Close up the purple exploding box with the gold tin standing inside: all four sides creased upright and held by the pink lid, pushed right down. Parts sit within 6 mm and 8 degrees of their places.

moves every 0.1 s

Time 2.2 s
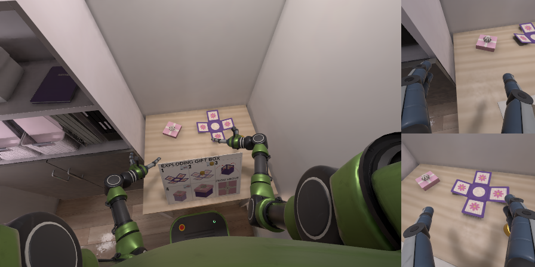C559 R533717378462558572589501546126t500425646i512574647m488574647e552658266 L421717341499556583599513493126t500575645i512426647m488426647e448657227

R500499499t500501500i500499500m500499500 L500499499t500499500i500501500m500501500
R499498499t500509500i500491500m500491500 L500500500500502502500t500491500i500509500m500509500
R497495498501501499500t500512500i500488500m500488500 L501501500501505505500t500488500i500512500m500512500
R495494497502501499500t500511500i500489500m500489500 L501502501502508509500t500489500i500511500m500511500
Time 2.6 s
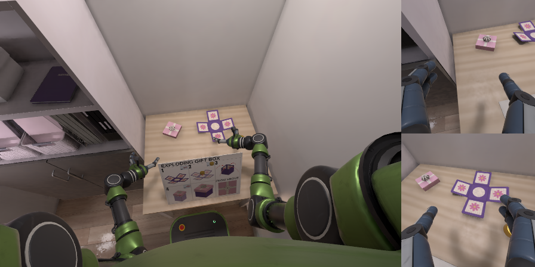C559 R533716378462558572589501546112t500435646i512564647m488564647e551658266 L421717342500555583598516490113t500566646i512436647m488436647e448657227

R494493496502501498500t500510499i500490499m500490499 L502502502502510511500t500489500i500511500m500511500
R494492496502501498500t500511500i500489500m500489500 L502502502502512512500t500489500i500511500m500511500
R494492497502502498500t500511500i500489500m500489500 L502503502502513512500t500489500i500511500m500511500
R494492497502502498500t500512500i500488500m500488500 L501503502502513513500t500489500i500511500m500511500
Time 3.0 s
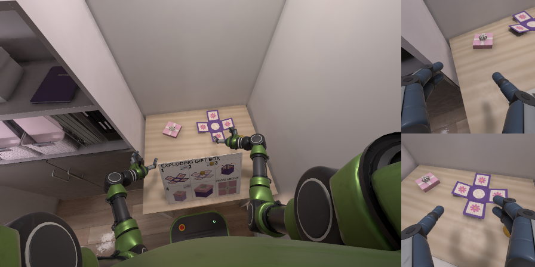C559 R531714377465558574589498545087t500447646i512551647m488551647e551658263 L422718343504553584593530477088t500553646i512448647m488448647e447658229

R494493497t500503500i500498500m500498500 L501503502502512513500t500489500i500511500m500511500
R495492497502501498500t500513500i500490500m500490500 L502502502501512513500t500489500i500511500m500511500
R495492496502501499500t500501500i500499500m500499500 L502503502501513512500t500489500i500511500m500511500
R495492496503501499500t500512499i500490499m500490499 L502502503501513512500t500489500i500512500m500512500
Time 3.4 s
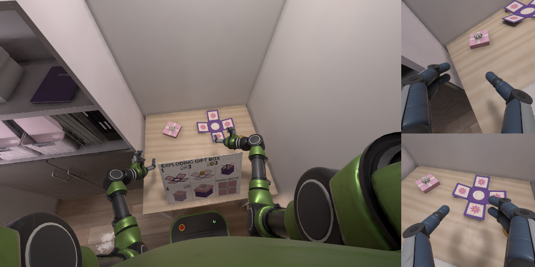C559 R529711376467557575590495543071t500456646i512544647m488544647e550658260 L422719344508553585583543465062t500540646i512461647m488461647e445658231

R494493496503502499500t500499500i500499500m500499500 L502503503502513512500t500488500i500512500m500512500
R494492496503502498500t500499500 L502502503502513512500t500488500i500512500m500512500
R494493495i500503500m500503500 L502503502501513512500t500487500i500513500m500513500
R495492495502501498500 L501503502501514512500t500495499i500504499m500504499
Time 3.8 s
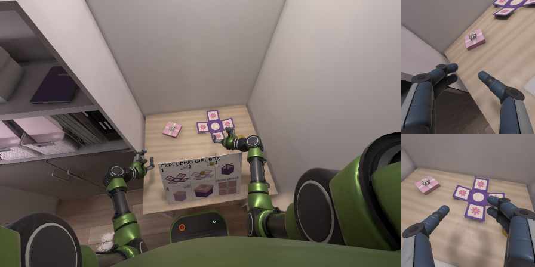C559 R527709375469555577591492541070t500456646i512543647m488543647e549658256 L423720345513552584570555455033t500526646i512475647m488475647e444658233

R495493495502501499500 L501503502501514512500t500486496i500511497m500511497
R495493495503502499500 L501502503501514512500t500497499i500502499m500502499
R495494495503502499500 L502502503501514511500t500488496i500510498m500510498
R494493494503502499500 L502502503500514511500t500502502i500500502m500500502
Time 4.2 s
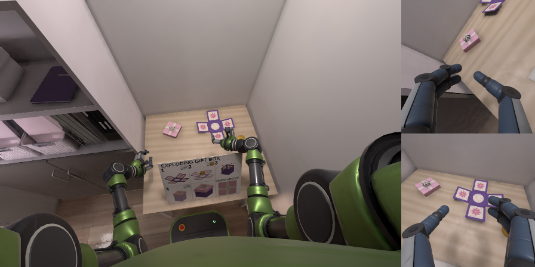C559 R526707374472554580591490539071t500455646i512544647m488544647e549658253 L424721346520553582554564445018t500517643i512482645m488482645e442658235

R494493495503502499500 L502502503500514511500t500495499i500504500m500504500
R494493495 L502502503500514511500t500505502i500497501m500497501
R495493495503502499500 L502502503500514511500t500504501
R495493495 L502503503500515510500
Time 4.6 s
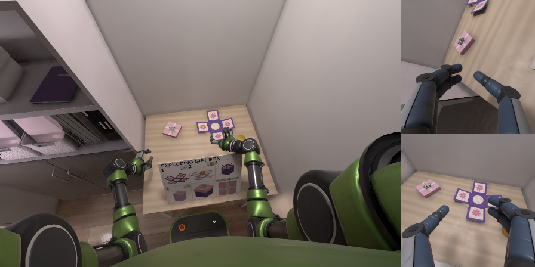C559 R524705373474552582592488537071t500455646i512544647m488544647e549658249 L425722347526556578536570438022t500520645i512481646m488481646e441658238

R494493495503502499500 L502502503500515510500
R494493495 L501502503500515510500
R494493494503502500500 L502502503499515511500
R495493495503502500500 L502502503499515510500
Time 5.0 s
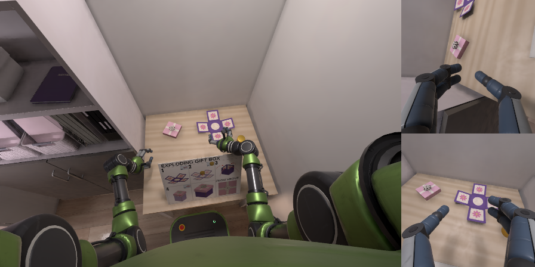C559 R522703371476550583593486535071t500455646i512544647m488544647e549658246 L425723348533560573516573433024t500521645i512480646m488480646e439658242

R495493495503502500500 L502502503499515510500
R495493495503502499500 L502502503499513509500
R494493495503501499500 L502502502500512508500
R495495496 L501501502500509506500
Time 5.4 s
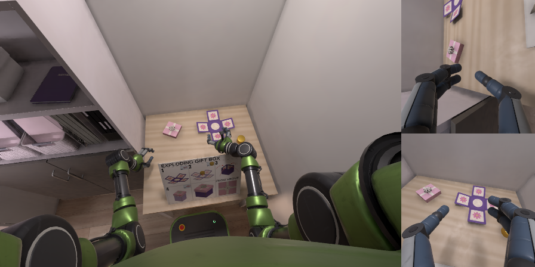C559 R520701370478547585593484533071t500455646i512544647m488544647e550657243 L426724349537564568499573432024t500521645i512480646m488480646e438658245

R498496497502501500500
hold
R500499499
hold
hold
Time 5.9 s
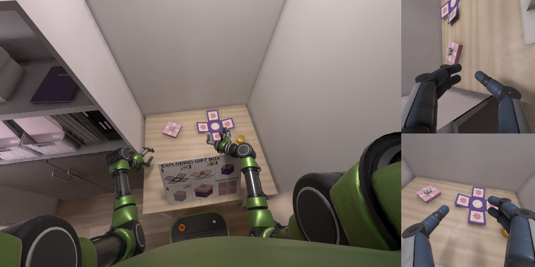C559 R519700370479546586594484532071t500455646i512544647m488544647e550657242 L426724350538565566495573432024t500521645i512480646m488480646e438658246

hold
hold
R500499498 L501499498
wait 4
R501497499 L500496499
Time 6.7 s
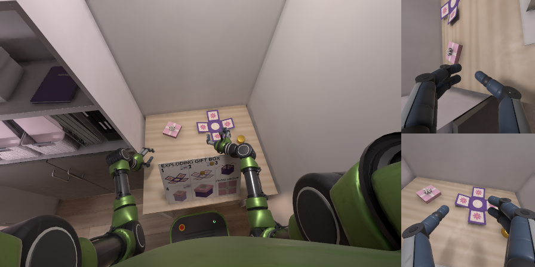C559 R519700370479546586593484532071t500455646i512544647m488544647e550657242 L426724349538565566495573432024t500521645i512480646m488480646e438658246

R501491499e500492501 L500491499e500492500
R500485499e500485501 L500485499e500485500
R500483499e500482501 L500483499e500481501
R500488499e500487501 L500487499e500486501
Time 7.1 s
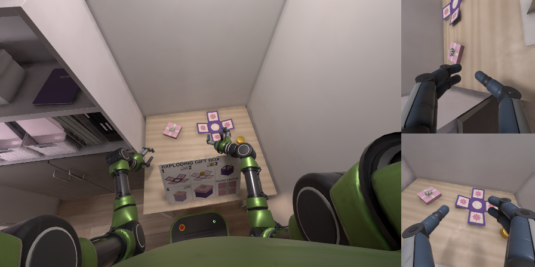C559 R519700370479546586593484532071t500455646i512544647m488544647e550657242 L426724349538565566495573432024t500521645i512480646m488480646e438658246

hold
hold
hold
hold
B505494492
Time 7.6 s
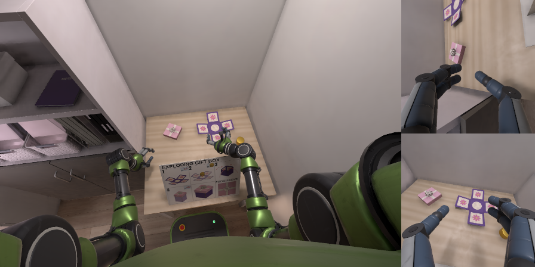C559 R519700370479546586593484532071t500455646i512544647m488544647e550657242 L426724349538565566495573432024t500521645i512480646m488480646e438658246

B513484478
B520474466
B521472463
B517479472
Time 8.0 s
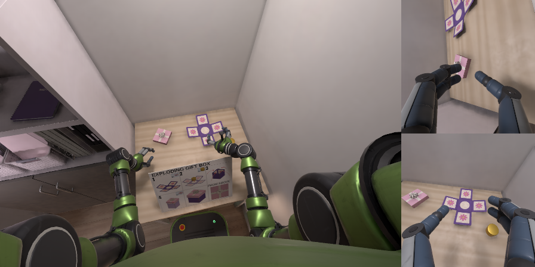C559 R520700370479546586594484531071t500455646i512544647m488544647e551657243 L427724350538564566495573432024t500521645i512480646m488480646e439658247

B509490487
B509497496
B518498496
B531497493
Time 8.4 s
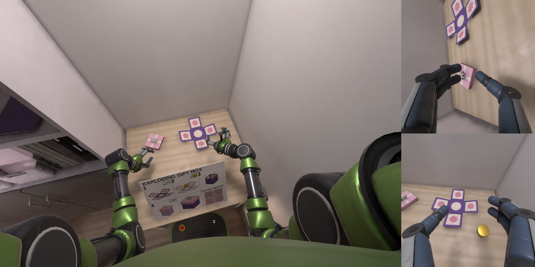C559 R518699370479545586593484532072t500455646i512544647m488544647e549657243 L425723350538564567495573432024t500521645i512480646m488480646e437658247

R500503506499500500500 B541494490
B550491488
L505503509 B555490486
B556490486
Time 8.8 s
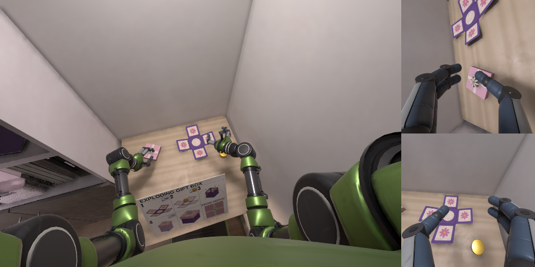C559 R520700370479546586593484532072t500455646i512544647m488544647e550657242 L426724350538565566495573432024t500521645i512480646m488480646e438658246

B553491486
B547492488
B538494490
B528495493
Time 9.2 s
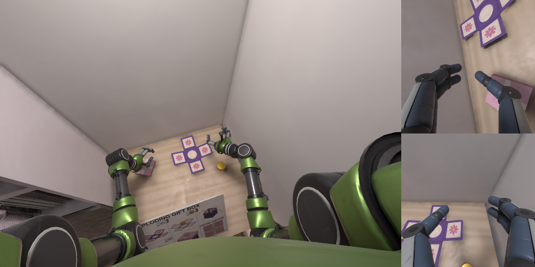C559 R519700369479546586593484532072t500455646i512544647m488544647e550657240 L426724348538565566495573432024t500521645i512480646m488480646e438658244

B517497496
hold
hold
hold
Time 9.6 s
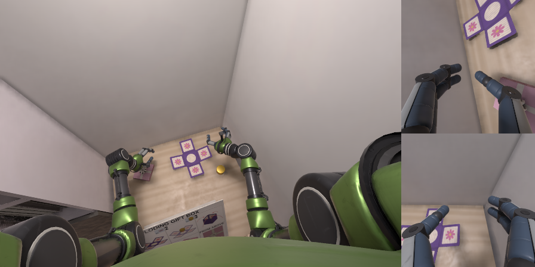C560 R519700369479546586593484532072t500455646i512544647m488544647e549657240 L426724348538565566495573432024t500521645i512480646m488480646e438658244

hold
hold
hold
hold
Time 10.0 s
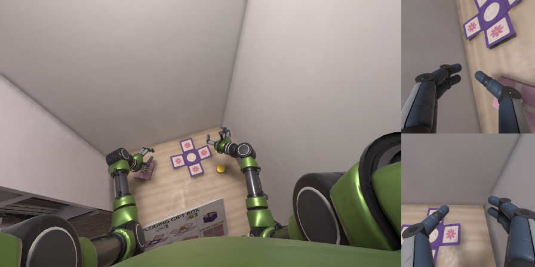C559 R519700370479546586593484532072t500455646i512544647m488544647e550657243 L426724350538564566495573432024t500521645i512480646m488480646e438658246

hold
hold
hold
hold
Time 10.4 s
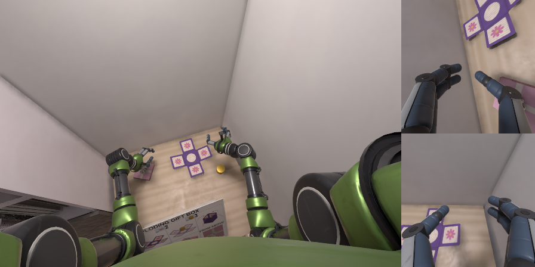C559 R519700370479546586593484532072t500455646i512544647m488544647e550657242 L426724349538565566495573432024t500521645i512480646m488480646e438658246

hold
hold
hold
hold
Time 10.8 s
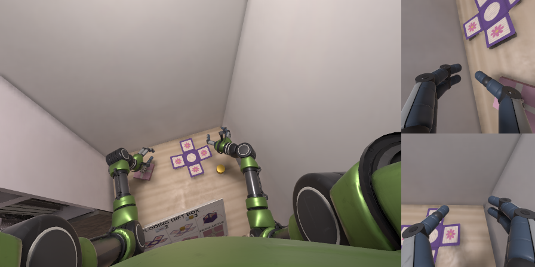C559 R519700370479546586593484532072t500455646i512544647m488544647e550657242 L426724349538565566495573432024t500521645i512480646m488480646e438658246

hold
hold
hold
R503508491499500501500 L506506496502503502500
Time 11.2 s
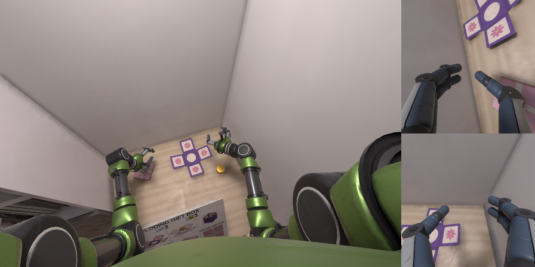C559 R519700370479546586593484532072t500455646i512544647m488544647e550657242 L426724349538565566495573432024t500521645i512480646m488480646e438658246

R506518482498500501500 L512512493503506504500
R510530470497500502500 L517518490505509506500
R513538463497500503500 L520520489505510507500
R514544457496500503500 L521522488506510507500
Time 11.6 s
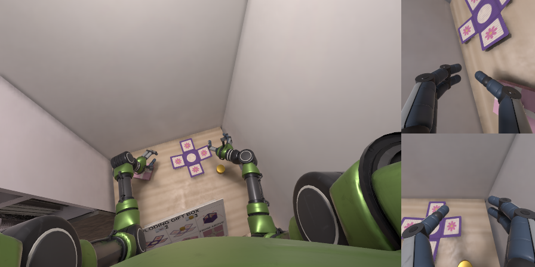C559 R522708362478548585594487532072t500455646i512544647m488544647e549656237 L431729347540564566486575436024t500521645i512480646m488480646e439658243

R515546456495500503500 L521522487506510507500
R515548455495500503500 L521522488506510507500
R515548456495500503500 L521522488506511507500
R515547455494500503500 L521523489506511507500
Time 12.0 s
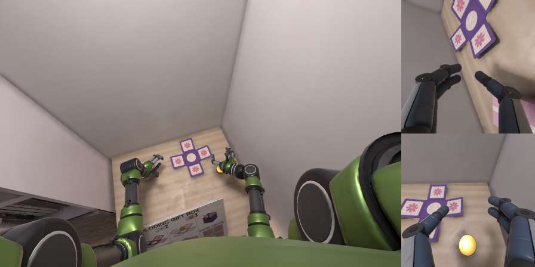C559 R527724348476552582594492533072t500455646i512544647m488544647e546655232 L438737343543563565472578443024t500521645i512480646m488480646e440658239

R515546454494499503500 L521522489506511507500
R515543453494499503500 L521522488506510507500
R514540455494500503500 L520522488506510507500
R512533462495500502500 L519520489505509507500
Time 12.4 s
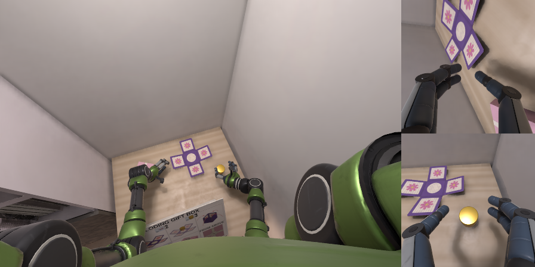C559 R531739333473556578594498534072t500455646i512544647m488544647e540654231 L445744340546562564460579453024t500521645i512480646m488480646e441658236

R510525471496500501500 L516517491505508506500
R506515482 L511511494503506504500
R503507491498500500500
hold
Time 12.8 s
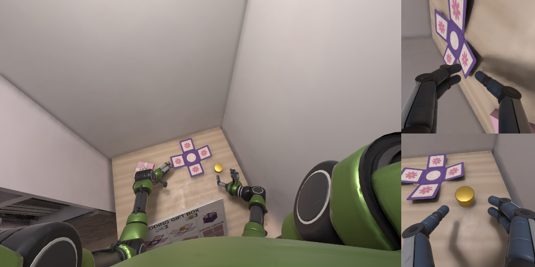C559 R534746325472558576594500534072t500455646i512544647m488544647e537654233 L449749338547562563452578460024t500521645i512480646m488480646e441658235

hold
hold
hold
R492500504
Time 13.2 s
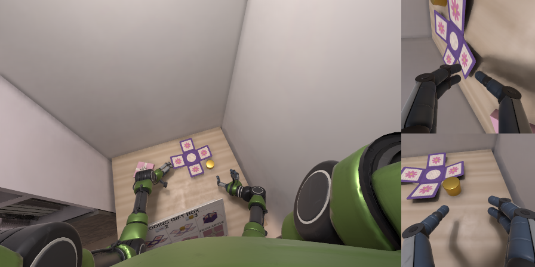C559 R534746325472559576594500534072t500455646i512544647m488544647e537654233 L449749338547562563452578460024t500521645i512480646m488480646e441658235

R483500508
R473500513
R468500515
R470500515500500500500
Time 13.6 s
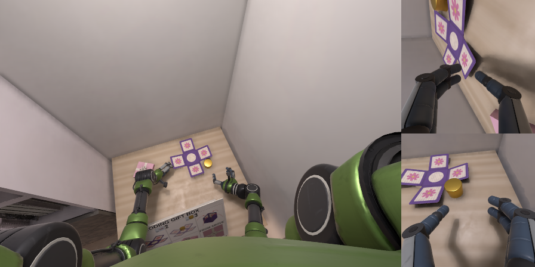C559 R527746329472559576594500534072t500455646i512544647m488544647e543655231 L449749338547562563452578460024t500521645i512480646m488480646e441658235

R475500512
R484499507
hold
hold
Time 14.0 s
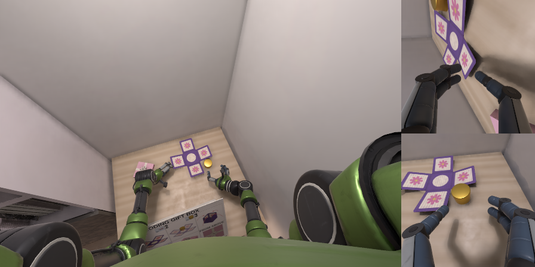C559 R520746332473559576594500534072t500455646i512544647m488544647e548655232 L449749338547562563452578460024t500521645i512480646m488480646e441658235

hold
R500500499
hold
R495500502 L502503501499499501500
R484501507 L506509506497499503500
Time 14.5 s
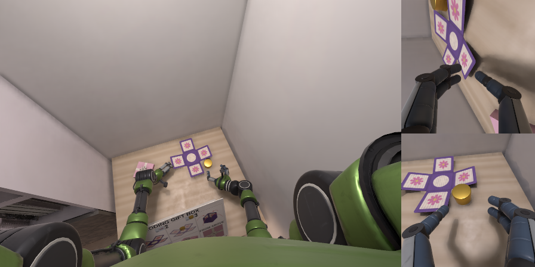C559 R519746333472559576594500534072t500455646i512544647m488544647e548655232 L449749338547562563452577459024t500521645i512480646m488480646e441658235

R478506514 L510514511494499506500
R479514520501500500500 L512517515492499507500
R484519524 L513516516493499507500
R488521524 L514512516495499505500
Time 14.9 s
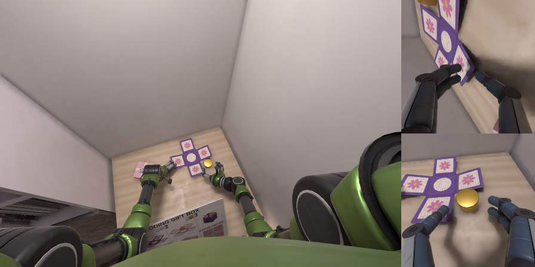C559 R513751339473558576594500534072t500455646i512544647m488544647e551657240 L453755342541570558447570453024t500521645i512480646m488480646e440658244

R490520522 L513507515
R492519519 L512502513
R494514514 L509500510
R497508508
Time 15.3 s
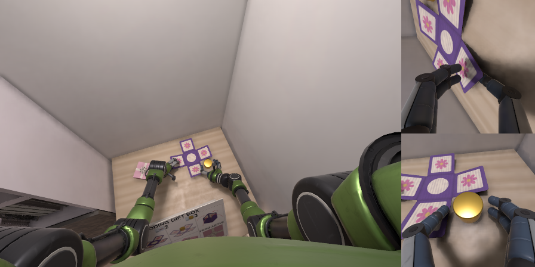C559 R510757345472558576594500534072t500455646i512544647m488544647e550658252 L457756346540572557446569451024t500521645i512480646m488480646e441658250

L503499502
hold
hold
hold
Rt500504500i500496500m500496500 Lt500497500i500503500m500503500
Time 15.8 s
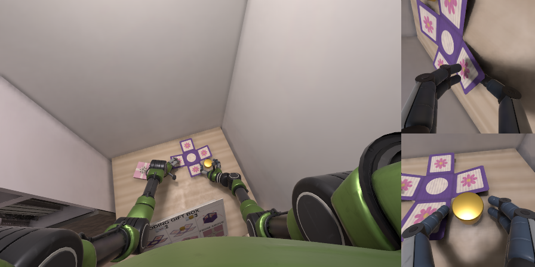C559 R510757346472558576594500534071t500455646i512544647m488544647e550658254 L457756347540572557446569451024t500521645i512480646m488480646e441658251

Rt500512500i500488500m500488500 Lt500496500i500504500m500504500
Ri500488500m500488500 L500500499
Rt500512500i500488500m500488500 Lt500496500i500504500m500504500
Rt500502499i500499500m500499500 L500500499t500496500i500504500m500504500
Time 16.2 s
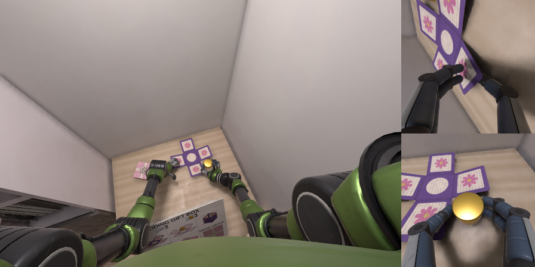C559 R510757346472558576594500534049t500467646i512533647m488532647e550658254 L457756347540572557446569451015t500517645i512484646m488484646e441658251

Rt500505499i500497500m500498500 Lt500496500i500504500m500504500
Rt500508498i500494499m500495499 Lt500496500i500504500m500504500
Rt500509498i500493499m500493499 Lt500496500i500504500m500504500
Rt500509498i500491498m500492498 Lt500496500i500504500m500504500
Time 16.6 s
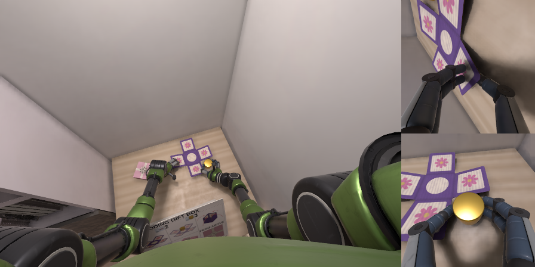C559 R510757346472558576594500534047t500468645i512534647m488532647e550658254 L457757347540572557446569451006t500512645i512489646m488489646e441658251

Lt500496500i500504500m500504500
Rm500493499 Lt500496500i500504500m500504500
Lt500501500i500504500m500500501
Lt500498499i500501499m500501499
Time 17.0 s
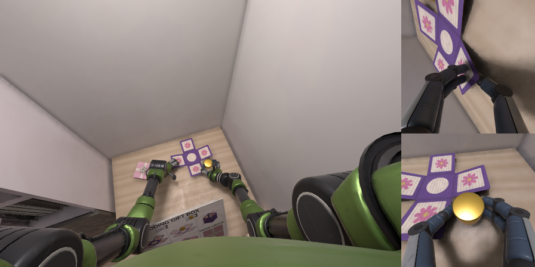C559 R510757346472558576594500534047t500468645i512533646m488532646e550658254 L457756347540572557446569451003t500511646i512492647m488490647e441658251

Lt500495497i500503498m500504498
Lt500491496i500504498m500506497
Li500505498
Lm500506498
hold
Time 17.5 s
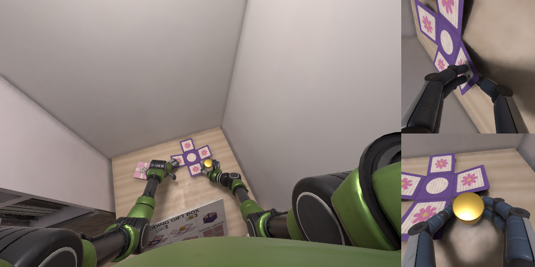C559 R510757346472558576594500534047t500468645i512533646m488532646e550658254 L457757347540571557446569452000t500509645i512492646m488491646e441658251

L500500499
hold
L500501499
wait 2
L500500500
R500497499
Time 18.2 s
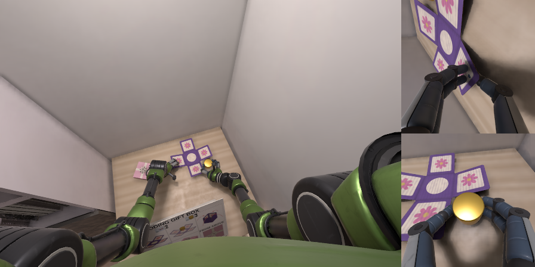C559 R510757346472558576594500534047t500468645i512533646m488532646e550658254 L457757347540571557446569452000t500509645i512492646m488491646e441658251

R499486499
R498475498500499500500 L500500499
R493473494500495500500 L500500499
R488477491500491500500
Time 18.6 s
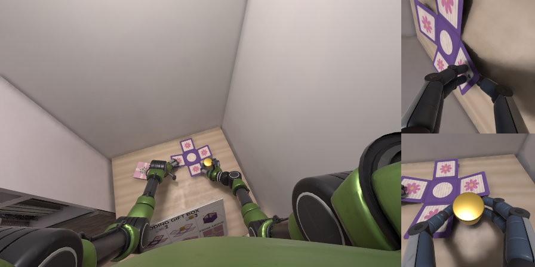C559 R509750345470559575593500537047t500468645i512533646m488532646e550658249 L457757347540571558446569452000t500509645i512492646m488491646e441658251

R483486488500488500500 L497500498499504500500
R481493487500487500500 L494500497499509500500
R480498487500486500500 L490500496500514500500
R480499487500486500500 L488500495500518500500
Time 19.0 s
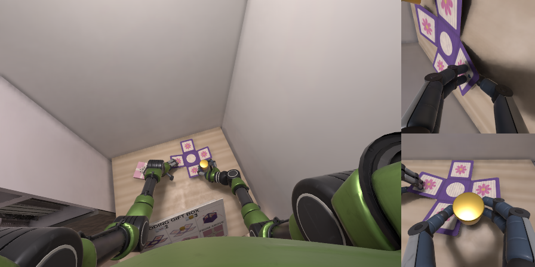C559 R502748341460559570587500550047t500468645i512533646m488532646e551658247 L455757346546571553442569457000t500509645i512492646m488491646e440658252

R480499486500486500500 L487500494500521500500
R480499485500486500500 L488499494500523500500
R479499486500486500500 L489499495500523501500
R480499486500486500500 L490499496500523501500
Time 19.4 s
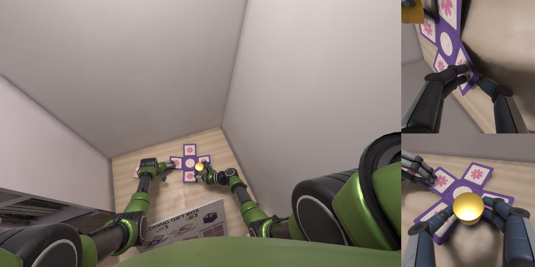C559 R495748337449559563578500563047t500468645i512533646m488532646e551658249 L452757345558571540433569474000t500509645i512492646m488491646e439657255

R480499487500486501500 L492500496499523501500
R480499487500486501500 L494500496499523500500
R480499487500486500500 L496500496500523500500
R480499486500486500500 L497499496500523500500
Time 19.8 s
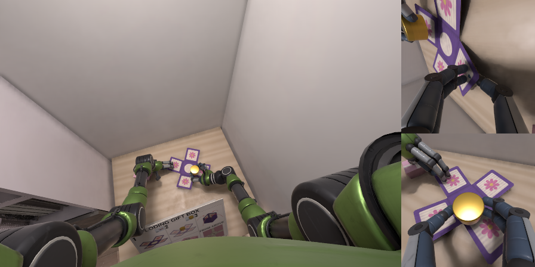C559 R488748332440559554567500575047t500468645i512533646m488532646e551658252 L450757343566571523428569492000t500509645i512492646m488491646e437656261

R480499486500485500500 L498499495500523501500
R480498487500486500500 L500499495500523501500
R480499487500486500500 L501500494500523501500
R480499487500486500500 L502499496500522500500
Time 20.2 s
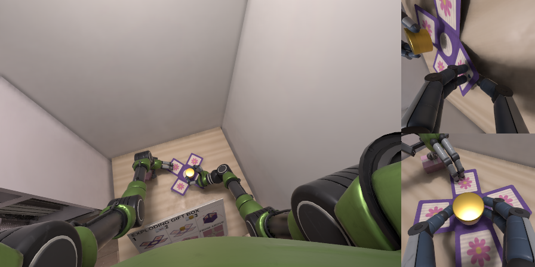C559 R481748328432559544554500584047t500468645i512533646m488532646e550658256 L450757341570572505428569511000t500509645i512492646m488491646e436654267

R481499488500487500500 L503500495500518500500
R483499489500488500500 L503499496500514500500
R489499492500492500500
hold
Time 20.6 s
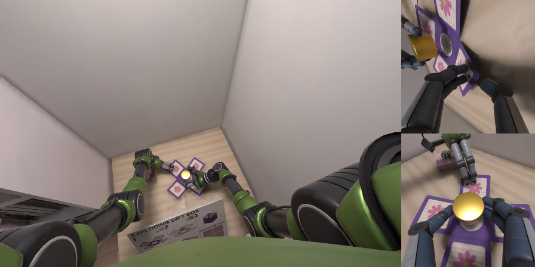C559 R476748325427559535543499590047t500468645i512533646m488532646e548658259 L450757340570571495431569522000t500509645i512492646m488492646e435653270

hold
hold
Lt500494498i500506498
hold
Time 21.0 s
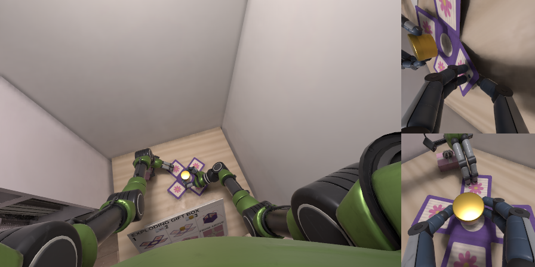C559 R476748325427559535543500590047t500468645i512533646m488532646e548658260 L450757340570571495431569522000t500509645i512492646m488492646e435653271

R501504500
R502511501
R504517502
R504519502
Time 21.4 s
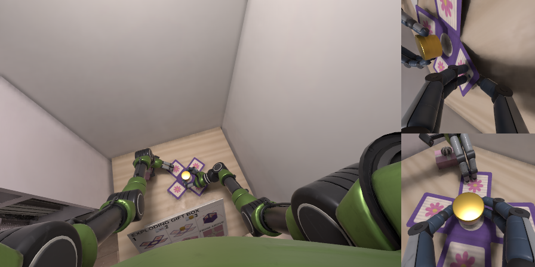C559 R477751325427559535543500590047t500468645i512533646m488532646e547658263 L450757340570571495431569522000t500509645i512492646m488492646e435653271

R503517501
R502514500
R501510499
R501506499
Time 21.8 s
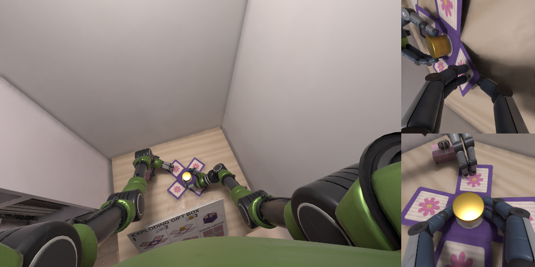C559 R477756325427559535543500590047t500468645i512533646m488532646e545657269 L451757340570571495431569522000t500509645i512492646m488492646e435653271

hold
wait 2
Rt500506499i500493499m500495499 Lt500495498i500504498m500504498
Rt500502500i500498500m500498500 L500498500t500498499i500501499m500501499
Rt500499500i500501500m500501500 L500497499t500501500i500499500m500499500
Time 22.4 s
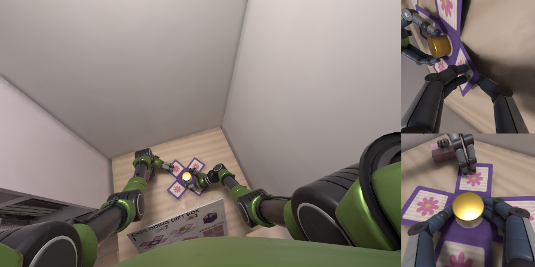C559 R477757325427559535543500590048t500467645i512533647m488532647e544657270 L450757340570571495431569522001t500510645i512491646m488491646e435653271

Rt500498500i500502500m500502500 L499496499t500502500i500498500m500498500
R503496498t500497500i500503500m500504500 L495496500t500504500i500497500m500497500
R508491495t500496500i500504500m500505500 L488494501t500504500i500495500m500495500
R516481492t500493500i500506500m500506500 L479489502t500512500i500488500m500488500
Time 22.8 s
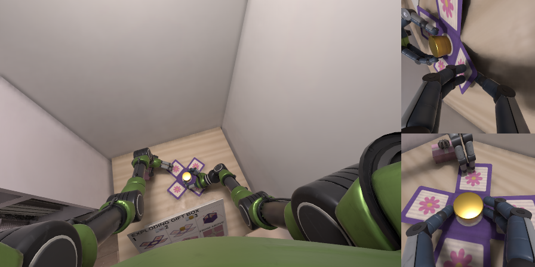C559 R479755325427559535543500590055t500464645i512537647m488536647e545658268 L448756340570571495431569522009t500514645i512488646m488487646e435653270

R522474489500499500500i500504500 L473484501t500519500i500480500m500480500
R524472492504496500500 L477482494t500525500i500474500m500475500
R522476498507492499500 L485483487499500500500
R516484507512488498500 L495487481m500488500
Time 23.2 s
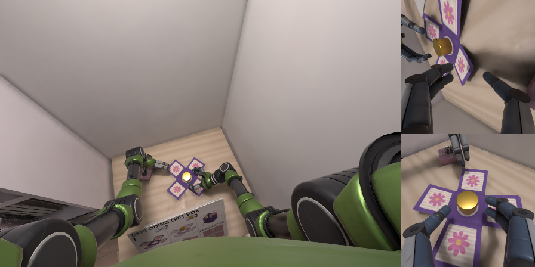C559 R486747323426558533538495593063t500459645i512540647m488539647e549658257 L441750339570572494431569522057t500538645i512463646m488464646e433654267

R511492513514485497500 L502490480499499500500t500505500
R507496517516484496500 L506493479499499499500
R506498518517483496500 L507494479499499499500
R506498518517483495500 L507495478499499499500
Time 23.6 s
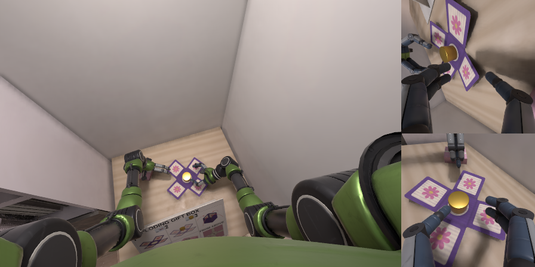C559 R488745328422555530520477595063t500459645i512540647m488540647e549658260 L442748332570571494431570520063t500541645i512461646m488461646e435656258

R506499517517483495500 L507495477499499499500
R506498517517483495500 L507495477499499499500
R505498517517483496500 L507495478499499499500
R505498518517483496500 L507494478499499499500
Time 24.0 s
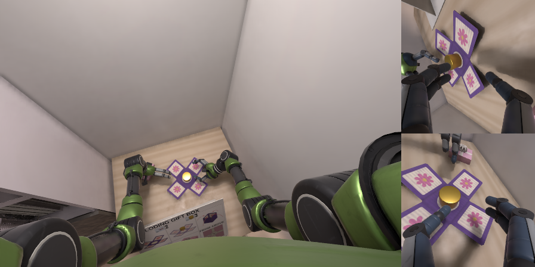C559 R490745334419554525499458591063t500459645i512540647m488540647e548658266 L445746325571571494431570519063t500541646i512461646m488461646e438658250

R505498517516483496500 L507495479499498499500
R506498517516483495500 L507495478
R505497517517483495500 L507495478499499499500
R505497517517483496500 L507495478499499499500
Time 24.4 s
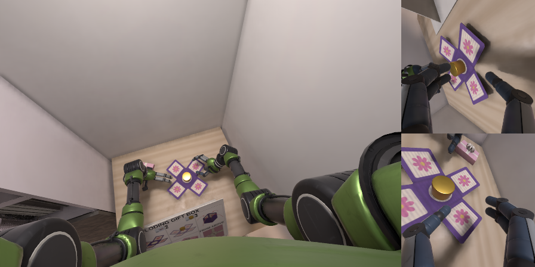C559 R492744340418554519480442579063t500459645i512540647m488540647e547657271 L447745318571570495432571517063t500541646i512461646m488461646e440658242

R505497516517482496500 L507495478499499499500
R505497516517483496500 L507496478499498499500
R505497516517483496500 L508496478498498499500
R504497515517483496500 L508497477498498498500
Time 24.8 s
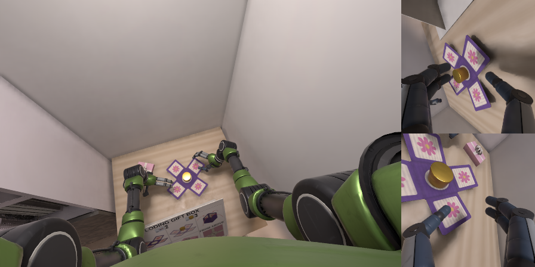C559 R493744345417554513463430561063t500459645i512540647m488540647e546656276 L449743311572569495432572514063t500541646i512461646m488461646e442658235

R504497515517483496500 L508497478498498498500
R504497514517483496500 L507499478498498498500
R503497513517483496500 L507500478498497497500
R503498513517483496500 L508503478498496496500
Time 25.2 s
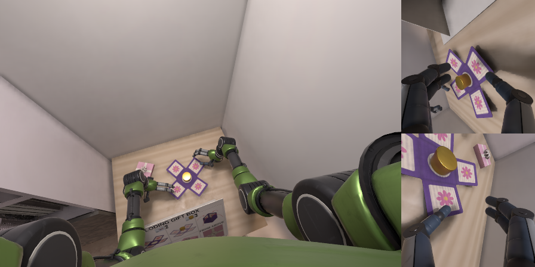C559 R495743350417556507450422537063t500459645i512540647m488540647e545656278 L451743304574567496434574510063t500541646i512461646m488461646e443658229

R502499514517483496500 L509506479497496496500
R502502515517483496500 L510509481497496495500
R502507515516484497500 L510511483497496495500
R501513514514487498500 L511512485497496494500
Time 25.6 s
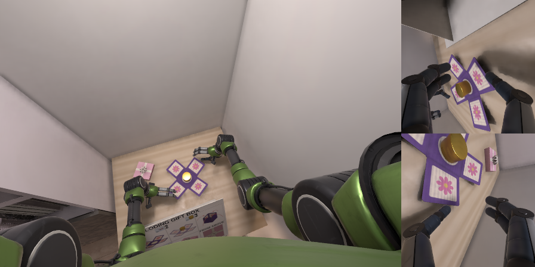C559 R495744355419558502442419512063t500459645i512540647m488540647e545655282 L455746298578563497437578505063t500541646i512461646m488461646e445657225

R499518512511491499500 L510512487497497494500
R499515507507495499500 L507509491498498496500
L504504494
hold
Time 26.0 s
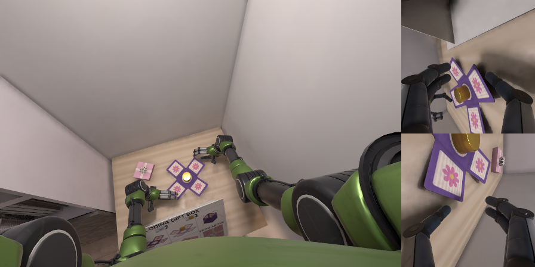C559 R495749358419559501441419502063t500459645i512540647m488540647e543653287 L457749295581559498441581501063t500541646i512461646m488461646e445657225

L501500498
hold
hold
R497505494501500500500 L503505505
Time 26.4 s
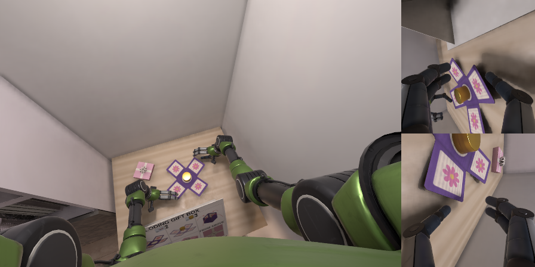C559 R495749358419559501441419502063t500459645i512540647m488540647e543653287 L457749295581559498441581501063t500541646i512461646m488461646e445657225

R493509488 L506509510
R490509483501501500500 L509509514
R489505483 L510505514500500499500
R490498485 L509497512
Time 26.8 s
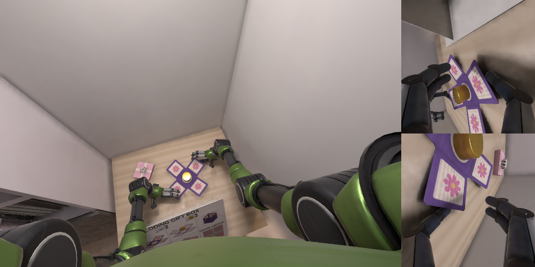C559 R492751353419559502441419501063t500459645i512540647m488540647e543654284 L460751299581559497441581501063t500541646i512461646m488461646e443658229

R492491488 L508491509
R493486490 L507486508
R494483490 L507483508
R493482489 L508482509
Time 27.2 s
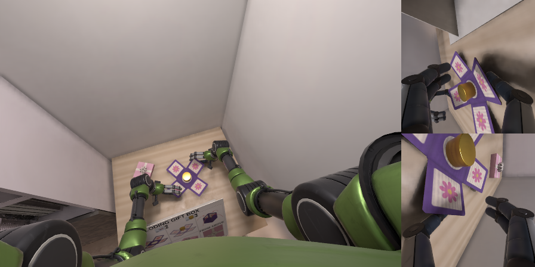C559 R489747350420559503441420501064t500459645i512540647m488540647e544656278 L462747302581559498441581501064t500541645i512461646m488461646e442658230

R491481488 L509481511
R489481484 L511482514
R487482482 L513482517
R485485478 L516484520
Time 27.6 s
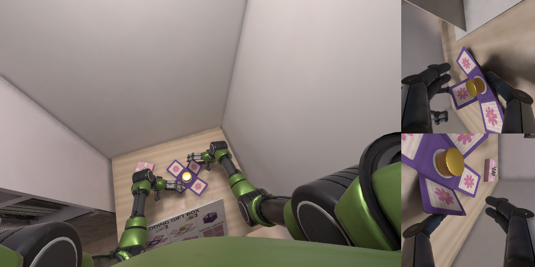C559 R486741345420560503441420501064t500459645i512540647m488540647e545657270 L466741307581559498441581501064t500541646i512461646m488461646e442658230

R483488476 L517487522
R482492476 L518492523t500499500
R483496476t500501501 L517496522
R484500479 L516500520
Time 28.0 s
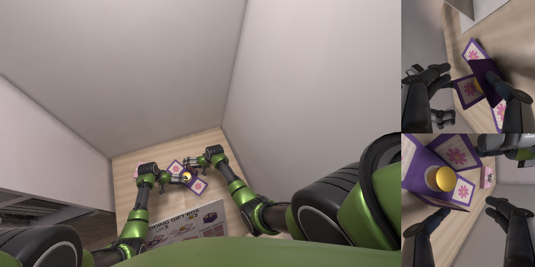C559 R480739338420560503440420501063t500459646i512540647m488540647e546658264 L472739315581559497441581501063t500541645i512461646m488461646e441658236

R487502482 L514502517
R491502487 L509502511
R497501494 L504501504
R506501506 L494502492
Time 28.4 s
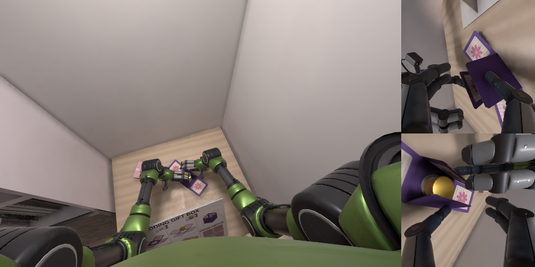C559 R477740334420559503441419501063t500459646i512540647m488540647e547658261 L474739318581558497442581501063t500541645i512461646m488461646e440658240

R514502518t500500499 L486503480
R522504528 L479504470
R527505531t500499499 L474504467t500501500
R532506523500499500500t500499500 L469505476501499501500
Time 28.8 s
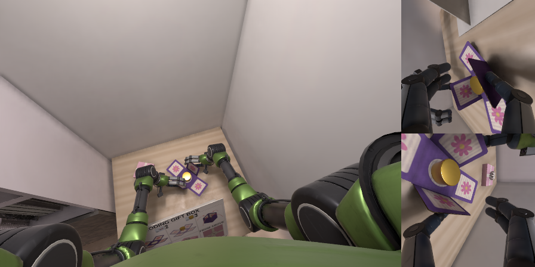C559 R484741343419559502441419501063t500459645i512540647m488540647e545658267 L467741310581558498442581501063t500541645i512461646m488461646e441658234

R535506509499497501500 L465505490501498502500
R537507485499495501500 L462505514501496503500
R536505466499493501500 L460505534500495504500
R533504449499491502500 L461503549500494504500
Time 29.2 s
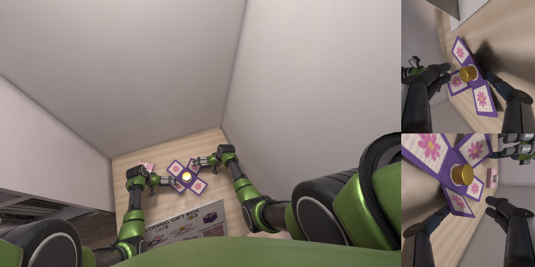C559 R496743338418558497442418499064t500459645i512540647m488540647e547658265 L455743315579561502439579499064t500541645i512461646m488461646e441658236

R527500442499491503500 L464501555500493504500
R520497438499490504500 L471498559501491503500
R515496436499490504500 L479497562501489502500
R511500437499489505500 L492503561501487500500
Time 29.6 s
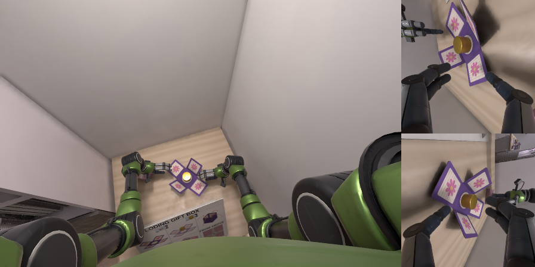C559 R503743317417555487446416493064t500459645i512540647m488540647e551658249 L446743335577562510438578493064t500541645i512461646m488461646e436657253

R508507441499488507500 L503511557500486498500
R504514453500489507500 L510516546500486496500
R502518467500491507500 L511516533500488496500
R500515481501494505500 L508512518
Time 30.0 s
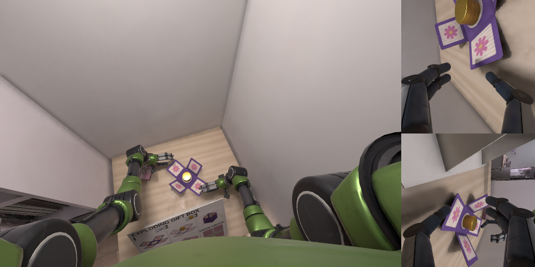C559 R504747302415548477454412488064t500459645i512540647m488540647e551657241 L448748350578559521443581484064t500541645i512460646m488461646e432653270

hold
hold
hold
hold
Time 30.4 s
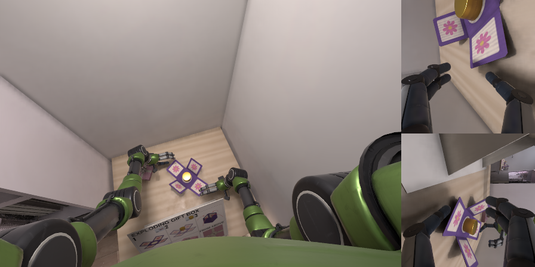C559 R504748301415547476455412486064t500459645i512540647m488540647e551657242 L449749351577559523443581483064t500541645i512460646m488461646e432652273

hold
R495505503499500499500 L506504496
R489509507 L511508493
R485509510 L516509489500500499500
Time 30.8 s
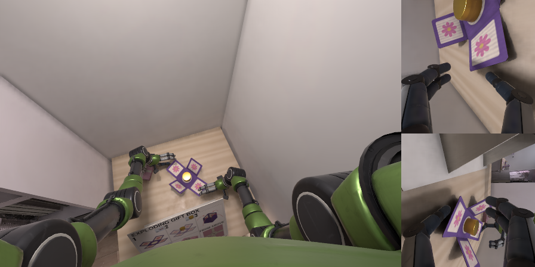C559 R502750303415547475455412487064t500459645i512540647m488540647e551658244 L451750350577559523443581484064t500541645i512460646m488461646e433652272

R485505511 L516504488
R487497509 L514497489
R490491507 L511491491500500500500
R492486505 L509486492
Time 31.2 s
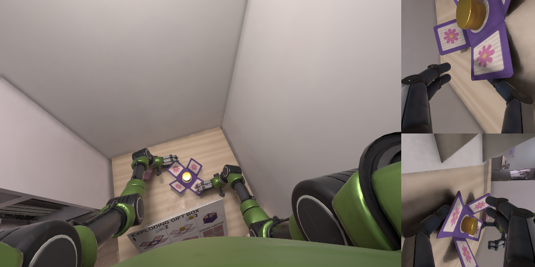C559 R498749306415547475454412487064t500459645i512540647m488540647e551658248 L455750347578559523444581483064t500541645i512460646m488461646e435654267

R492484505 L509483492
R490482507 L510482491
R488481509 L512481490
R485481511 L515482488
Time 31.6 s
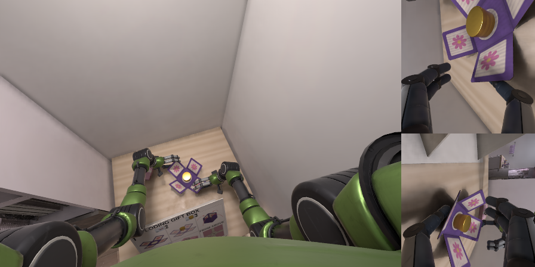C559 R494744308416548475454412487064t500458645i512540647m488540647e552658247 L459744344578559523443581483064t500542645i512460646m488461646e437656260

R483482513 L518482486
R480484515 L521485484t500499500
R478488516 L523487482
R477492517t500501500 L523492481
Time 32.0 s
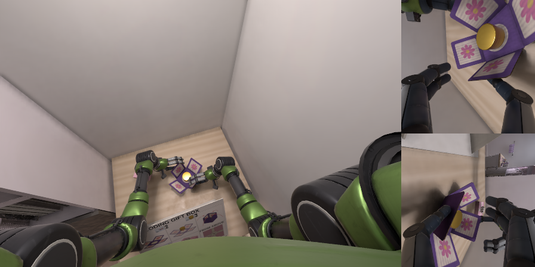C559 R487739314416547475454412487064t500459645i512540647m488540647e551658251 L465739339577559523443581483064t500541645i512460646m488461646e439658252

R477496516 L523496482
R479500515 L520500484
R482502513 L518502486
R488502509 L512502490
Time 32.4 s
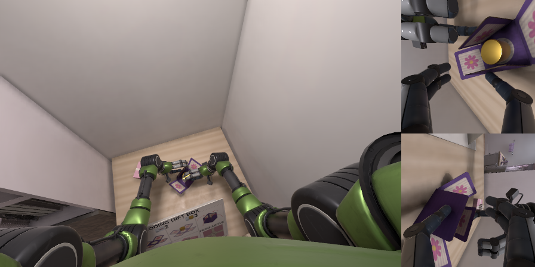C559 R481739319415547475455412487063t500459645i512540647m488540647e549658258 L472739334578559523444581483063t500541645i512460646m488461646e440658245

hold
R498500501500500500500
R502500498 L499500500
R510501491 L491501506
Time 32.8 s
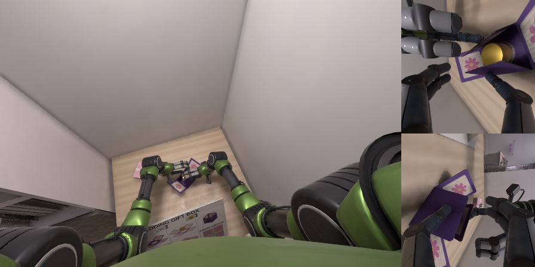C559 R480739319415547475455412487063t500459645i512540647m488540647e548658260 L473740334578559523444581483063t500541645i512460646m488461646e440658244

R520502484 L481502514
R529504477 L471503521
R533504474 L467504524
R532504474 L468504524
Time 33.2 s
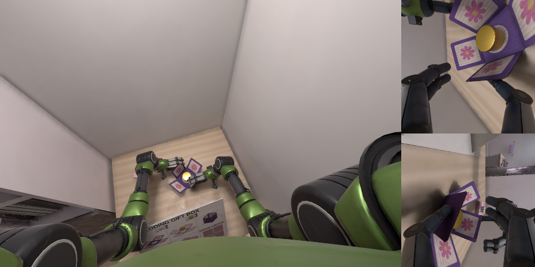C559 R489740312415547475454412487063t500459645i512540647m488540647e551658252 L464741341578558523444581484063t500541645i512460646m488461646e439658252

R527504478 L472503520
R518502485 L482502513
L490501506
hold
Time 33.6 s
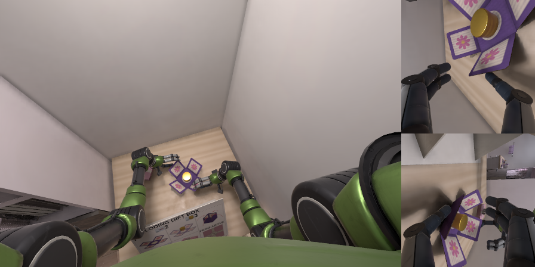C559 R495741308415547475455412487063t500459645i512540647m488540647e552658246 L458742345578558523444581483063t500541645i512460646m488461646e437656259

hold
hold
R510497492499501500500t500496500i500504500m500504500 L490496506500499500500t500504500i500496500m500496500
R519494486498502500500t500492500i500508500m500508500 L481493512499497499500t500513500i500487500m500487500
R520495488495506500500t500492500i500508500m500508500 L476493510496492497500t500521500i500479500m500479500
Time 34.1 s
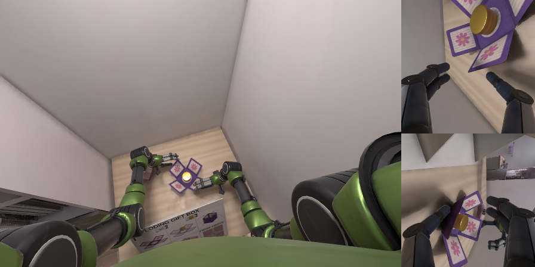C559 R497740306415547475454412488069t500456646i512543647m488543647e552657243 L455741347578558524444581483071t500545646i512457646m488457646e436656261

R513498495491510500500 L479496502493486495500t500525500i500479501m500479501
R507502501489513500500 L482500496490482494500i500483500m500483500
R504504504487515500500 L484501493489480493500i500489500m500489500
R503505505487515500500 L485501492489480493500
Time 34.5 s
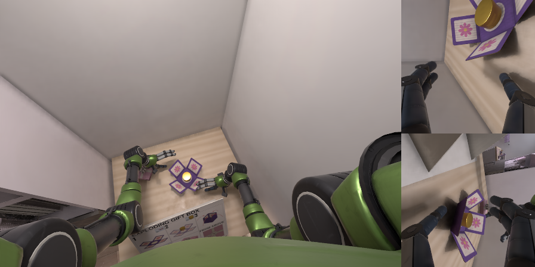C559 R501740306412545482454411504079t500451646i512548647m488548647e551657242 L449740348576556532454582466118t500569646i512434647m488434647e434656261

R503505505487515500500 L485501492489479493500t500501500
R503505505487515500500 L485501492489479493500
R503504505487515500500 L485502492490479492500
R503504505487515499500 L485502491490480492500
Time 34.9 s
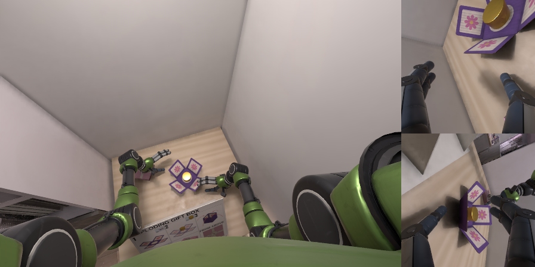C559 R502742308410542491457413526079t500451646i512548647m488548647e550658244 L443741345572555543471579446122t500570646i512431647m488431647e433656259

R503504505487515499500 L485501492490479492500
R503505505487515499500 L485501492489479493500
R503504505487515499500 L485501492489479493500
R503504505487515499500 L485501492489480493500
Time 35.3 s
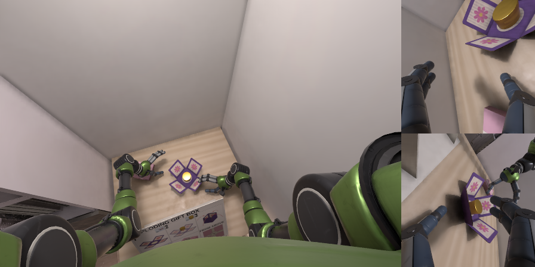C559 R503744310409542500462419545079t500451646i512548647m488548647e550658246 L438741343565555553493573433122t500570646i512431647m488431647e433657256

R503504505487514499500 L485501492489480492500
R503504505486514499500 L485501492489480492500
R502504506486514499500 L486501492489479492500
R503505506486514498500 L486501492489479493500
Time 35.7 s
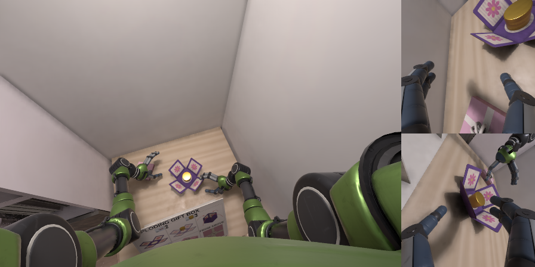C559 R504745312411544508470428563079t500451646i512548647m488548647e550658248 L433742341557556560516564425122t500570646i512431647m488431647e433657254

R503504505486514498500 L486501493490479493500
R503504505486513498500 L486501493490479493500
R503504505485513498500 L486501493490479493500
R502504506485513498500 L485501492489479492500
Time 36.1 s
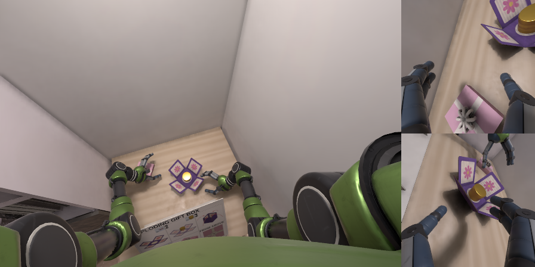C559 R505747314413548515480440578079t500451646i512548647m488548647e549658251 L428743339546560565539552424122t500570646i512431647m488431647e433657251

R502504506485513498500 L485501492489480492500
R502504506485513498500 L485501493489480492500
R503504506485513497500 L486501493489480493500
R503504506485512497500 L486501493489479493500
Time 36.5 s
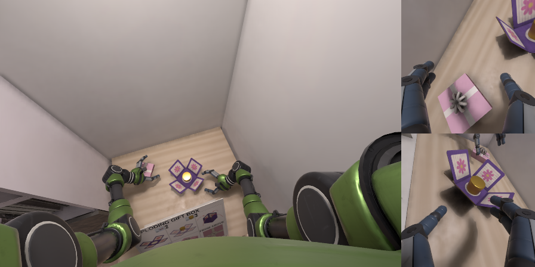C559 R505748317417553519492455589079t500451646i512548647m488548647e549658254 L422743337536565567560538430122t500570646i512431647m488431647e433658250

R503504505485512497500 L486501493490479493500
R503504505485512498500 L485500493490479493500
R503504506484512497500 L485500493490479493500
R503504507484511497500 L485500493489479492500
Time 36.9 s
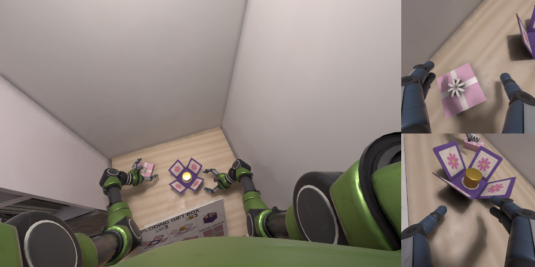C559 R506750319422559520503472596079t500451646i512548647m488548647e549658257 L417744335525571566578525443122t500570646i512431647m488431647e434658248

R502504507484511497500 L486501493489479492500
R502504507484511497500 L486501493489479492500
R502503506484511497500 L486501493490480493500
R503503506484511497500 L486500493490480493500
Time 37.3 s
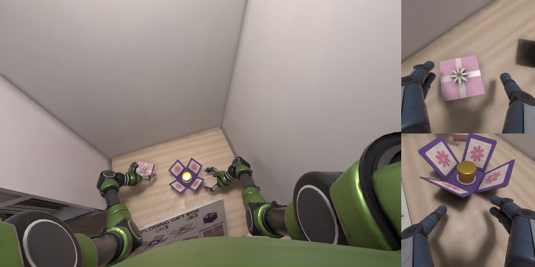C559 R507752321426565518515490598079t500451646i512548647m488548647e550658262 L412744333517577562592511461122t500570646i512431647m488431647e434658247

R503503506484511497500 L486500494490481493500
R503503505486510498500 L488500495492483494500
R502503505489508498500 L490500496494487496500
R501502502493505499500 L494500497496492498500
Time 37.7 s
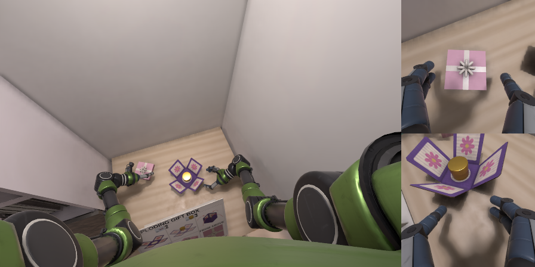C559 R508753323430570515527506596079t500451646i512548647m488548647e550658267 L407745331510582556598501480122t500570646i512431647m488431647e434658246

hold
hold
hold
hold
L501509503
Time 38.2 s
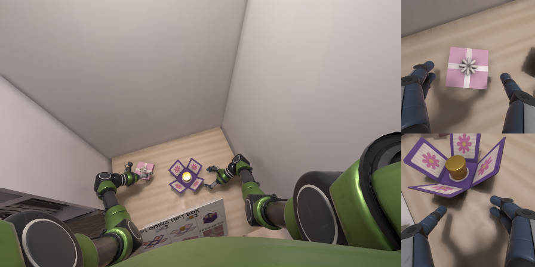C559 R508753324431571515529509595079t500451646i512548647m488548647e550658268 L407745331509583555599500483122t500570646i512431647m488431647e435658246

L502519506
L502527509
L502528509
L501526509
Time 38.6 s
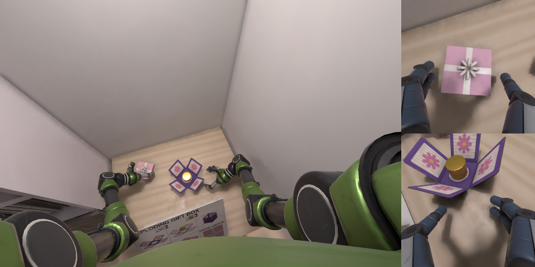C559 R508753324431571515529509595079t500451646i512548647m488548647e550658268 L407752334509583555599500483122t500570646i512431647m488431647e430657251

L502522507
L502515505
hold
hold
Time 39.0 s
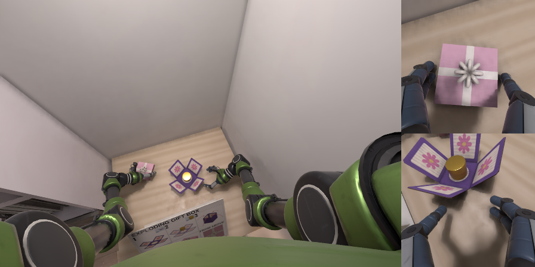C559 R508753323431571515529508595079t500451646i512548647m488548647e550658268 L408758336509583555599500483122t500570646i512431647m488431647e426656257

L500499499
hold
hold
Lt500492500i500508500m500508500
Lt500488500i500511500m500511500
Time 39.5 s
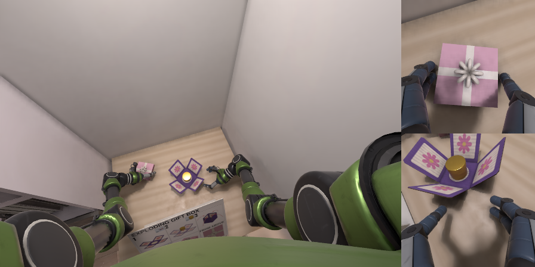C559 R508753323431571515529508595079t500451646i512548647m488548647e550658268 L408758336509583555599500483114t500566646i512435647m488435647e426656257

Lt500489500i500511500m500511500
Lt500490500i500510500m500510500
Lt500498500i500501500m500501500
Lt500494501i500503501m500504501
Lt500490501i500506501m500507501
Li500508501
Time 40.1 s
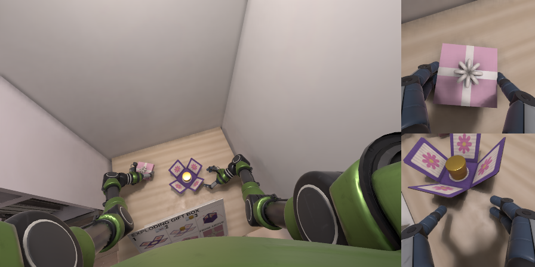C559 R508753323431571515529508595079t500451646i512548647m488548647e550658268 L408758336509583555599500483098t500557646i512442647m488442647e426656257

L501494499501500499500t500489501i500510501m500510501
L503482499501501499500i500511501m500511501
L513472496502504496500t500489501
L530467491503508492500
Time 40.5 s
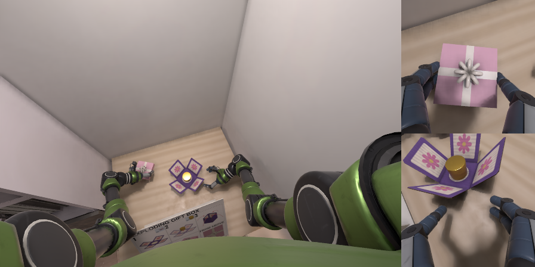C559 R508753323431571515529509595079t500451646i512548647m488548647e550658268 L410753335512582556598498481096t500557646i512443647m488443647e429657254

L544466487505513489500
L553467485506516488500
L557468484506518488500
L559470483505520488500
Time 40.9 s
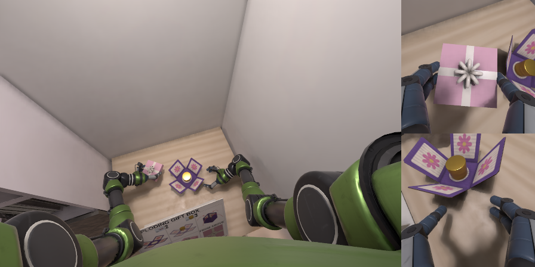C559 R508753324431571515529508595079t500451646i512548647m488548647e550658268 L427742331532576556592487464096t500557646i512443647m488443647e435658246

L559474482505520490500
L558479481504521491500
L553484483503519493500
L544488485502515495500
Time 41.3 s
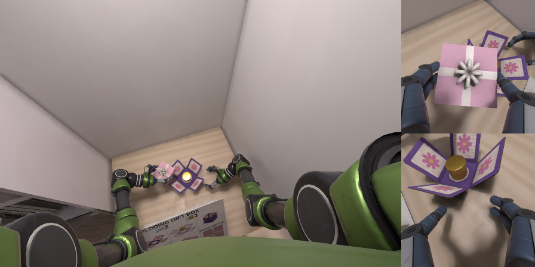C559 R508753324431571515529509595079t500451646i512548647m488548647e550658268 L446735325551570550580481444096t500557646i512443647m488443647e440658241

L530492489502510497500
L517496493501506498500
hold
hold
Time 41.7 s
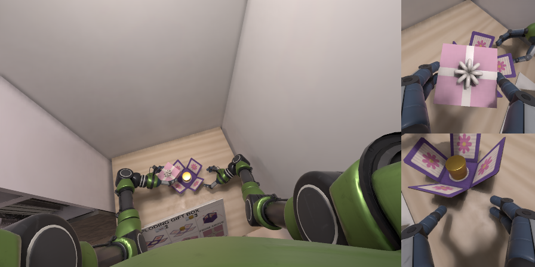C559 R508753324431571515529509595079t500451646i512548647m488548647e550658268 L452734323556569546576480438096t500557646i512443647m488443647e440658239

hold
R497499501 L500508498501500500500
R494498503 L500517497501499501500
R492498504500500499500 L501522497
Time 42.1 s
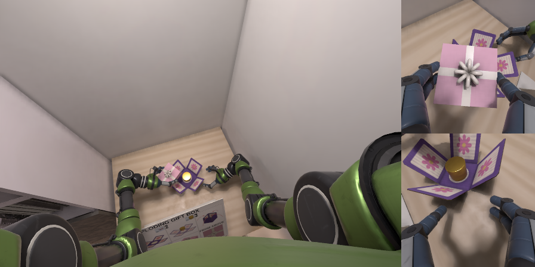C559 R507753324431571515529509595079t500451646i512548647m488548647e550658268 L452737323555569547576481438096t500557646i512443647m488443647e440658240

R491498504 L503521498501499501500
R486497505 L508513499
R480496507 L513504500
R477494507501500500500 L516497501500500500500
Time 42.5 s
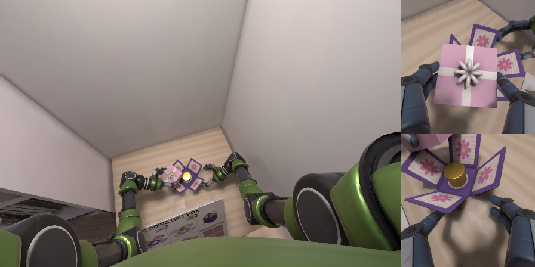C559 R502752326431571514529508595079t500451646i512548647m488548647e549657269 L455741323555569548577482438096t500557646i512443647m488443647e440658241

R477494504 L517492501
R480494500 L517491501
R483495496 L517490501500500499500
R485495494 L517491502
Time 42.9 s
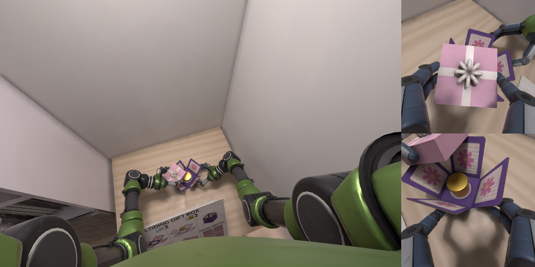C559 R495751327432571515529508595079t500451646i512548647m488548647e548657269 L460738323555569548576481438096t500557646i512443647m488443647e441658238

R486496493 L517491502501500499500
R487496493 L518492502
R488497493 L518492501
R488498494 L518493501500500499500
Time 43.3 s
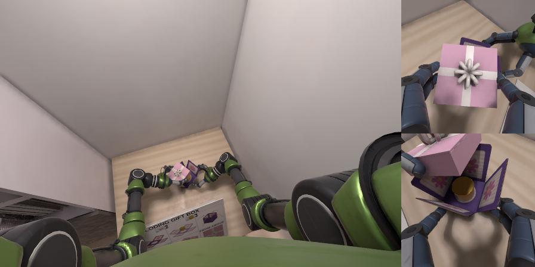C559 R491750325432571515529508595080t500451646i512548647m488548647e547658267 L466736324555568548576481438096t500557646i512443647m488443647e441658236

R489499494 L518494502
R489499494 L518495502
R490499494 L517496502
R493499495 L515496501501500499500
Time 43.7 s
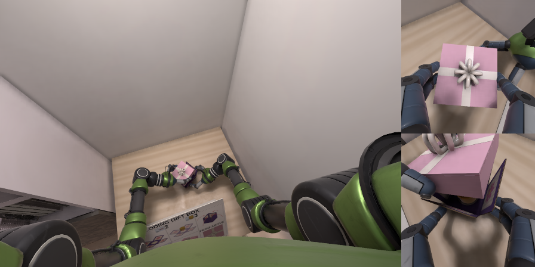C559 R487749323432571515529508595080t500451646i512548647m488548647e547658266 L472734325556568548576481438096t500557646i512443647m488443647e441658235

L512497500
L508498500
hold
hold
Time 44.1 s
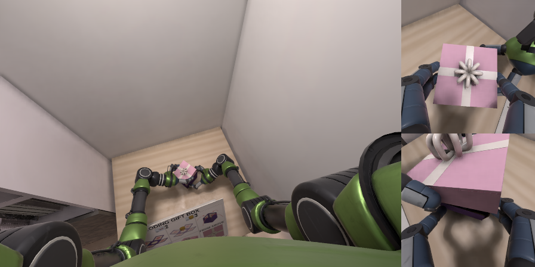C559 R487749323431571515529508595080t500451646i512548647m488548647e547658265 L474734325556567548576481438096t500557646i512443647m488443647e441658234

R500500499
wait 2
L501501499499501503500
L503502499499502507500
Ri500499500 L505504499499502511500
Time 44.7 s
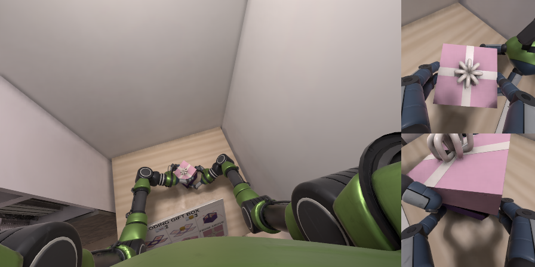C559 R487749323431571515529508595080t500451646i512548647m488548647e547658265 L475734325555569547576482438096t500557646i512443647m488443647e441658234

L506506499498502515500
L506506500498501516500
L505506500498500516500
L504505500499500514500
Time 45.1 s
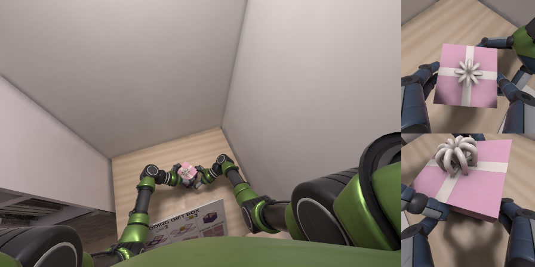C559 R487749323431571515529508595080t500451646i512548647m488548647e547658265 L476737325543578545577494437096t500557646i512443647m488443647e440658233

R501500499 L503505500499500511500
R505503500 L501505500
R511505501 L499506499
R518505503 L498507499
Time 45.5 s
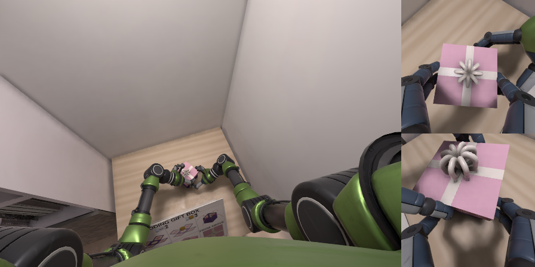C559 R488750323431571515529508595080t500451646i512548647m488548647e547658266 L476739326535583544577501437096t500557646i512443647m488443647e440658233

R523502503 L498507499
R526499503 L498506499
R527497503 L499506499
R526496503 L499505498
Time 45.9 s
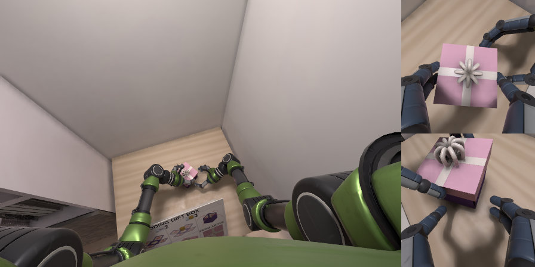C559 R496751324431571515529508595079t500451646i512548647m488548647e548658266 L476741325535583544577501437096t500557646i512443647m488443647e440658234

R523496502 L500505498
R515497501
L500502499
hold
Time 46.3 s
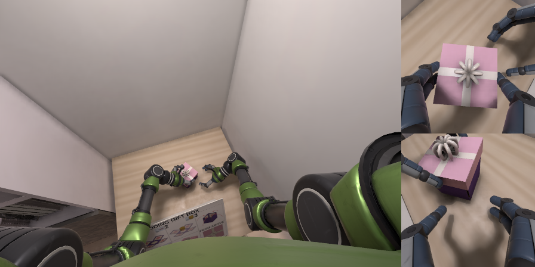C559 R502750325431571515529508595079t500451646i512548647m488548647e549658266 L476742325535582544577501437096t500557646i512443647m488443647e440658234

hold
L500500499
R501500499
hold
L500500499
L500499499
Li500509501m500509501
hold
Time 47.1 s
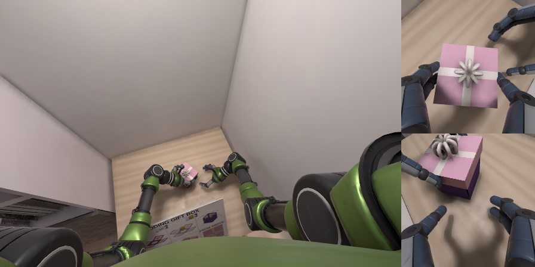C559 R502750325431571515529508595079t500451646i512548647m488548647e549658266 L476742325535583544577501437097t500557646i512443647m488443647e440658234

hold
L500500499i500508501
R500498499 L500501499t500495500i500504500m500504500
R501496499 L500502499t500501500i500501500m500501500
R501495499 Lt500502500i500499500m500499500
R502494499 Lt500502500i500497500m500497500
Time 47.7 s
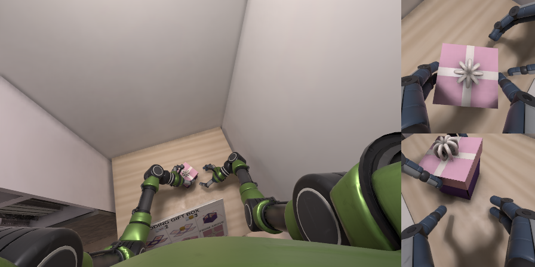C559 R502749325431571515529508595079t500451646i512548647m488548647e549658265 L475742325535583544577501437100t500559645i512442647m488442647e440658234

R502494499 L500500499t500503500i500496500m500496500
R502494499 L500498499t500509500i500491500m500491500
R502494499 L499493497t500510500m500492500
R502494499 L497486494i500494500m500494500
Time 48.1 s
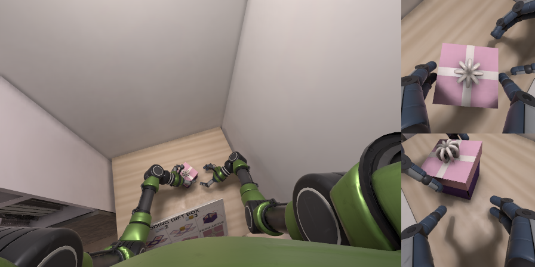C559 R503747325431571515529508595079t500451646i512548647m488548647e549658263 L475742325535583544577501437117t500567645i512434647m488434647e440658234

R502494499 L494475490
R502495498 L490465487m500499500
R502494498 L484457483
R502494498 L477453482
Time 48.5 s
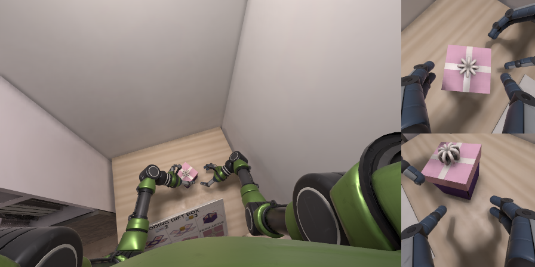C559 R504745325431571515529508595079t500451646i512548647m488548647e549658262 L472732322535583544577501437122t500570645i512431647m488431647e440657226

R502494499 L470451480
R502494499 L466452480
R502494499 L468459482
R502495499 L475468486
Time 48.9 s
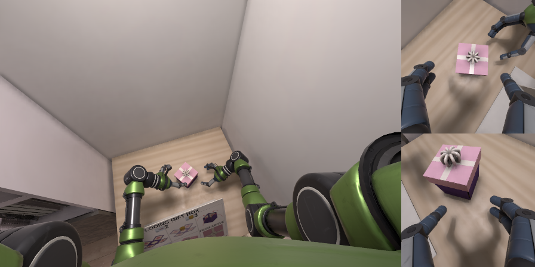C559 R504744325431571515529508595079t500451646i512548647m488548647e549658261 L462716316535582544577501437122t500570645i512431647m488431647e444656218

R501496499 L484481491
hold
hold
hold
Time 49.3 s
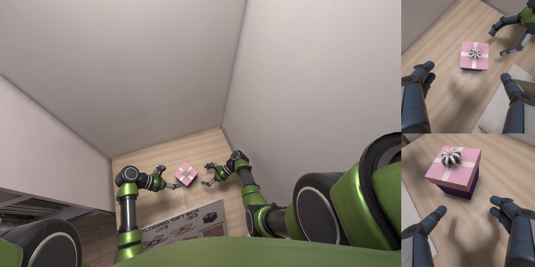C559 R505743325431571515529508595079t500451646i512548647m488548647e549658260 L458712314535583544577501437122t500570645i512431647m488431647e446655217

L500499499
hold
hold
hold
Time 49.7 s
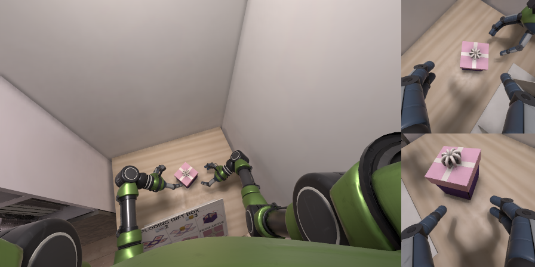C559 R505743325431571515529508595079t500451646i512548647m488548647e549658260 L458712314535583544577501437122t500570645i512431647m488431647e446655217

hold
hold
hold
hold
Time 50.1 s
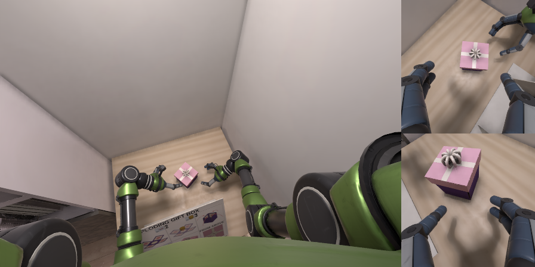C559 R505743325431571515529508595079t500451646i512548647m488548647e549658260 L458712314535583544577501437122t500570645i512431647m488431647e446655217

done
